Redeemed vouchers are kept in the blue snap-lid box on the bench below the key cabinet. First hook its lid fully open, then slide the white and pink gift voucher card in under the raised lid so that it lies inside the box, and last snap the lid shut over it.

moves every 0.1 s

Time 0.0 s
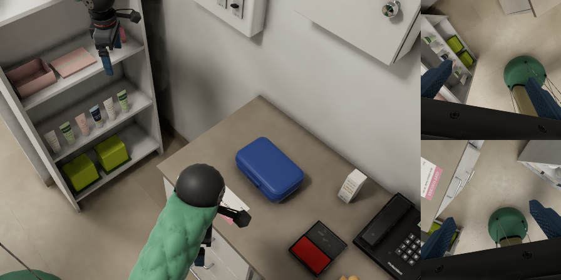C552 R499705338500600500494500400110e436676230 L432696475500600500494500400110e317627529

R499498499 L498498499
R502500510503500498500
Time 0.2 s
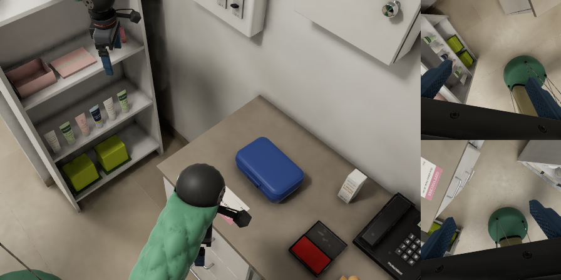C552 R499705339500600500494500400110e436676231 L432696475500600500494500400110e317627529

R507502527509499495500
R510503538512499494500
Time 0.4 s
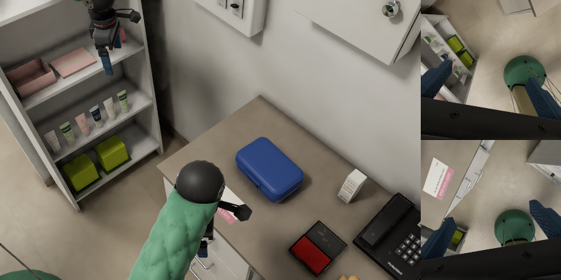C552 R501706346504600508495508400110e437678233 L432696475500600500494500400110e317627529

R511502542512499493500
R509505539509498494500
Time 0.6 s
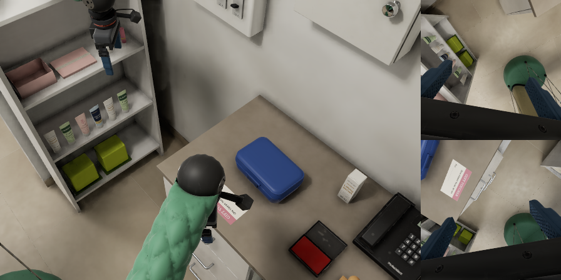C552 R504707355509598516496516401110e438680237 L432696475500600500494500400110e318627529

R505509538 L498498499
R501513534499498498500
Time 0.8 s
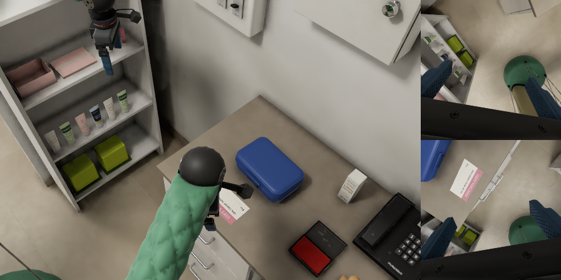C552 R505709361510598518497518402110e440682242 L432696475500600500494500400110e317627529

R498517533495498499500
R497519533493497499500
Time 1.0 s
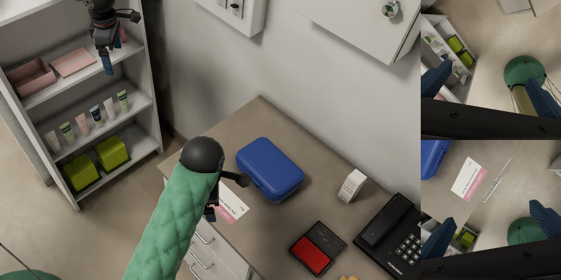C552 R505715370510599513500513401110e441682250 L432696475500600500494500400110e317627529

R497519531492497499500
R498513521494498499500
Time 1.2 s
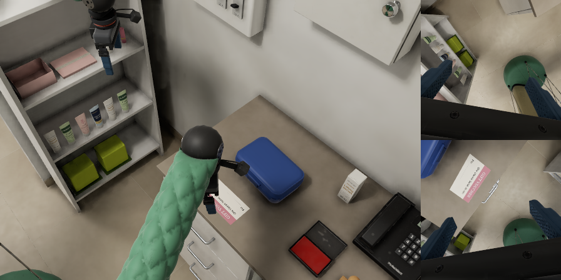C552 R505719377510599507502507400110e443681258 L432696475500600500494500400110e318627529

R498505509
hold
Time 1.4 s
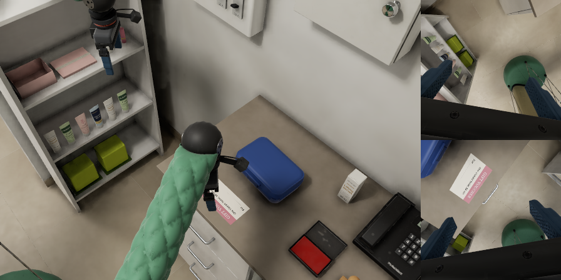C552 R505720378510599506502506400110e443681261 L432696475500600500494500400110e318627529

R498498497
L498498498
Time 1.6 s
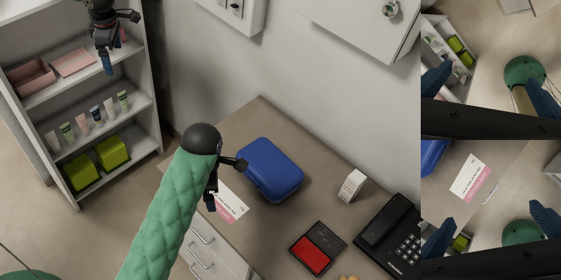C552 R505720378510599506502506400110e443681261 L432696475500600500494500400110e317627529

R499498500
R499498501
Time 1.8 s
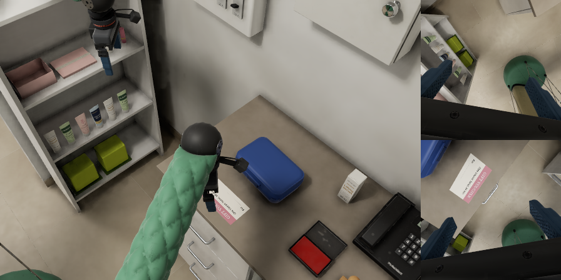C552 R505719378510599507502506400110e443681261 L432696475500600500494500400110e317627529

R499495500e500501509 L499495501e508506503
R498489499e500496508 L498489500e508500503
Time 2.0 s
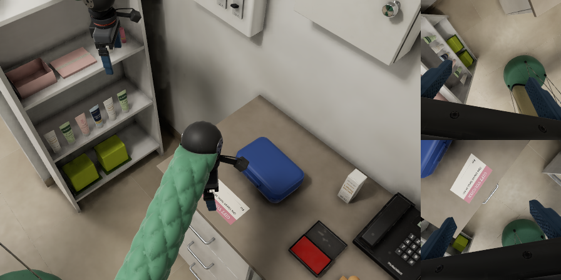C552 R505719378510599506502506400110e443681261 L432695475500600500494500400110e317627529

R498483498e500487508 L498482498e508493503
R498478498e501481508 L498478498e508489502
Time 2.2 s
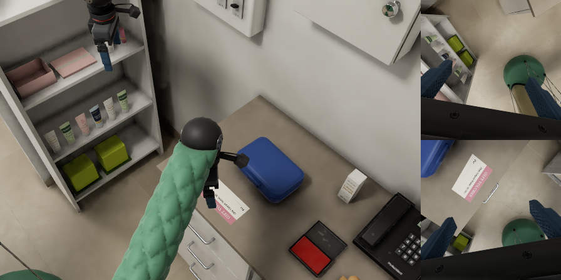C552 R505715378510599506502506400110e443678261 L432691475500600500494500400110e317623529

R498473498e501479509 L498473498e508489502
R499471499e501478510 L498472499e508490503
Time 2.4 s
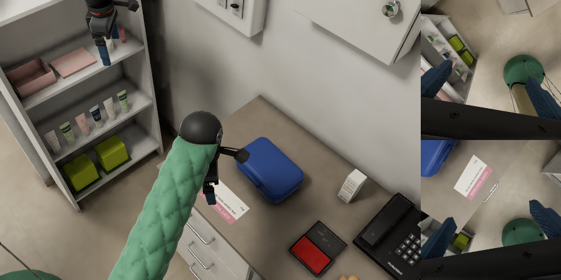C552 R505709378511599507502506400110e443673261 L432685475500600500494500400110e317619528

R499473500e501478510 L499474500e508488503
R499479500e501481509 L499478500e509489503
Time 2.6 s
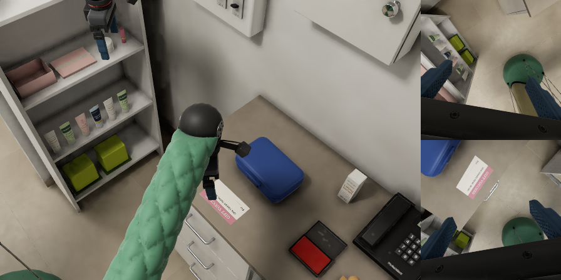C552 R505705378510599507502506400110e443668261 L432681475500600500494500400110e317614528

R499479499e501481508 L499478499e509490503
R499480498e501483508 L498480499e508491503
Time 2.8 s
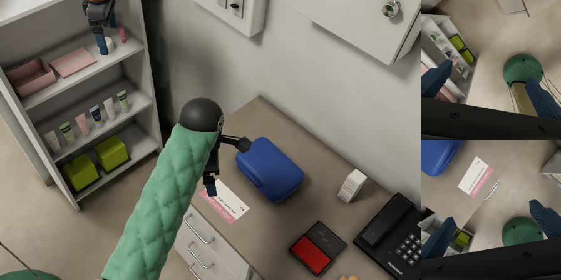C552 R505700378510599506502506400110e443663261 L432676475500600500494500400110e317610528

R498479498e501483508 L498480499e508490503
R498480499e501483509 L498479498e508490503
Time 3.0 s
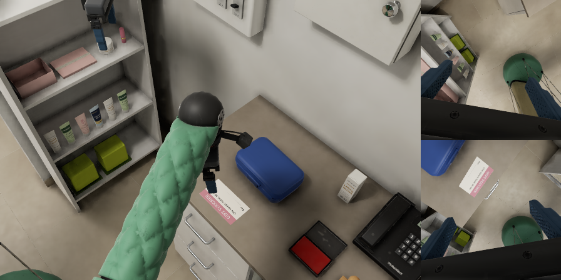C552 R505696378510599506502506400110e443659261 L432672475500600500494500400110e317606528

R498479499e501482509 L498479498e509491503
R498481499e501484509 L498481499e509492503
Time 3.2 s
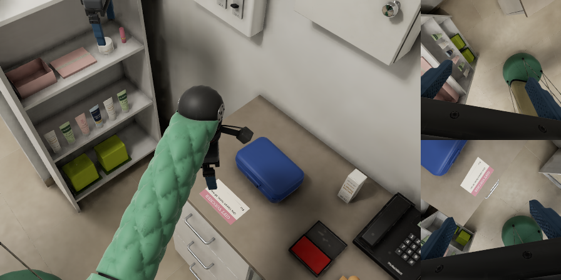C552 R505692378510599506502506400110e443655261 L432669475500600500494500400110e317601528

R499480499e501483509 L498480500e509492503
R499480499e501483509 L498479499e509491503
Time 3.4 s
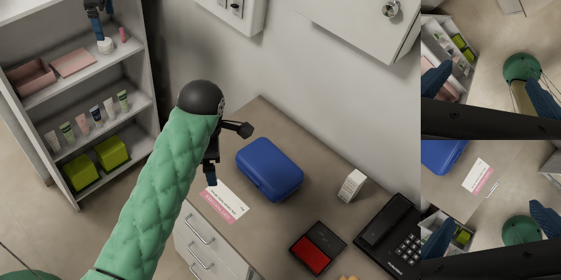C552 R505689378510599506502506400110e443651261 L432665475500600500494500400110e317597528

R499479499e501482509 L498478499e509491503
R498479498e501483509 L498479499e509491503
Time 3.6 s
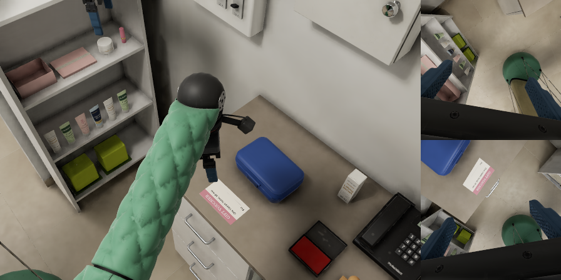C552 R505683378510599506502506400110e443647261 L432660475500600500494500400110e317593528

R498480498e501483509 L498480499e509491503
R498480499e501483509 L498480498e510491503
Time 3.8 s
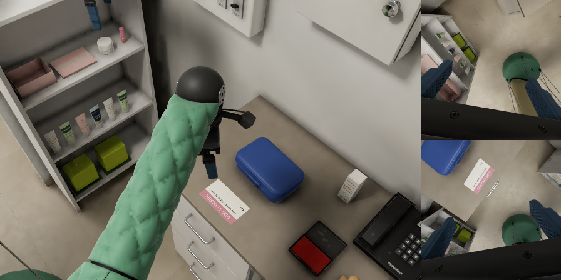C552 R505680378510599506502506400110e443643261 L432657475500600500494500400110e317589528

R499484499e500485510 L498484498e510492503
R499489499e500490510 L499489499e510496504
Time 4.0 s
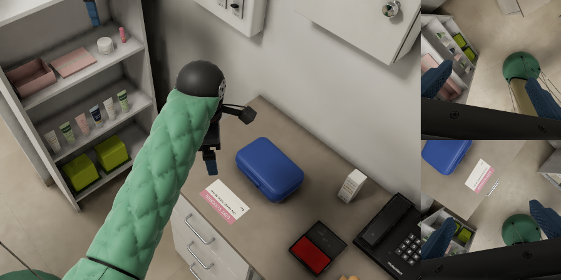C552 R505676378510599506502506400110e443639261 L432653475500600500494500400110e317585528

Le509505504
hold
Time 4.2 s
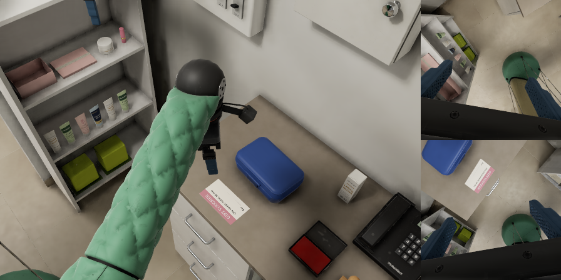C552 R505676378510599506502506400110e443638261 L432653475500600500494500400110e317583529

hold
hold
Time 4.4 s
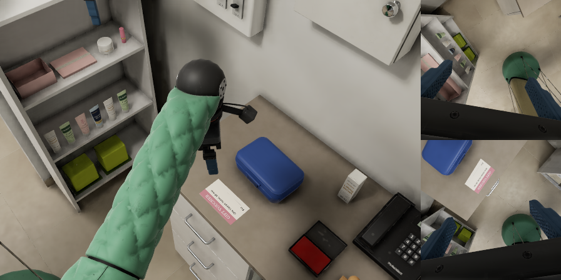C552 R505676378510599506502506400110e443639261 L432653475500600500494500400110e317584529

hold
hold
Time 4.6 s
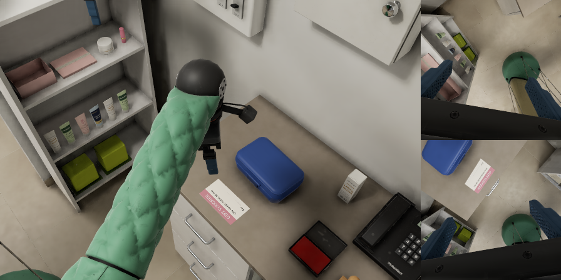C552 R505676378510599506502506400110e443638261 L432653475500600500494500400110e317584529

L498498499
L499501501
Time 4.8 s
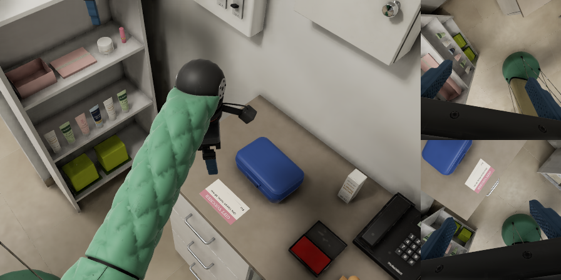C552 R505676378510599507502506400110e443638261 L432653475500600500494500400110e317584529

L500505503e510517505
L502508504500499500500e511522506
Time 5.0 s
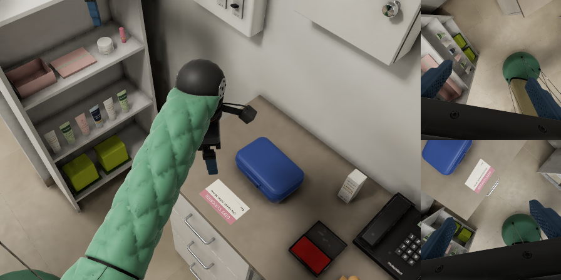C552 R505676378510599507502506400110e443638261 L433654476500600500494500400110e317585529

L503511506501498499500e512524506
L504514507e513526506
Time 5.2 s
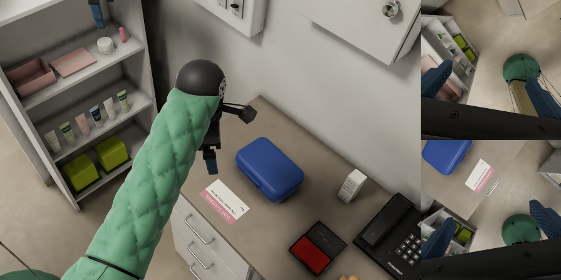C552 R505676378510599506502506400110e443639261 L434658478501600500496500400110e318587530

L505516507501499500500e514529507
L506520508501498500500e516534507
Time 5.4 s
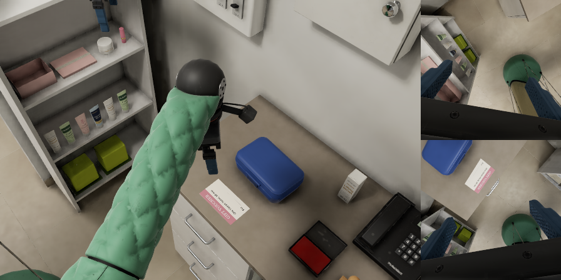C552 R505676378510599506502506400110e443638261 L436662480500600501497501400110e319591530

L507523509e515536507
L508528509502499500500e517540507
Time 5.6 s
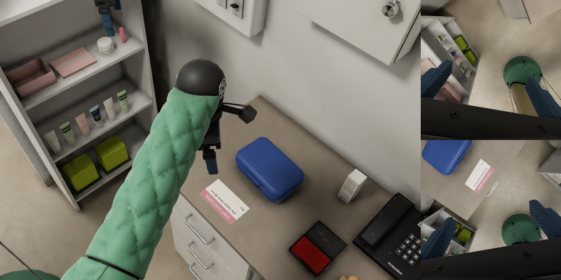C552 R505676378510599507502506400110e443638261 L438668482500600501498501400110e321596531

L509531508502499500500e519542506
L510533507502499500500e520544505
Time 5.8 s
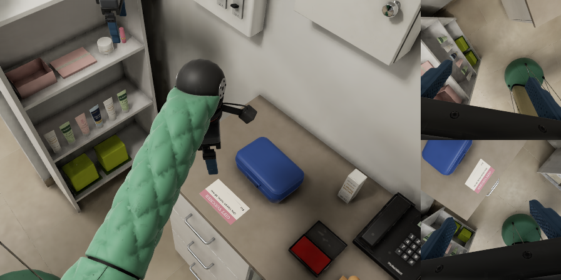C552 R505676378510599506502506400110e443638261 L440675484500600502499502400110e323602532

L512537505503499500500e522545504
L513540503504499500500e527546502
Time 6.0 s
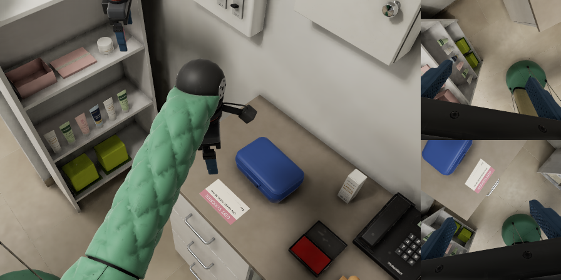C552 R505676378510599506502506400110e443638261 L443684485500600504500504400110e327610533

L514541500504500501500
L516542498504500500500
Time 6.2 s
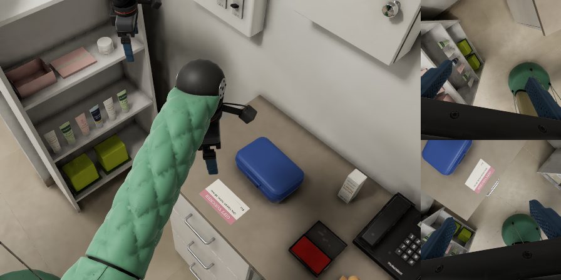C552 R505676378510599506502506400110e443638261 L447693485499600507499507400110e331618533

L516544495505501500500e530545497
L517546492505502500500e535545493
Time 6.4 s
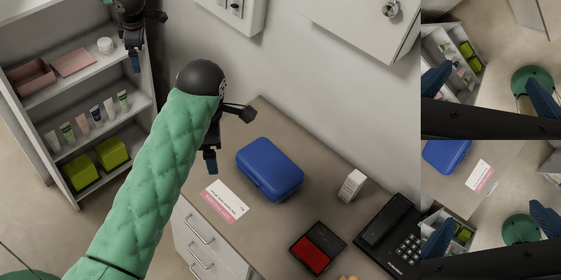C552 R505676378510599506502506400110e443638261 L450704484499599511498511401110e336625533

L520545489506503500500e537545491
L520544486507503500500e540541488
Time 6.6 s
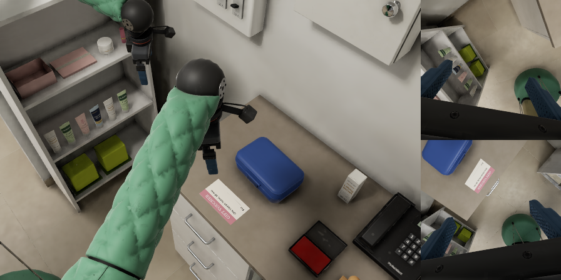C552 R505676378510599506502506400110e443638261 L454711483499599513497513401110e343633531

L522545482508504500500e542540486
L524543479508505499500e544538483
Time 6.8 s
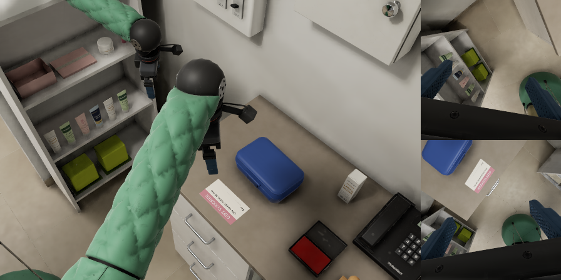C552 R505676378511599506502506400110e443638261 L459722479499598519494519402110e351641528

L524540477509506499500e544534481
L524537474510507499500e545531479
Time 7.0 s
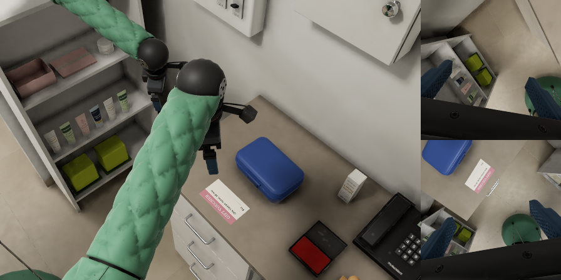C552 R505676378510599506502506400110e443638261 L466733473501596527489527404110e359647525

L526535471510508498500e547529476
L527531470511508497500e547525474
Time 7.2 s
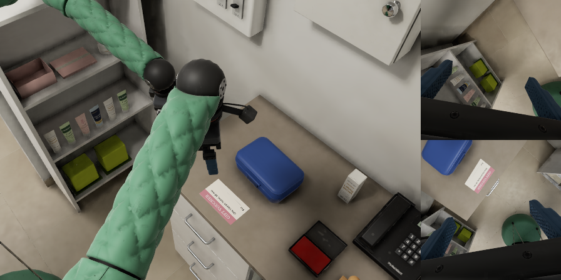C552 R505676378510599506502506400110e443638261 L472741467504594534484534407110e368653520

L527527470511509496500e547521472
L529524468512510496500e548519470
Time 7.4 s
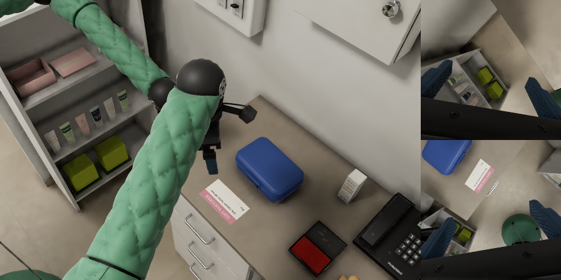C552 R505676378510599506502506400110e443638261 L476746462507592540480540411110e377657515

R498498499 L529519469512510495500e547515469
L530515467512510494500e546511468
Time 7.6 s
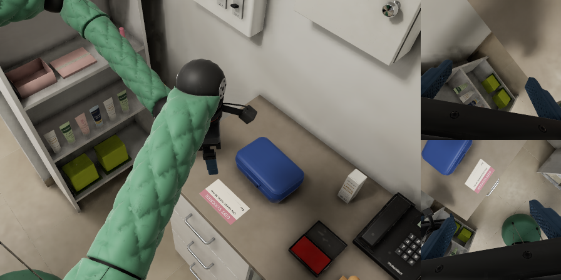C552 R505676378510599506502506400110e443638261 L483750455513587547475549416110e386659509

L530510466512511494500e546508466
L530506468512511494500e544506465
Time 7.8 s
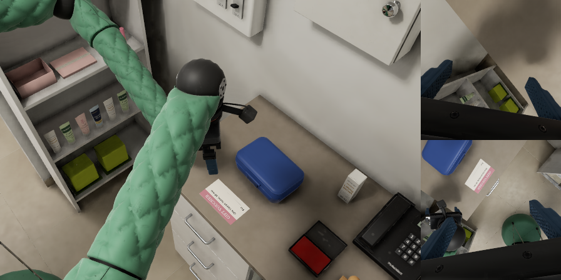C552 R505676378510599506502506400110e443638261 L491754446523581554470559425110e395660503

L530503468513511493500e541504465
L529499469513511492500e540501464
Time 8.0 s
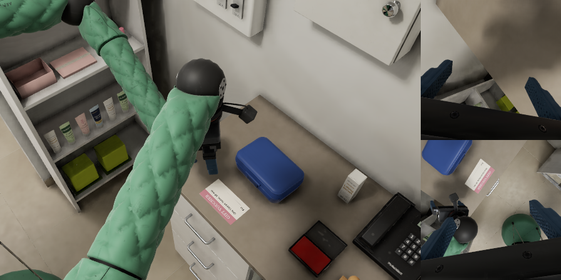C552 R505676378510599506502506400110e443638261 L496755441530575559468566432110e403661496

L528496470512511492500e538498465
L528494470512511492500e536497465
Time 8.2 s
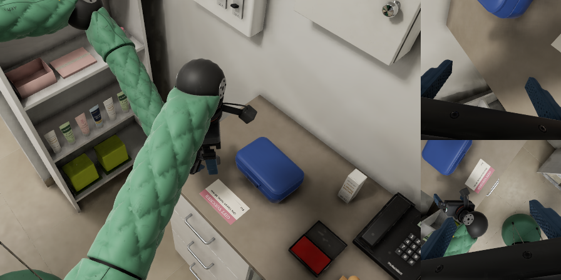C552 R505676378510599506502506400110e443638261 L504754433541566563467575443110e411659489

L527491471511510492500e532497466
L526489472511510492500e530494467
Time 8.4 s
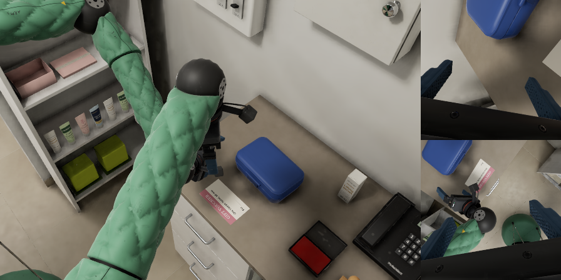C552 R505676378510599506502506400110e443638261 L510752427550558564467582452110e417658483

L524487474510510492500e528494468
L522487476510509492500e525495469
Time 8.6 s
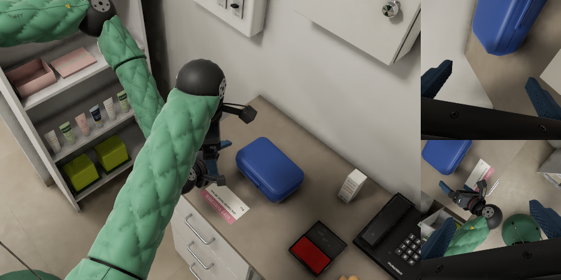C552 R505676378510599506502506400110e443638261 L516750422558550565469587461110e422656477

L520485476509509493500e523494470
L518485478508508494500e521494472
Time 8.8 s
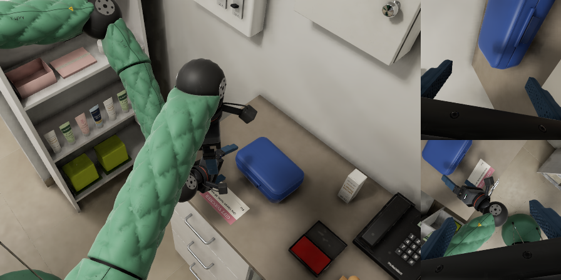C552 R505676378510599506502506400110e443638261 L519748418563544564471590467110e427654472

L516486480508507494500e518495474
L515487482507507494500e516496476
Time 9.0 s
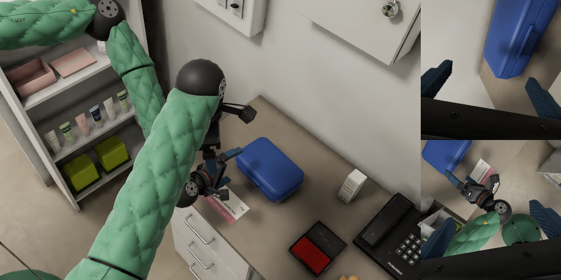C552 R505676378510599506502506400110e443638261 L524745413569536562474593475110e430652467

L513487484506506495500e514496478
L509489488505505496500e511498482
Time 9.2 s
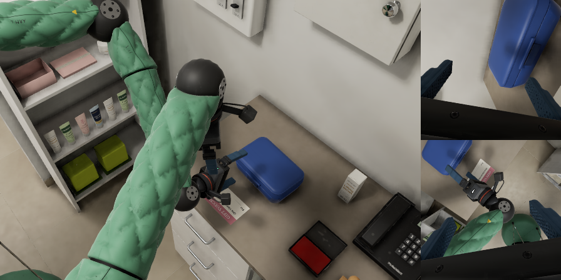C552 R505676378510599506502506400110e443638261 L527743410573531561477595480110e433650464

L507491489504504496500e509500484
L505493492502503497500e507501487
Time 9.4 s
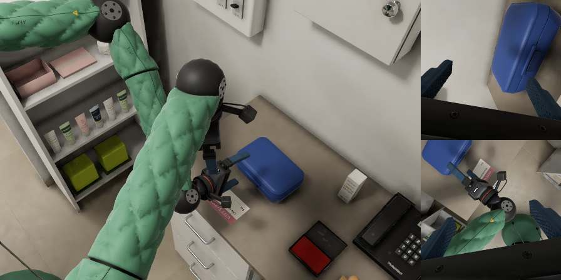C552 R505676378510599506502506400110e443638261 L528741408576527560479596483110e434649462

L503494494501502498500
L500496496501501499500
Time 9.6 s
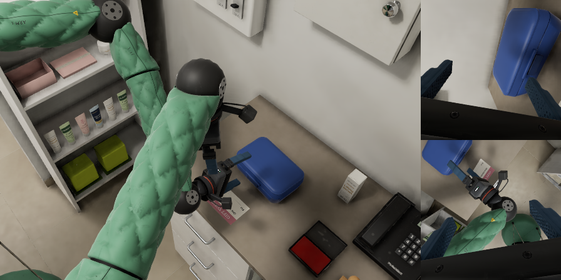C552 R505676378510599506502506400110e443638262 L529741407577526559480597484110e435648461

L499498498
hold
hold
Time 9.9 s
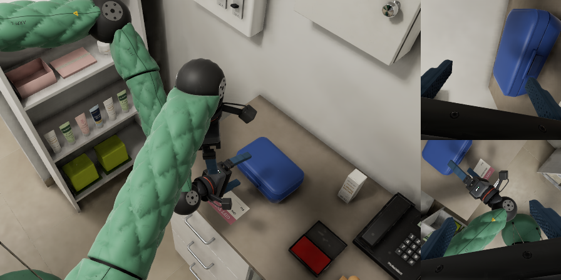C552 R505676378510599506502506400110e443638261 L529741407577526559480597484110e435648460

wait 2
L498498499
L497497499
L497496498
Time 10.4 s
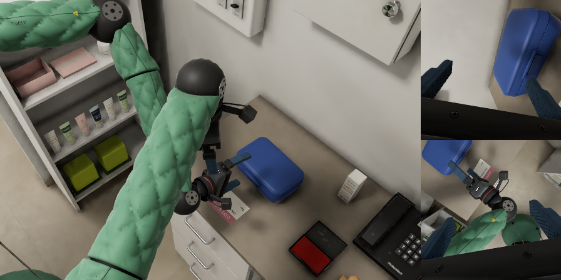C552 R505676378510599506502506400110e443638261 L529741407577526559480597484110e435648461

hold
hold
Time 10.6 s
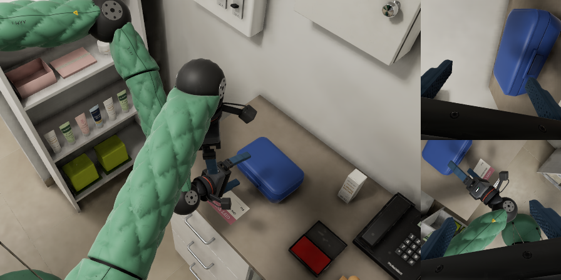C552 R505676378510599506502506400110e443638261 L529740407577526559480597484110e435648461

L506511505
L514524510
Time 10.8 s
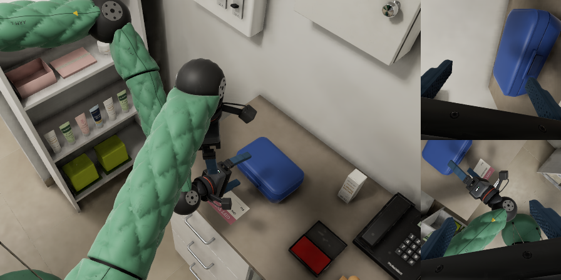C552 R505676378511599506502506400110e443638261 L530742408577526559480597484110e435649460

L517529513e504523481
L517527513e504520481
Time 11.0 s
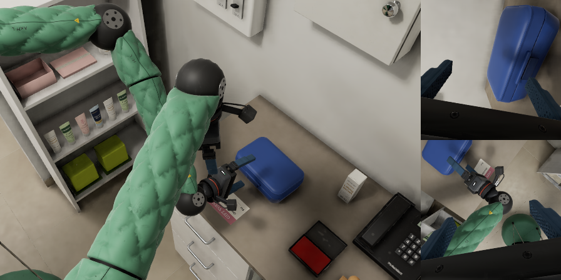C552 R505676378511599506502506400110e443638262 L533747409577526559480597484110e435653458

L514518511
L512507510
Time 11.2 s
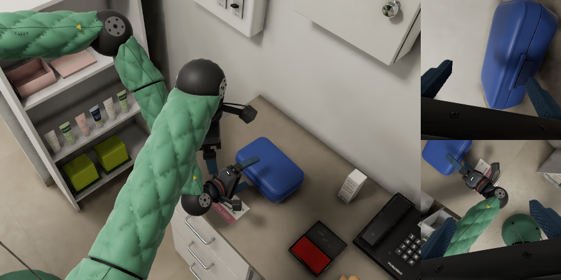C552 R505676378510599506502506400110e443638262 L537753413577526559480597484110e435655456

L511499510
L509497508
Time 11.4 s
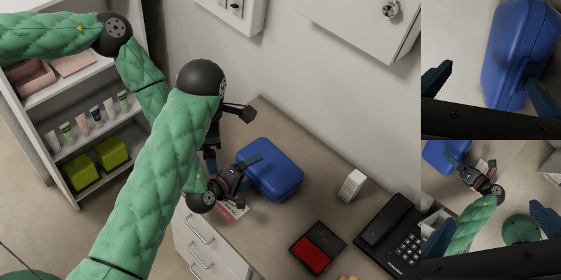C552 R505676378510599506502506400110e443638261 L540754415577526559480597484110e435656456

L505491505
L502484501
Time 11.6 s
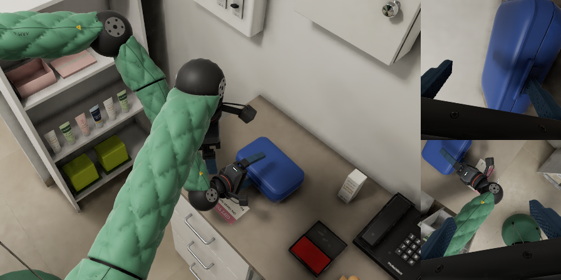C552 R505676378511599506502506400110e443638261 L542753417577526559480597484110e435655456

L501474500e504490498
L503467502
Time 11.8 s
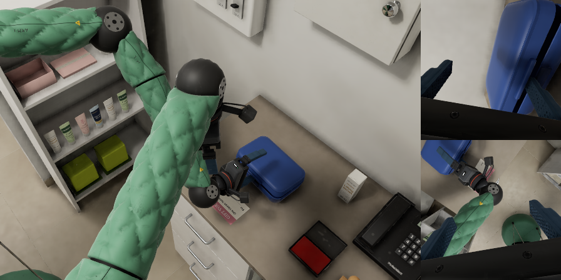C552 R505676378510599506502506400110e443638261 L542749417577526559479597484110e435652458

L506462504500499500500
L508463508
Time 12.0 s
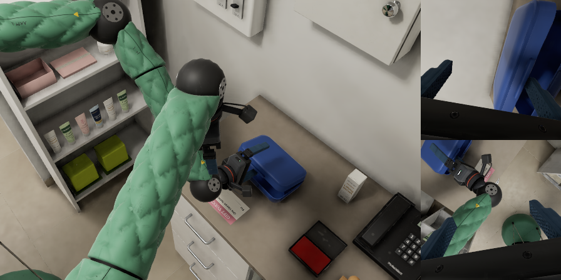C552 R505676378510599507502506400110e443638261 L544741418576526559479597484110e435647461

L512463510e502485502
L515466513e503486500
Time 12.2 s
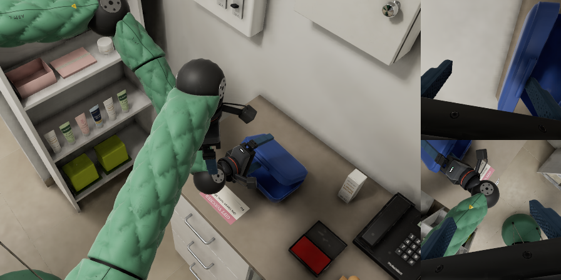C552 R505676378510599506502506400110e443638261 L546733420576526559479597484110e434643463

L519470515e502490499
L522474517e503494496
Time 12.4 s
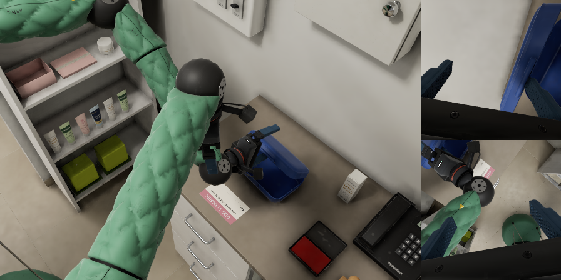C552 R505676378510599506502506400110e443638261 L551727423576526559479597484110e434639465

L525479520e504497493
L526484520e505502490
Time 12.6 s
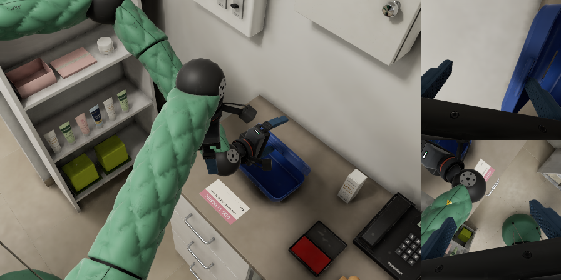C552 R505676378510599506502506400110e443638261 L556723428576526559479597484110e434637465

L527489522e507507487
L527493522e508509484
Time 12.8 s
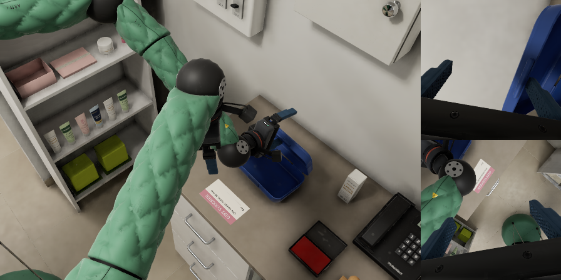C552 R505676378510599506502506400110e443638261 L563721433576526560480597484110e435636465

L528497522e509513481
L526499521e509514479
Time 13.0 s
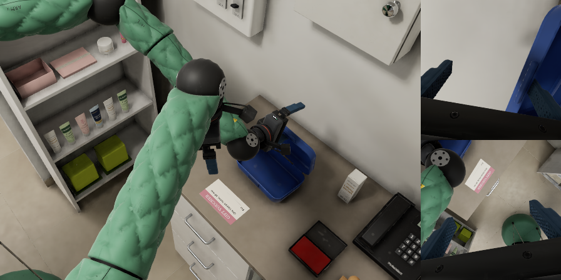C552 R505676378510599506502506400110e443638261 L568720436576526560480597484110e436637463

L515500513
L504497504
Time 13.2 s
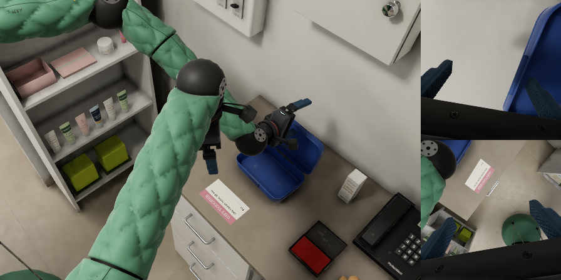C552 R505676378510599506502506400110e443638261 L573721441576526560480597484110e436638461

hold
hold
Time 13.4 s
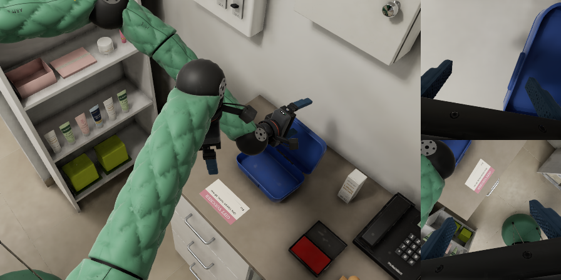C552 R505676378510599506502506400110e443638261 L574721441576526559480597484110e436638461

hold
hold
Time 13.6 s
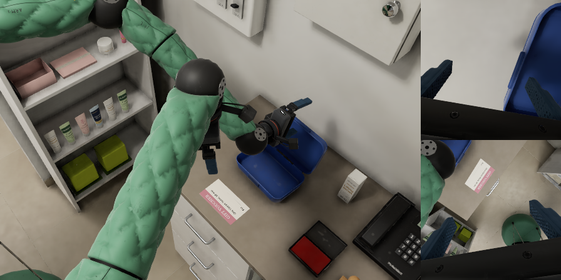C552 R505676378511599506502506400110e443638261 L574721441576526559480597484110e436638461

L482506485500500501488
L466513472499499502476
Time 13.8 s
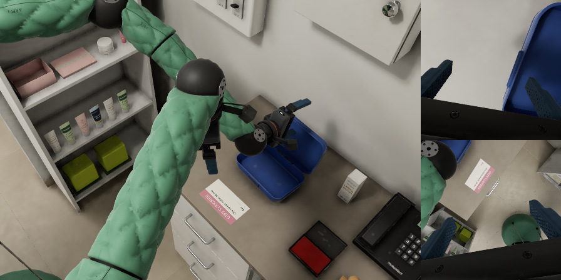C552 R505676378510599506502506400110e443638261 L571722439576527559479596484102e436638462

L460516468498499503500e501512495
L460517469498499503489e502511493
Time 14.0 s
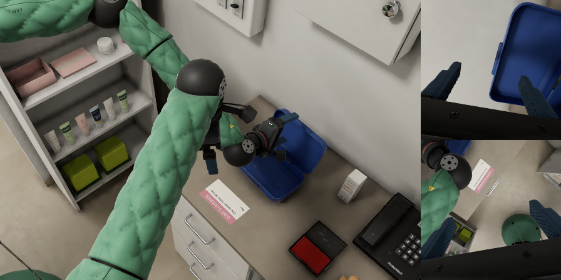C552 R505676378510599506502506400110e443638261 L562726432575529559477596482086e435639464

L460521470498502503500e501513495
L461524470497504504490e500514496
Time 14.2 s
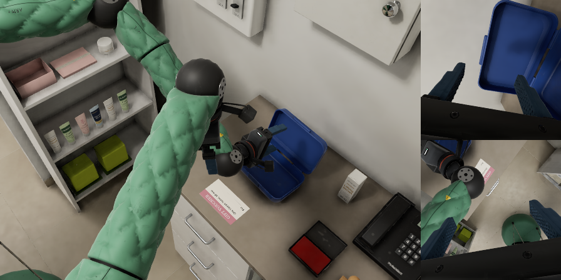C552 R505676378510599507502506400110e443638261 L556729427575531559475595481074e434640464

L462527471496505506500e500515496
L462528470496506506490e499516497
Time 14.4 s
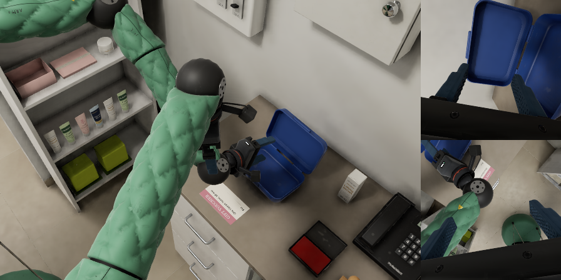C552 R505676378510599507502506400110e443638261 L548735421576535555472594480064e433641466

L462528471497506505500e498517498
L462528471497506505489e499517496
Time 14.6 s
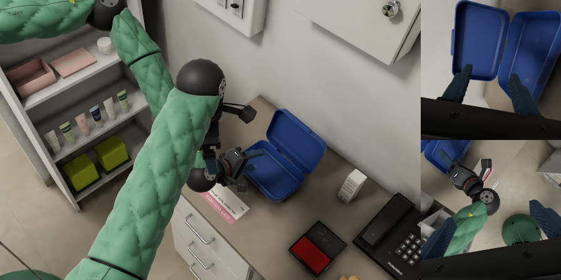C552 R505676378510599506502506400110e443638261 L540741415576540551467592478054e432644467

L463529471496506506500e500516494
L465530472496506506496e500517493
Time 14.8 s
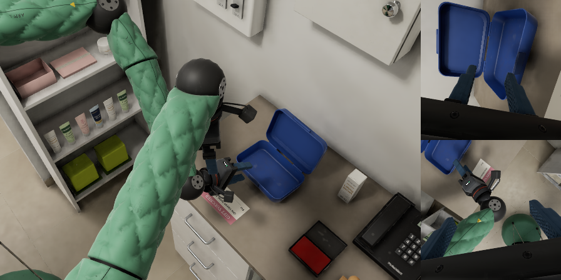C552 R505676378510599506502506400110e443638261 L532748409577544546462590478043e432646467

L471531478498505504500e501520490
L477533484499503502500e502524487
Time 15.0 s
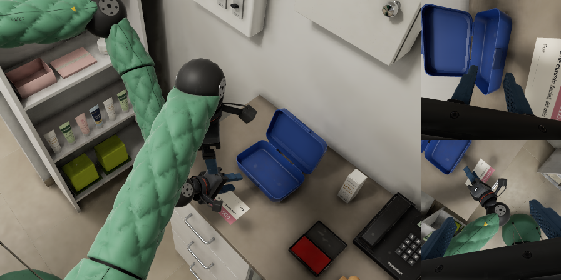C552 R505676378511599506502506400110e443638261 L523756403577549541457587477039e431649466

L486532490499501501500e503525484
L491532494e503526482
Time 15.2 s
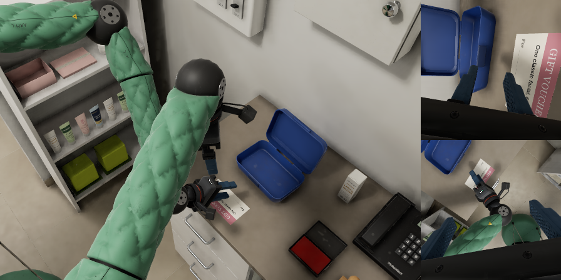C552 R505676378510599506502506400110e443638261 L521762401577549540456587477039e432654464

L495519497
hold
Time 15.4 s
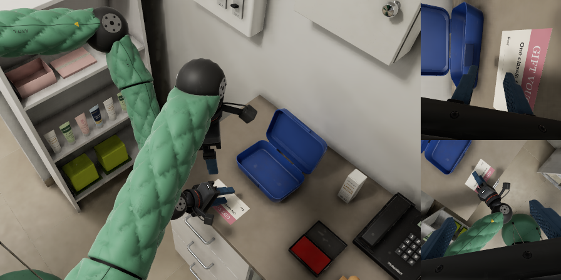C552 R505676378510599506502506400110e443638262 L519769400577550540456587477039e432657462

hold
hold
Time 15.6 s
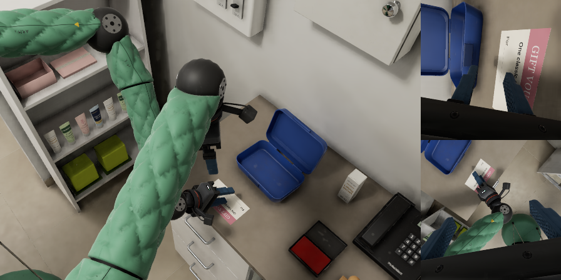C552 R505676378510599506502506400110e443638261 L519769400577550540456587477039e431657462

L499498499
L500499501
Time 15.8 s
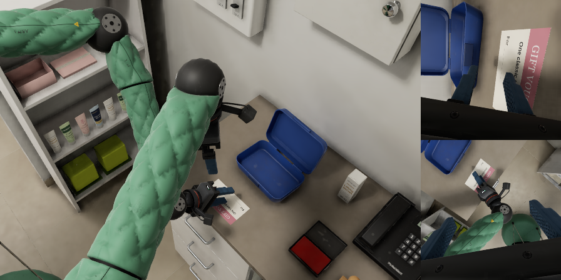C552 R505676378511599506502506400110e443638261 L519769400577550540456587477039e431657462

L500499503
L500499504
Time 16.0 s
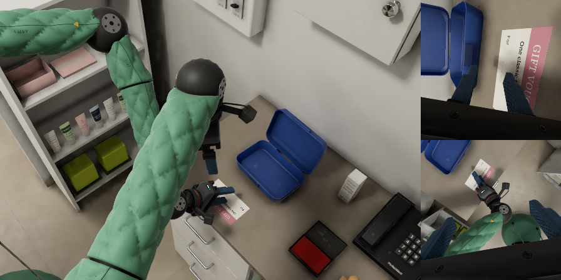C552 R505676378510599506502506400110e443638261 L519769401577550540456587477039e431657462

L500498504
L499498504
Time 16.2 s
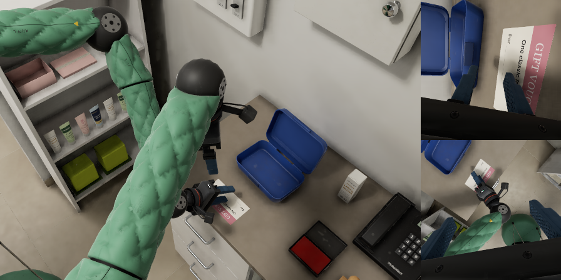C552 R505676378510599506502506400110e443638261 L520769402577550540456587477039e431657463

L499499503
L499501502
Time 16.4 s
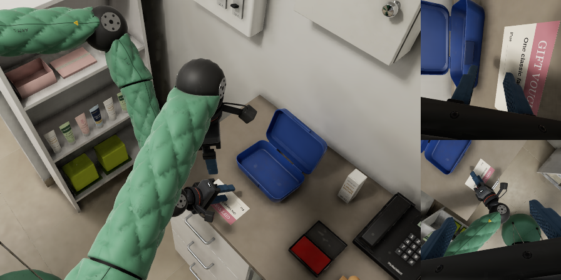C552 R505676378510599506502506400110e443638261 L520769403577550540456587477039e431657464

L499502500
L499503499
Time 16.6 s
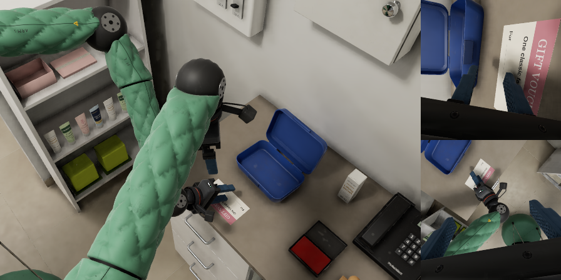C552 R505676378510599506502506400110e443638261 L520770403577550540456587477039e431658463

L499503499
L499498499
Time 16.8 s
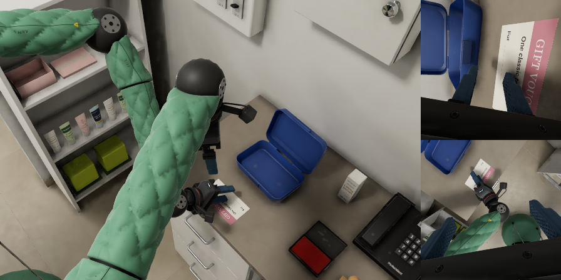C552 R505676378510599507502506400110e443638261 L520771403577550540456587477038e431658463

hold
L499498500
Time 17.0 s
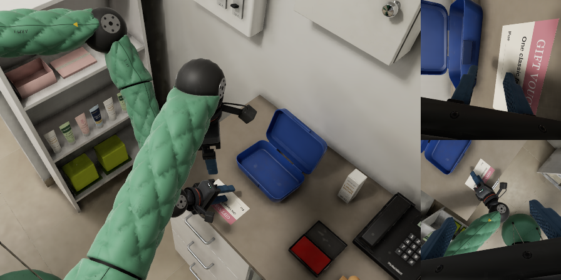C552 R505676378510599506502506400110e443638262 L520771403577550540456587477039e431658463

hold
hold
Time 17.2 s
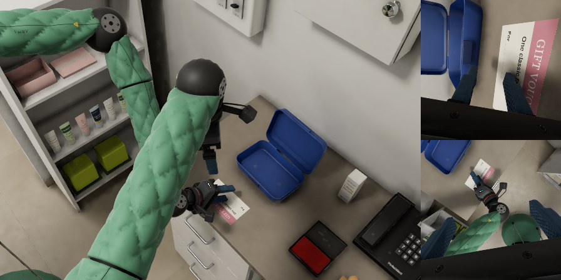C552 R505676378510599506502506400110e443638262 L520771403577550540456587477039e430658463

hold
L499499499
L497501498
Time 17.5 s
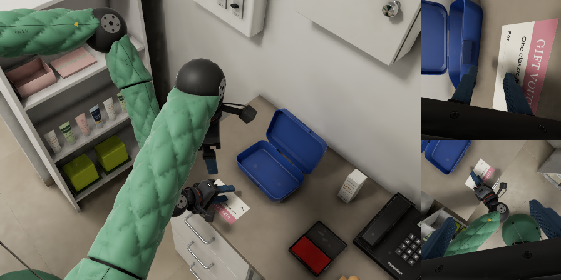C552 R505676378510599506502506400110e443638261 L520771403577550540456587477039e430658463

L490501491
L483500484
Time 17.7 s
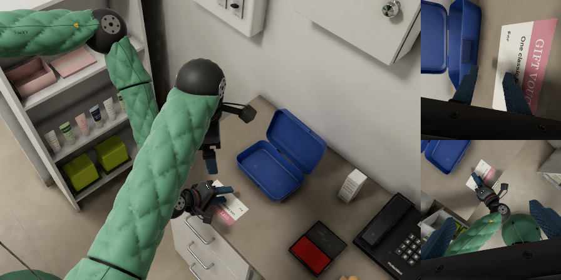C552 R505676378511599506502506400110e443638261 L518771401577550540456587477037e430659463

L479500480
L478500480e504509488
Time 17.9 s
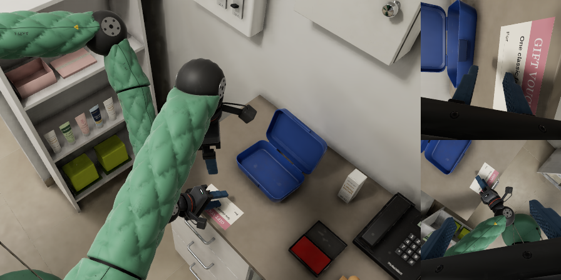C552 R505676378510599506502506400110e443638261 L513771398577550540456587477038e430660462

L479500480e504508488
L480501481e504507489
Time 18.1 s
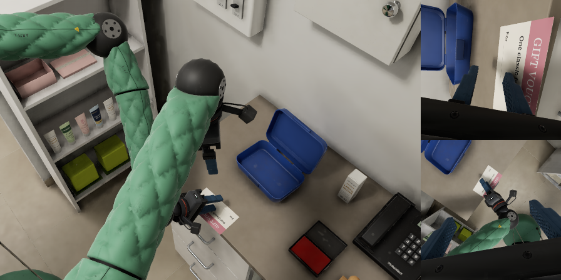C552 R505676378510599506502506400110e443638261 L509771394577550540456587477038e431661461

L486500487
L494498494
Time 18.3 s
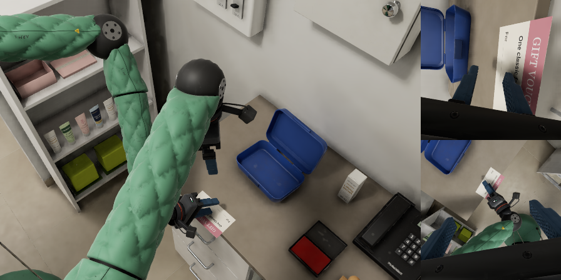C552 R505676378510599507502506400110e443638262 L507771392577549540456587477038e431661460

L498493498
L499487500
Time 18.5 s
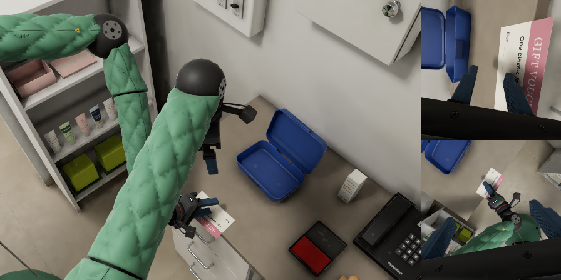C552 R505676378510599506502506400110e443638262 L507769392577550540456587477039e431661460

L499488500
L499494499
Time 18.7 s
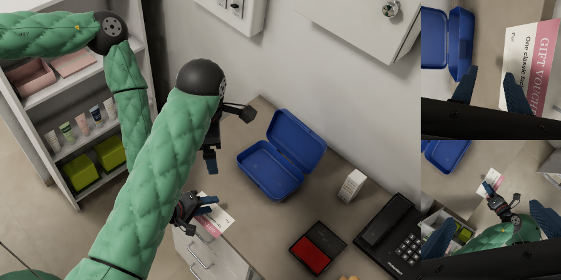C552 R505676378510599506502506400110e443638262 L507768392577550540456587477039e431659462

hold
hold
L485500486502499493500
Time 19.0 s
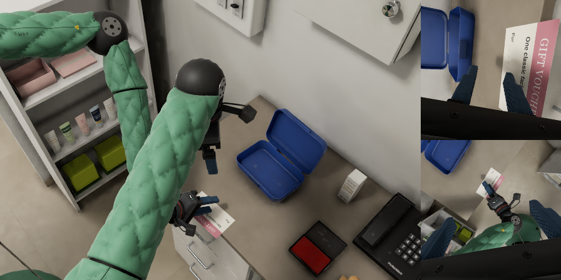C552 R505676378511599506502506400110e443638261 L507767392577550540456587477039e431659461

L471501473503497486500e505527472
L465503467504496483500e506532464
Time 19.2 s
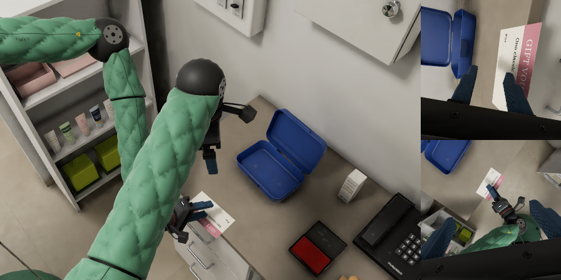C552 R505676378510599506502506400110e443638261 L503768388579544541462590478039e432664457

R498498498 L470504472504496484500e505532463
L479510482507498485500
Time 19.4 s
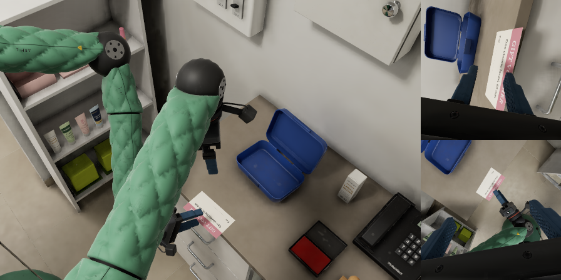C552 R505676378510599507502506400110e443638262 L496769382583533545474594479039e433670450

L490512491511499486500
L496514497513500487500e496532470
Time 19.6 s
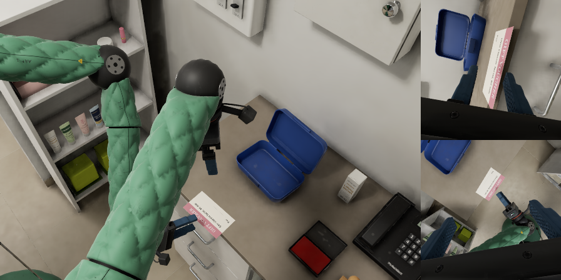C552 R505676378510599507502506400110e443638262 L493771379585522548484597484039e433676444

L498515499512500489494e490536478
L502509503507500493500e487530493
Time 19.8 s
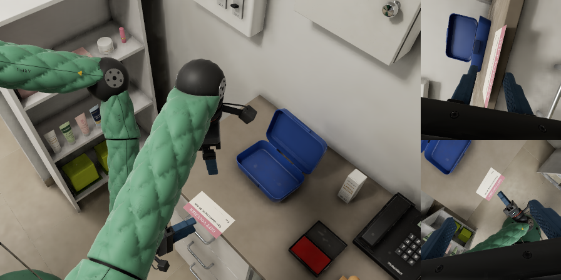C552 R505676378510599507502506400110e443638262 L492775379587509549493600493039e431683440

R498498500 L506502507503500497488e488519504
L509498510e493508506
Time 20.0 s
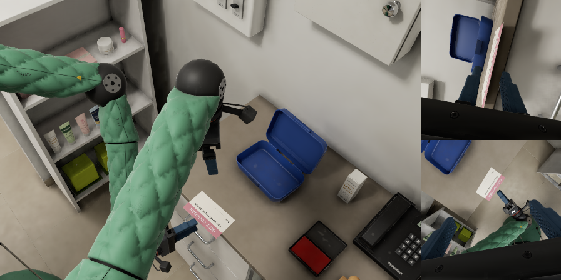C552 R505676378510599506502506400110e443638262 L494777380587503550498600497028e428686441

L509499511500500500494
L510499510
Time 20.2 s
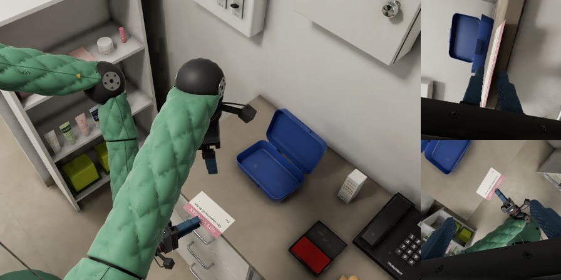C552 R505676378511599506502506400110e443638262 L496777383587503550498600498021e428686443

R499499498 L509499508
hold
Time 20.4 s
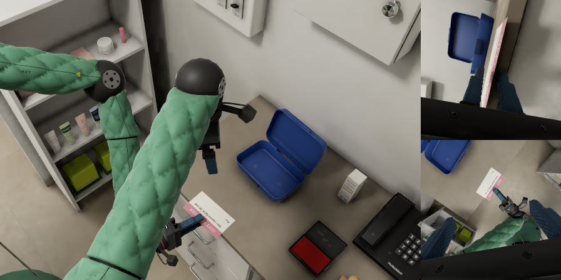C552 R505676378510599506502506400110e443638262 L499777384587503550498600497021e428686444

L501498501
L499498500
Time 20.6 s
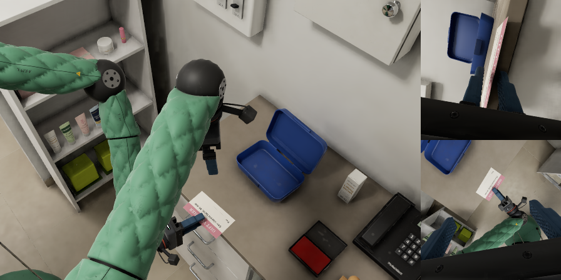C552 R505676378510599507502506400110e443638262 L499777385587503550498600497021e428686444

L499498500500500500478
hold
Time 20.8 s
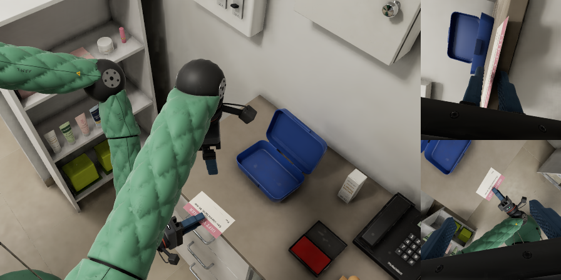C552 R505676378510599506502506400110e443638262 L499777385587503550498600497021e427686444

hold
hold
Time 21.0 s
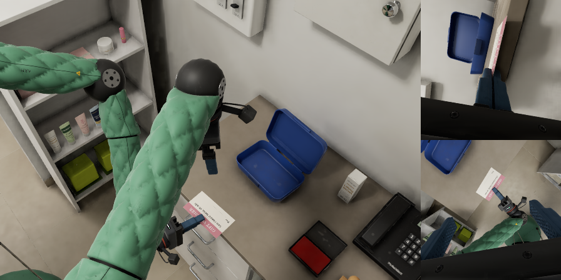C552 R505676378510599506502506400110e443638262 L499777385587503550498600497000e427686444

hold
hold
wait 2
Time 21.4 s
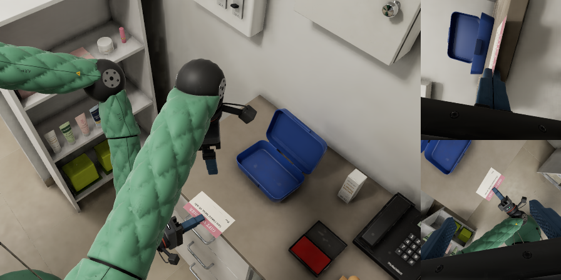C552 R505676378510599506502506400110e443638262 L499777385587503550498600497000e428686444

L502479502499500502500
L507462507497501503500e506474519
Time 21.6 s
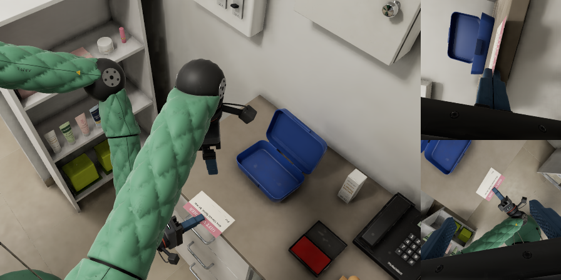C552 R505676378510599507502506400110e443638262 L500774385587505550496600497000e428684446

R498497499 L519462514496502504500e505469523
L529471520496504505500e503472522
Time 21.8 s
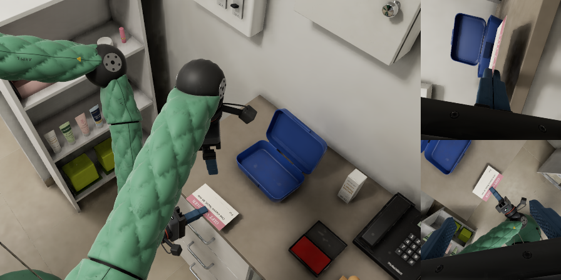C552 R505676378510599506502506400110e443638262 L503766388587509548493600494000e429676452

L535478523495505505500e501474521
L537480523495505505500e500476519
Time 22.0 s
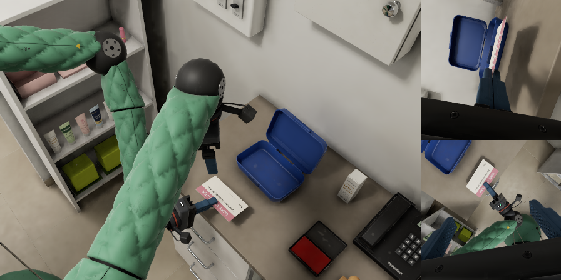C552 R505676378511599506502506400110e443638262 L511761393588514545489599491000e429670458

L536482524495505505500e499479517
L536484525495504506500e498480516
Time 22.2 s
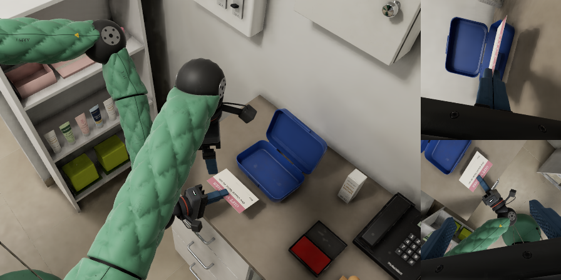C552 R505676378510599506502506400110e443638262 L519758398589519541485598488000e429665462

L536488527493503508500e498482514
L534493527492501510500e499485510
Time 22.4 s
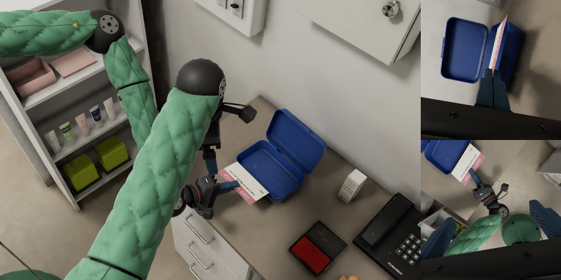C552 R505676378510599506502506400110e443638261 L527756404589526538479596484000e428660467

L535495529491500511500e499487508
L533496527491500511500e500489505
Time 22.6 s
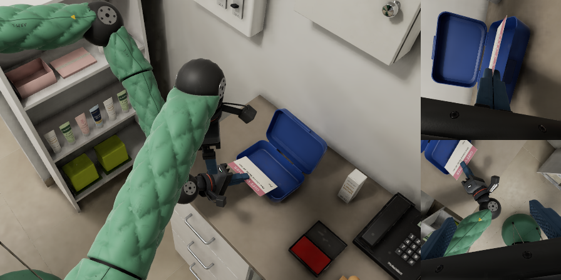C552 R505676378510599506502506400110e443638261 L535755410586535536471593477000e427656470

L520496517494500507500
L506497505
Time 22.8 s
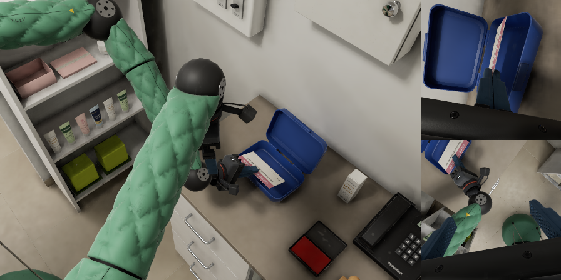C552 R505676378510599506502506400110e443638261 L540755415584541535467590473000e427654471

hold
R498498498
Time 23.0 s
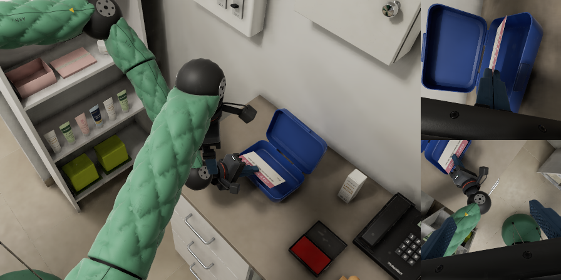C552 R505676378510599506502506400110e443638261 L541755415584543534466590473000e427654472

L500499500
L506504506498501502500
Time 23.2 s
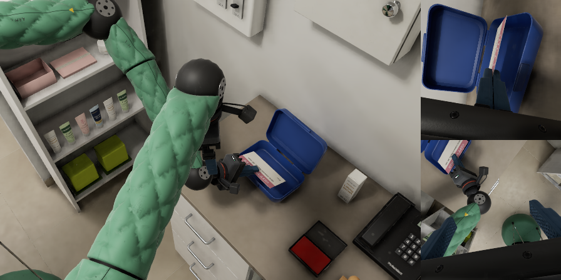C552 R505676378510599507502506400110e443638261 L541755415584542534466590473000e427654471

L513509512497501504500
L516511514496501505500
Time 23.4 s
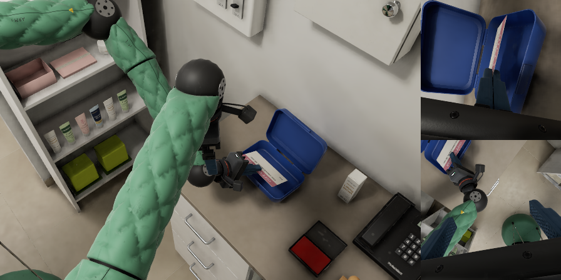C552 R505676378511599507502506400110e443638261 L543756417583545533464589471000e427654472

L514512512497501504500
L511511511498500503500
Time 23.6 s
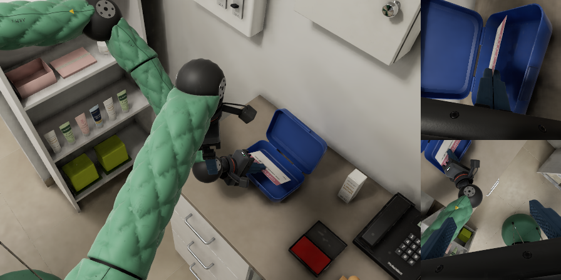C552 R505676378510599506502506400110e443638261 L548760421581549531460586469000e427655471

L509511508498500502500e507510484
L509510507
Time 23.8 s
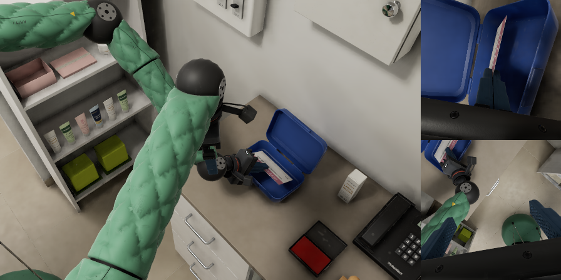C552 R505676378510599506502506400110e443638261 L550763422581551530458585467000e427656470

L508509507499500501516
L504505504
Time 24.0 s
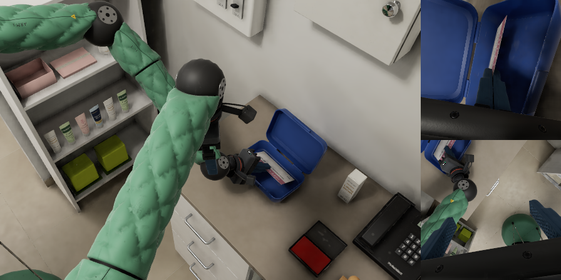C552 R505676378510599507502506400110e443638261 L552766424580552530458584467000e428658468

L501500501
hold
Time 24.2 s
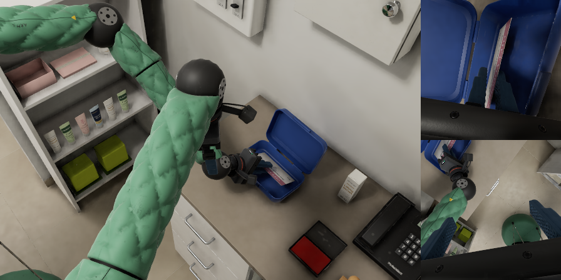C552 R505676378510599506502506400110e443638261 L553766425580552530458584467016e428658468

hold
hold
hold
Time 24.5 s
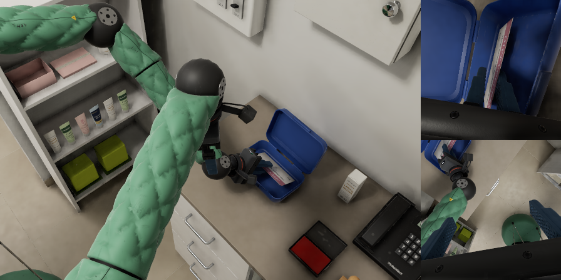C552 R505676378510599506502506400110e443638261 L553766425580552530458584467016e428658468

L496499497496500506500
L494501496491500512504
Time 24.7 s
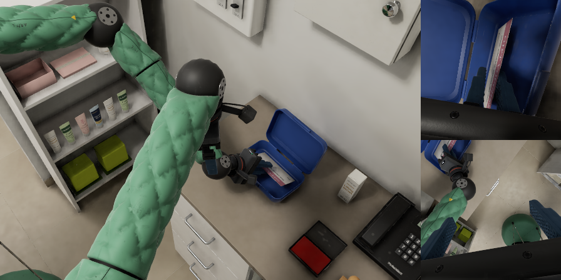C552 R505676378510599506502506400110e443638261 L553766424580553529457584466016e428657468

L493500496489500514500
L492501495489500513500e508492493
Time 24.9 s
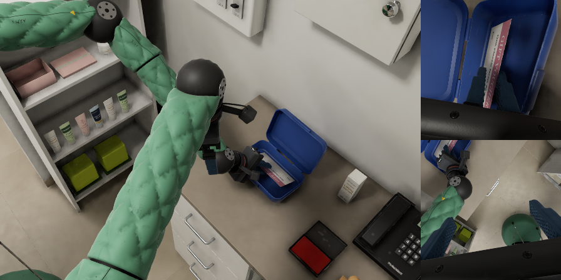C552 R505676378510599506502506400110e443638261 L551767423572565524447574458019e428654470

L492500494489500514500
L492497493490500513513
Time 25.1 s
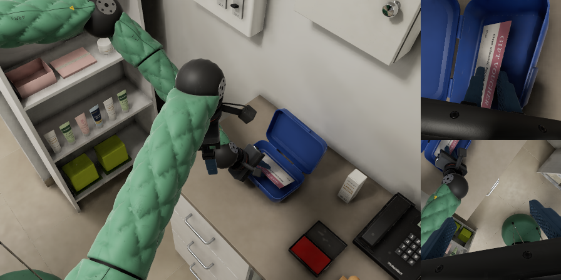C552 R505676378510599506502506400110e443638261 L550768422565574518440564453020e428651470

L496482497494500508500
L501467501498500503509
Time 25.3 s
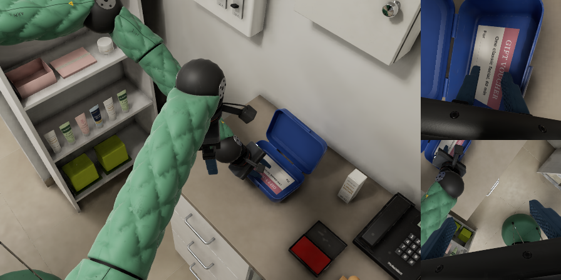C552 R505676378510599507502506400110e443638261 L549765422560579514436558450033e428648472

L509460507501499503500e507481494
L516460513502498505505e513482486
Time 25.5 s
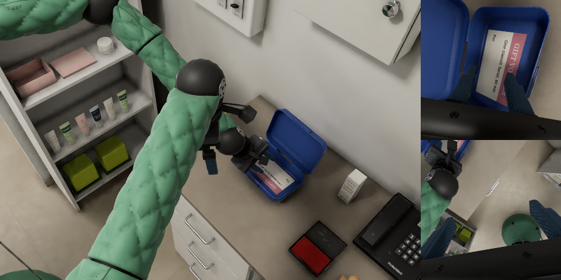C552 R505676378510599506502506400110e443638261 L550759422559579514435557449042e428642473

L524461519503496506500e517486479
L528465523503495508504e519492473
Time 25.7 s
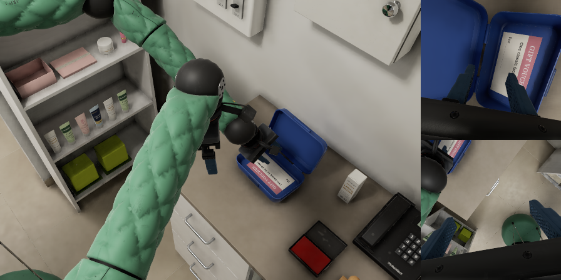C552 R505676378511599506502506400110e443638261 L555751426556581516434555449047e430637472

L531466525504495509500
L530466525504495509505
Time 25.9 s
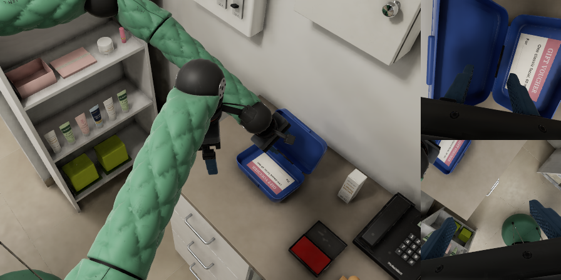C552 R505676378510599506502506400110e443638261 L562744431550584520433553448051e433634467

L530464525504495509500
L528465524504495508500
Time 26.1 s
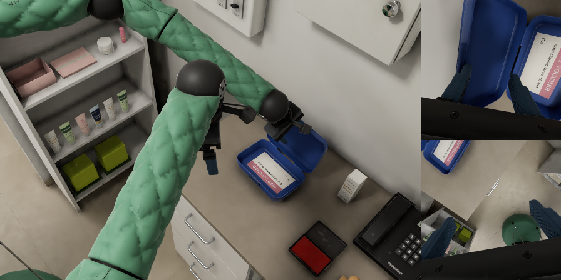C552 R505676378510599506502506400110e443638261 L570736438541587525431548447055e436633462

L517476514503496505500
L503490503
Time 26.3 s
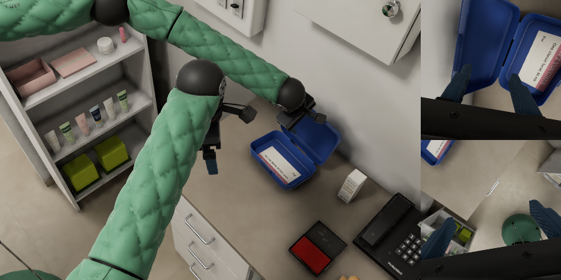C552 R505676378510599506502506400110e443638261 L575730442536589528430546445056e439633457

hold
L498498500
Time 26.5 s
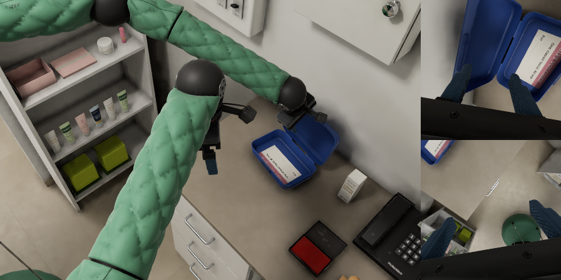C552 R505676378510599506502506400110e443638261 L575730442536589529430546445056e439633457

hold
L497501498
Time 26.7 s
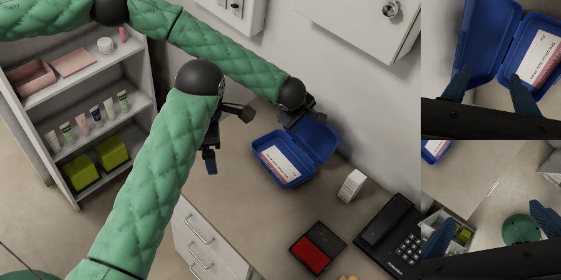C552 R505676378511599506502506400110e443638261 L575730442536589529430547445056e439633457

L490515493502503497500
L482531490504505495500e500519494
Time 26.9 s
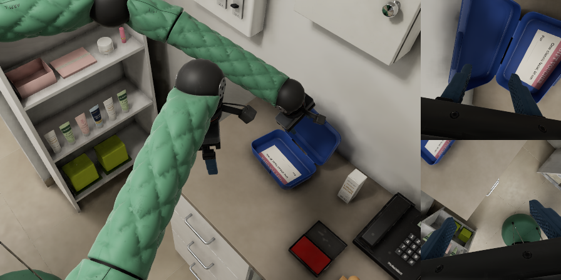C552 R505676378510599506502506400110e443638261 L575731442537588529430547446056e438634458

L478540489505506494500e501522493
L480538488504505494500e502525490
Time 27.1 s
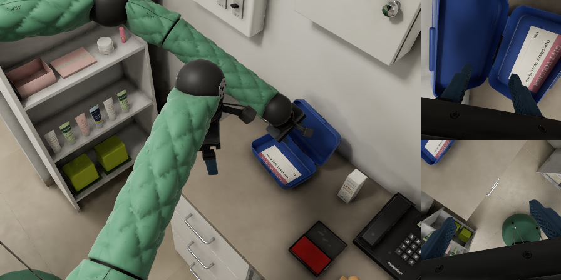C552 R505676378510599506502506400110e443638261 L570742439544585530430553452056e437635460

L482537490503504495500e502528488
L487532493502503497500e505528483
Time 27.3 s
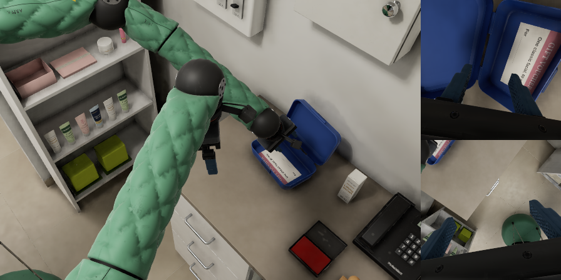C552 R505676378510599506502506400110e443638261 L567749437547583531431556455056e437639460

L492526495
L494525496
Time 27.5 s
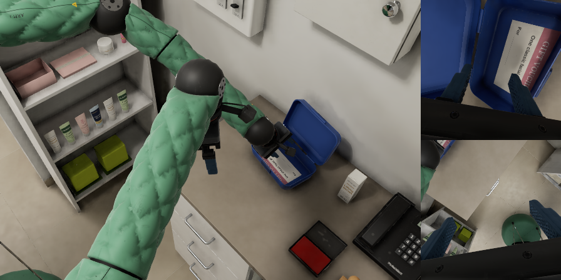C552 R505676378510599506502506400110e443638261 L564757436549582531431558456056e437642459

L496522498
L495520498
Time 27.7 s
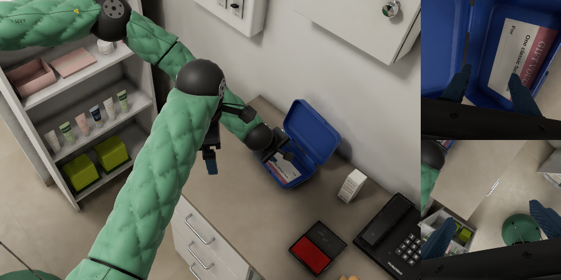C552 R505676378510599506502506400110e443638261 L564761436549582531431558456056e437646458

L490512494
L486502491
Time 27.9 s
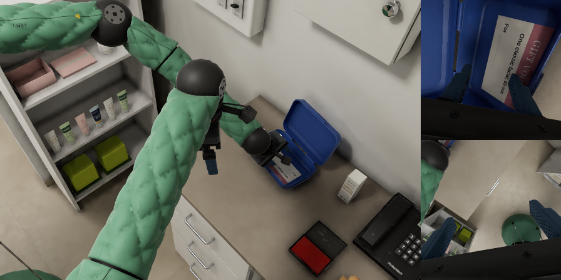C552 R505676378510599506502506400110e443638261 L563766435549582531431558456056e437648457

L484498490
R498498499 L483498490e502504493
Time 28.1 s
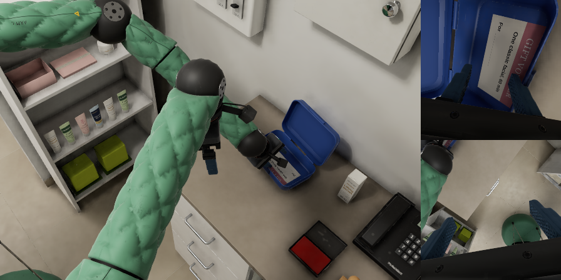C552 R505676378510599506502506400110e443638261 L560766434549582531431558456056e436647459

L483498490
L486495491
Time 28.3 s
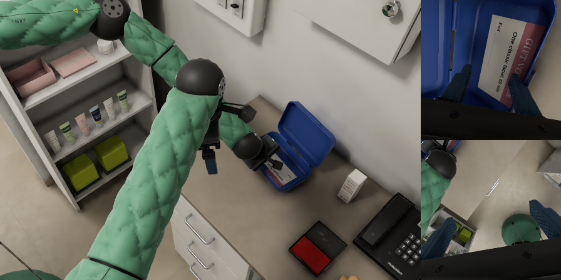C552 R505676378511599506502506400110e443638261 L556766431549582531431558456056e436645460

L493482495
L500466500
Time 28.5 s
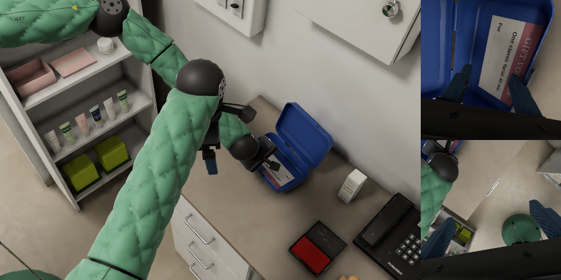C552 R505676378510599506502506400110e443638261 L555763430549582531431558457056e435643462

L506457504e502484499
L511453508e505485496
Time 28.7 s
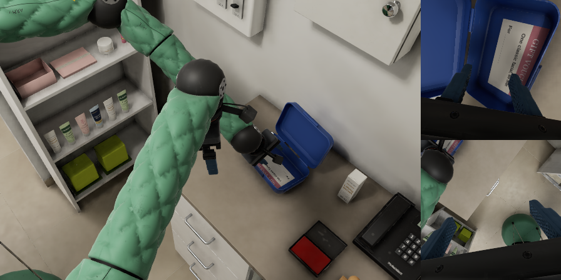C552 R505676378510599506502506400110e443638261 L556755431549582531431558456056e434638465

L515452509e505488494
L518452512e506490492
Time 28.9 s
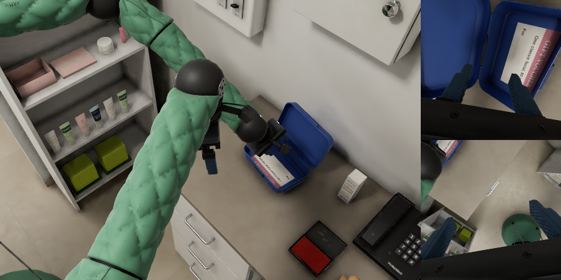C552 R505676378511599506502506400110e443638261 L559745433549582531431558456056e434633466

L525454516e508494487
L529462519e510501481
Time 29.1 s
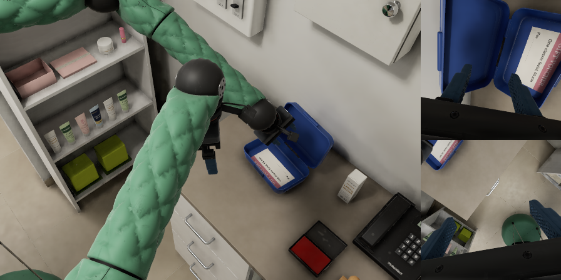C552 R505676378511599506502506400110e443638261 L565735437549582531431558456056e434629466

L535479522e516517469
L536494524e520530460
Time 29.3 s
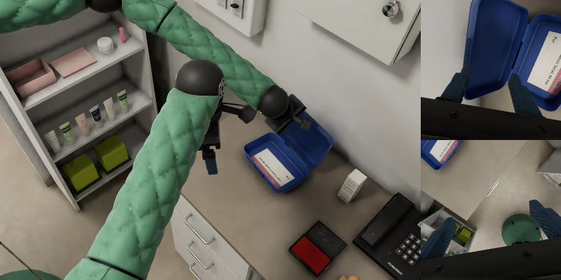C552 R505676378511599506502506400110e443638261 L573730442549582531431558456056e436629463

L522501515e515527466
R499498498
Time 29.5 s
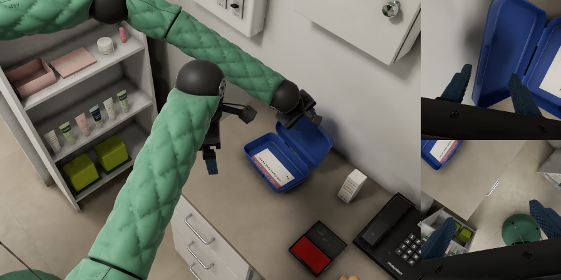C552 R505676378510599506502506400110e443638261 L579731446548582531431557456056e438632458

hold
R497497499 L496496499
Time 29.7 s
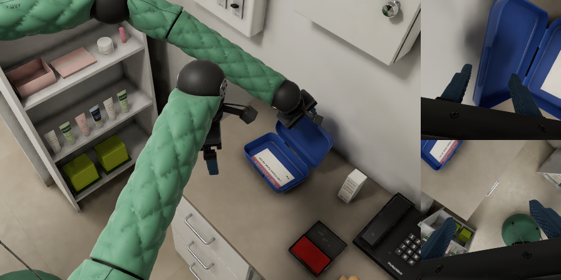C552 R505676378510599506502506400110e443638261 L580731446549582531431557456056e438632459

hold
hold
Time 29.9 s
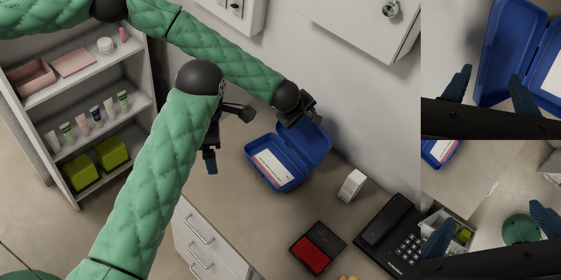C552 R505676378511599506502506400110e443638261 L579731446549582531431558456056e438632459

L508508507
R499499499 L516517514500498500500
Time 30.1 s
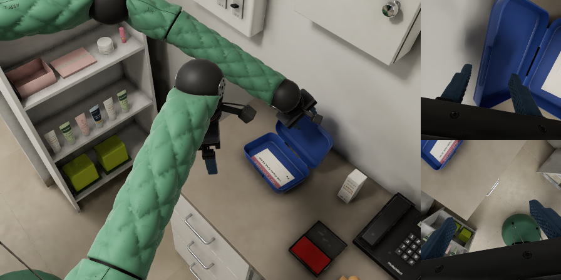C552 R505676378511599506502506400110e443638261 L580731446549582531431558456056e439634457

L516524513
L511523508
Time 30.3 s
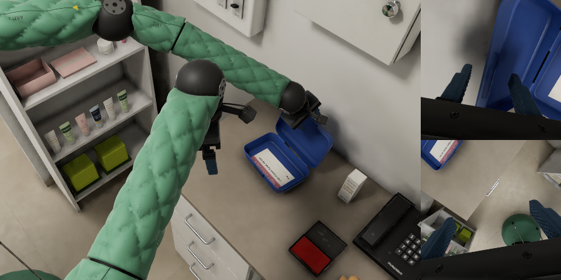C552 R505676378510599506502506400110e443638261 L585738450548582531431557455056e441641450

R498498499 L499514501501500500500
L488502494
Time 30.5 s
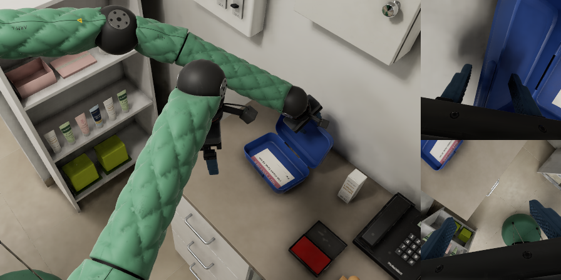C552 R505677378510599507502506400110e443638261 L586743451547582532431557455056e442645447

L482490490
L479487486e500497500
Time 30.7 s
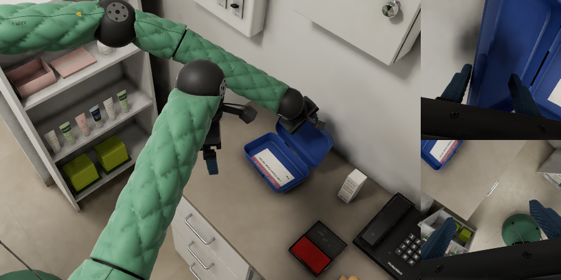C552 R505676378510599507502506400110e443638261 L584742450548582532431557455056e440642452

R498498499 L477487484e500494501
L474489481500500500500e499493504
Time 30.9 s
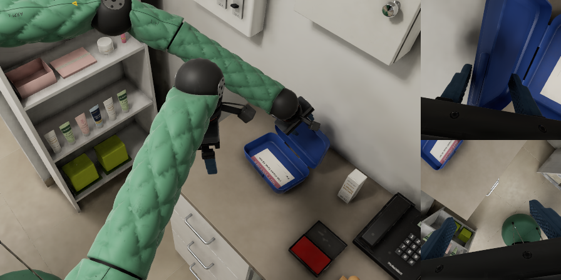C552 R504676378511599506502506400110e443638261 L578739446548582532432558456056e439637456

L472493480
L472498480
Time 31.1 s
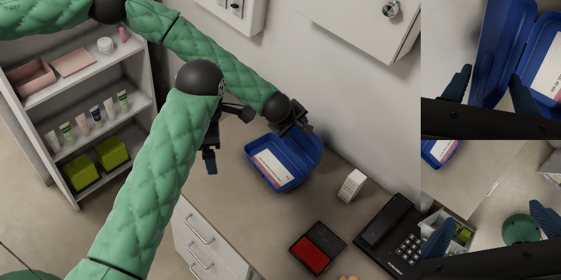C552 R505676378510599506502506400110e443638261 L573738442549581532432558456056e437633461

R499498499 L472502481501500500500
L472505482501500498500
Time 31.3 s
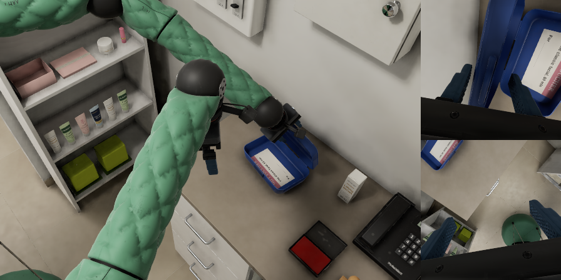C552 R505676378510599507502506400110e443638261 L567738438549581532432558456056e436631464

L473508482502500496500e501506497
L475511483504500495500
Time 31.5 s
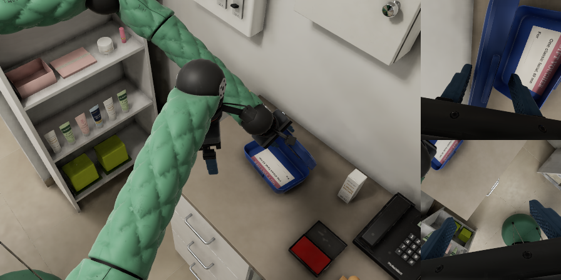C552 R505676378510599506502506400110e443638261 L561741435551579533434561457056e434630466

L478515485505500494500
L479520487504500494500
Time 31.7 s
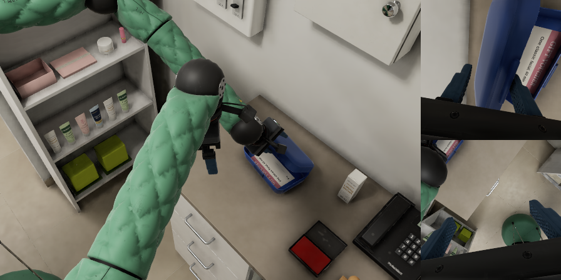C552 R505676378511599506502506400110e443638261 L556744432555575536437566459056e434631467

L482522488503500495500
L483524489503500496500
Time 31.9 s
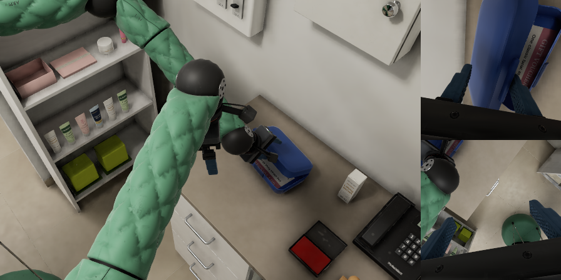C552 R505676378510599507502506400110e443638261 L553749429558572538439569460056e434634467

L485523490e501534491
L487519492501500499500
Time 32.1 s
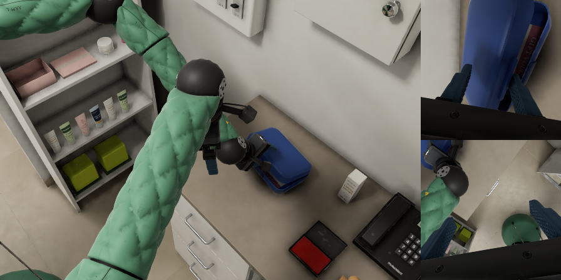C552 R505676378510599507502506400110e443638261 L550754427559571539441571461056e433639466

L487518493
L490515493
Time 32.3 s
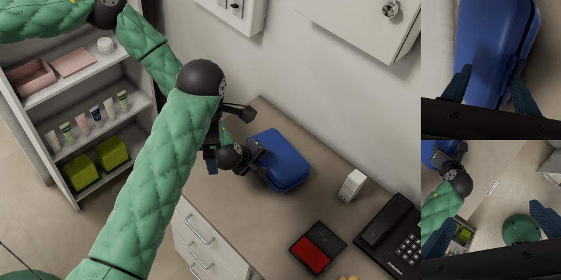C552 R505676378510599506502506400110e443638261 L547759426559570539441571462056e433643467

L492515495
L496511497
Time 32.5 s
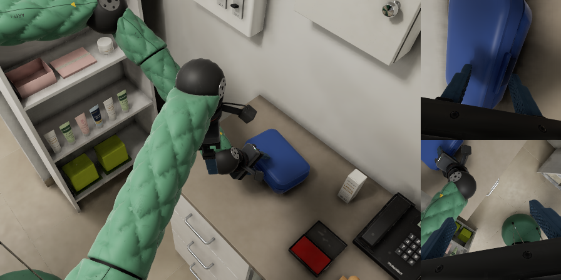C552 R505676378511599506502506400110e443638261 L546763425559570539441571462056e433645466

L498505499
hold
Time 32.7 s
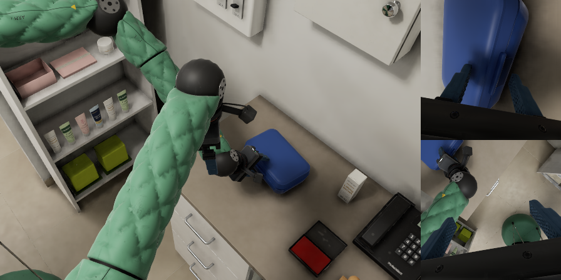C552 R505676378511599507502506400110e443638261 L546764425560570539441571462057e433646465

hold
L495484497500500501503
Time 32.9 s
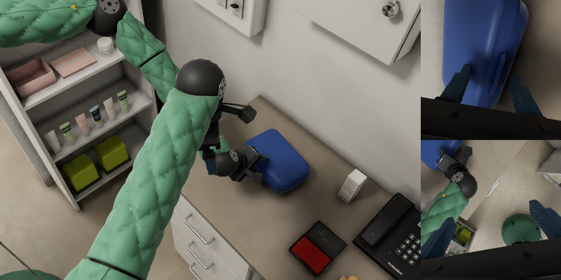C552 R505676378511599507502506400110e443638261 L546764425560570539441571462057e433647465

L490466494500500501528e501485503
L484454489e499477508
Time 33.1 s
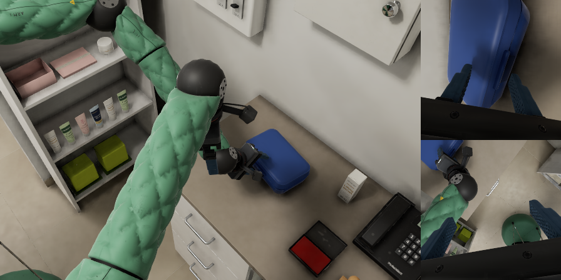C552 R505676378510599506502506400110e443638261 L545760424560570539441571462056e432642468

L477451485500500500540e498477509
L474451482500500500529e497478509
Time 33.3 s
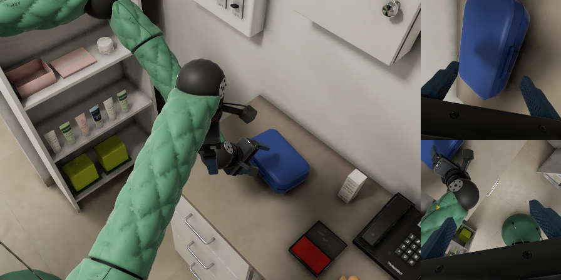C552 R505676378510599506502506400110e443638261 L540748421560570539441571462099e430636472

L477453483e498480506
L485471489
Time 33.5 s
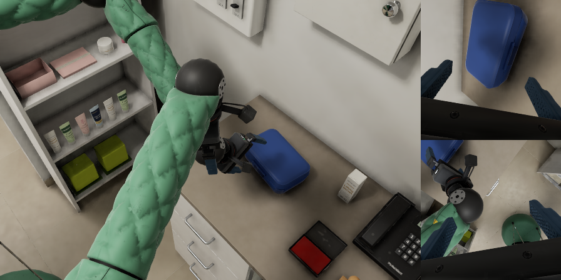C552 R504676378511599507502506400110e443638261 L534738417560570538441571462109e429630475

L495489496
L499499499
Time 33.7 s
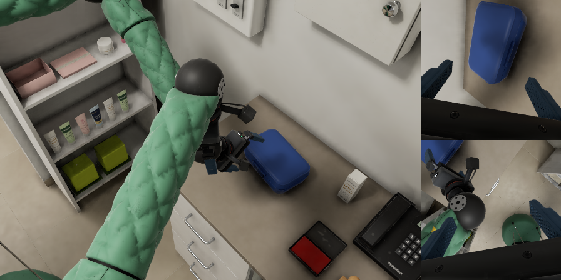C552 R504676378511599507502506400110e443638261 L533735416560570538441571462109e428629476

hold
hold
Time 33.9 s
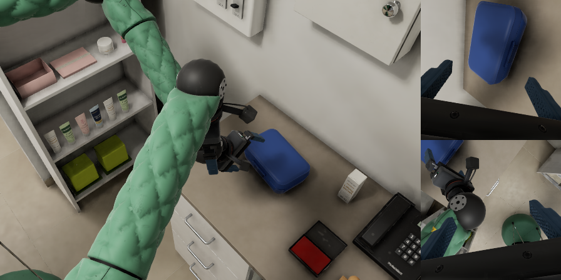C552 R505676378510599506502506400110e443638261 L533736417560570539441571462109e428629476

hold
hold
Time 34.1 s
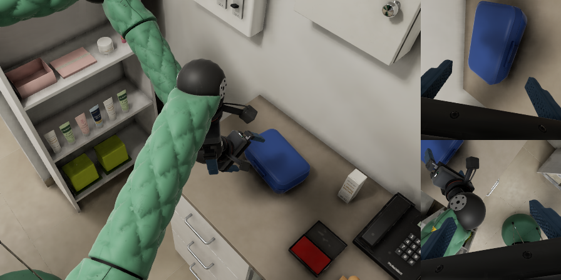C552 R505676378510599506502506400110e443638261 L534736417559571539441571462109e428629476

L497497498
hold
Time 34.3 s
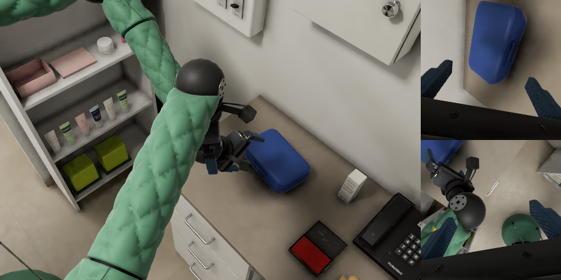C552 R505676378511599506502506400110e443638261 L533735416560570539441571462109e428629476

L499498499
hold
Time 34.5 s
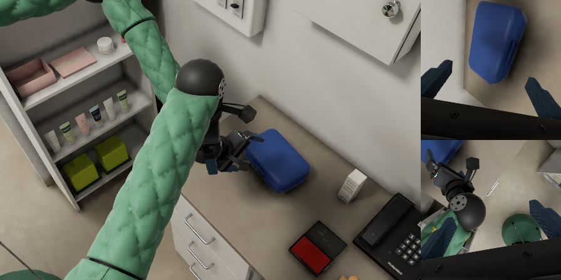C552 R505676378511599507502506400110e443638261 L533735416560570539441571462109e428629476

hold
hold
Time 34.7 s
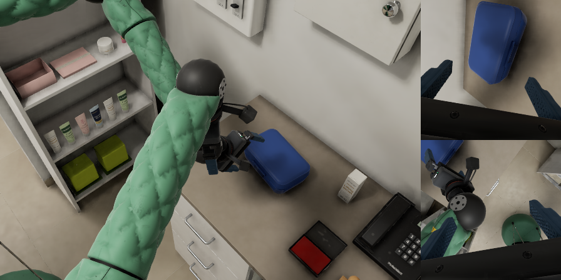C552 R505676378510599506502506400110e443638261 L533735416559571539441571462109e428629476

hold
hold
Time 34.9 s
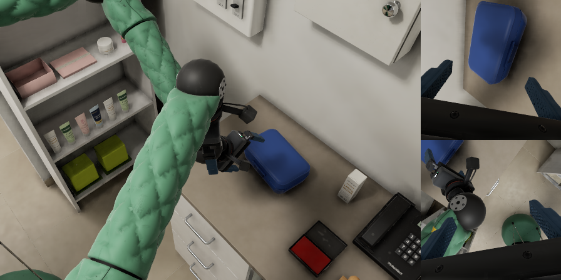C552 R505676378510599506502506400110e443638261 L533735416560570539441571462109e428629476

hold
hold
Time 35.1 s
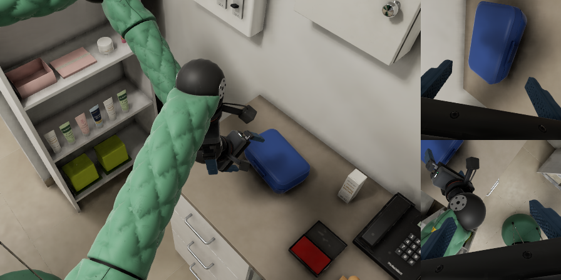C552 R505676378510599506502506400110e443638261 L533735416560570539441571462109e428629476

hold
hold
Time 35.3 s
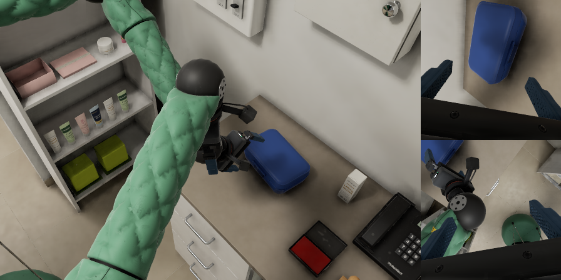C552 R505676378510599506502506400110e443638261 L533735416560570539441571462109e428629476

done
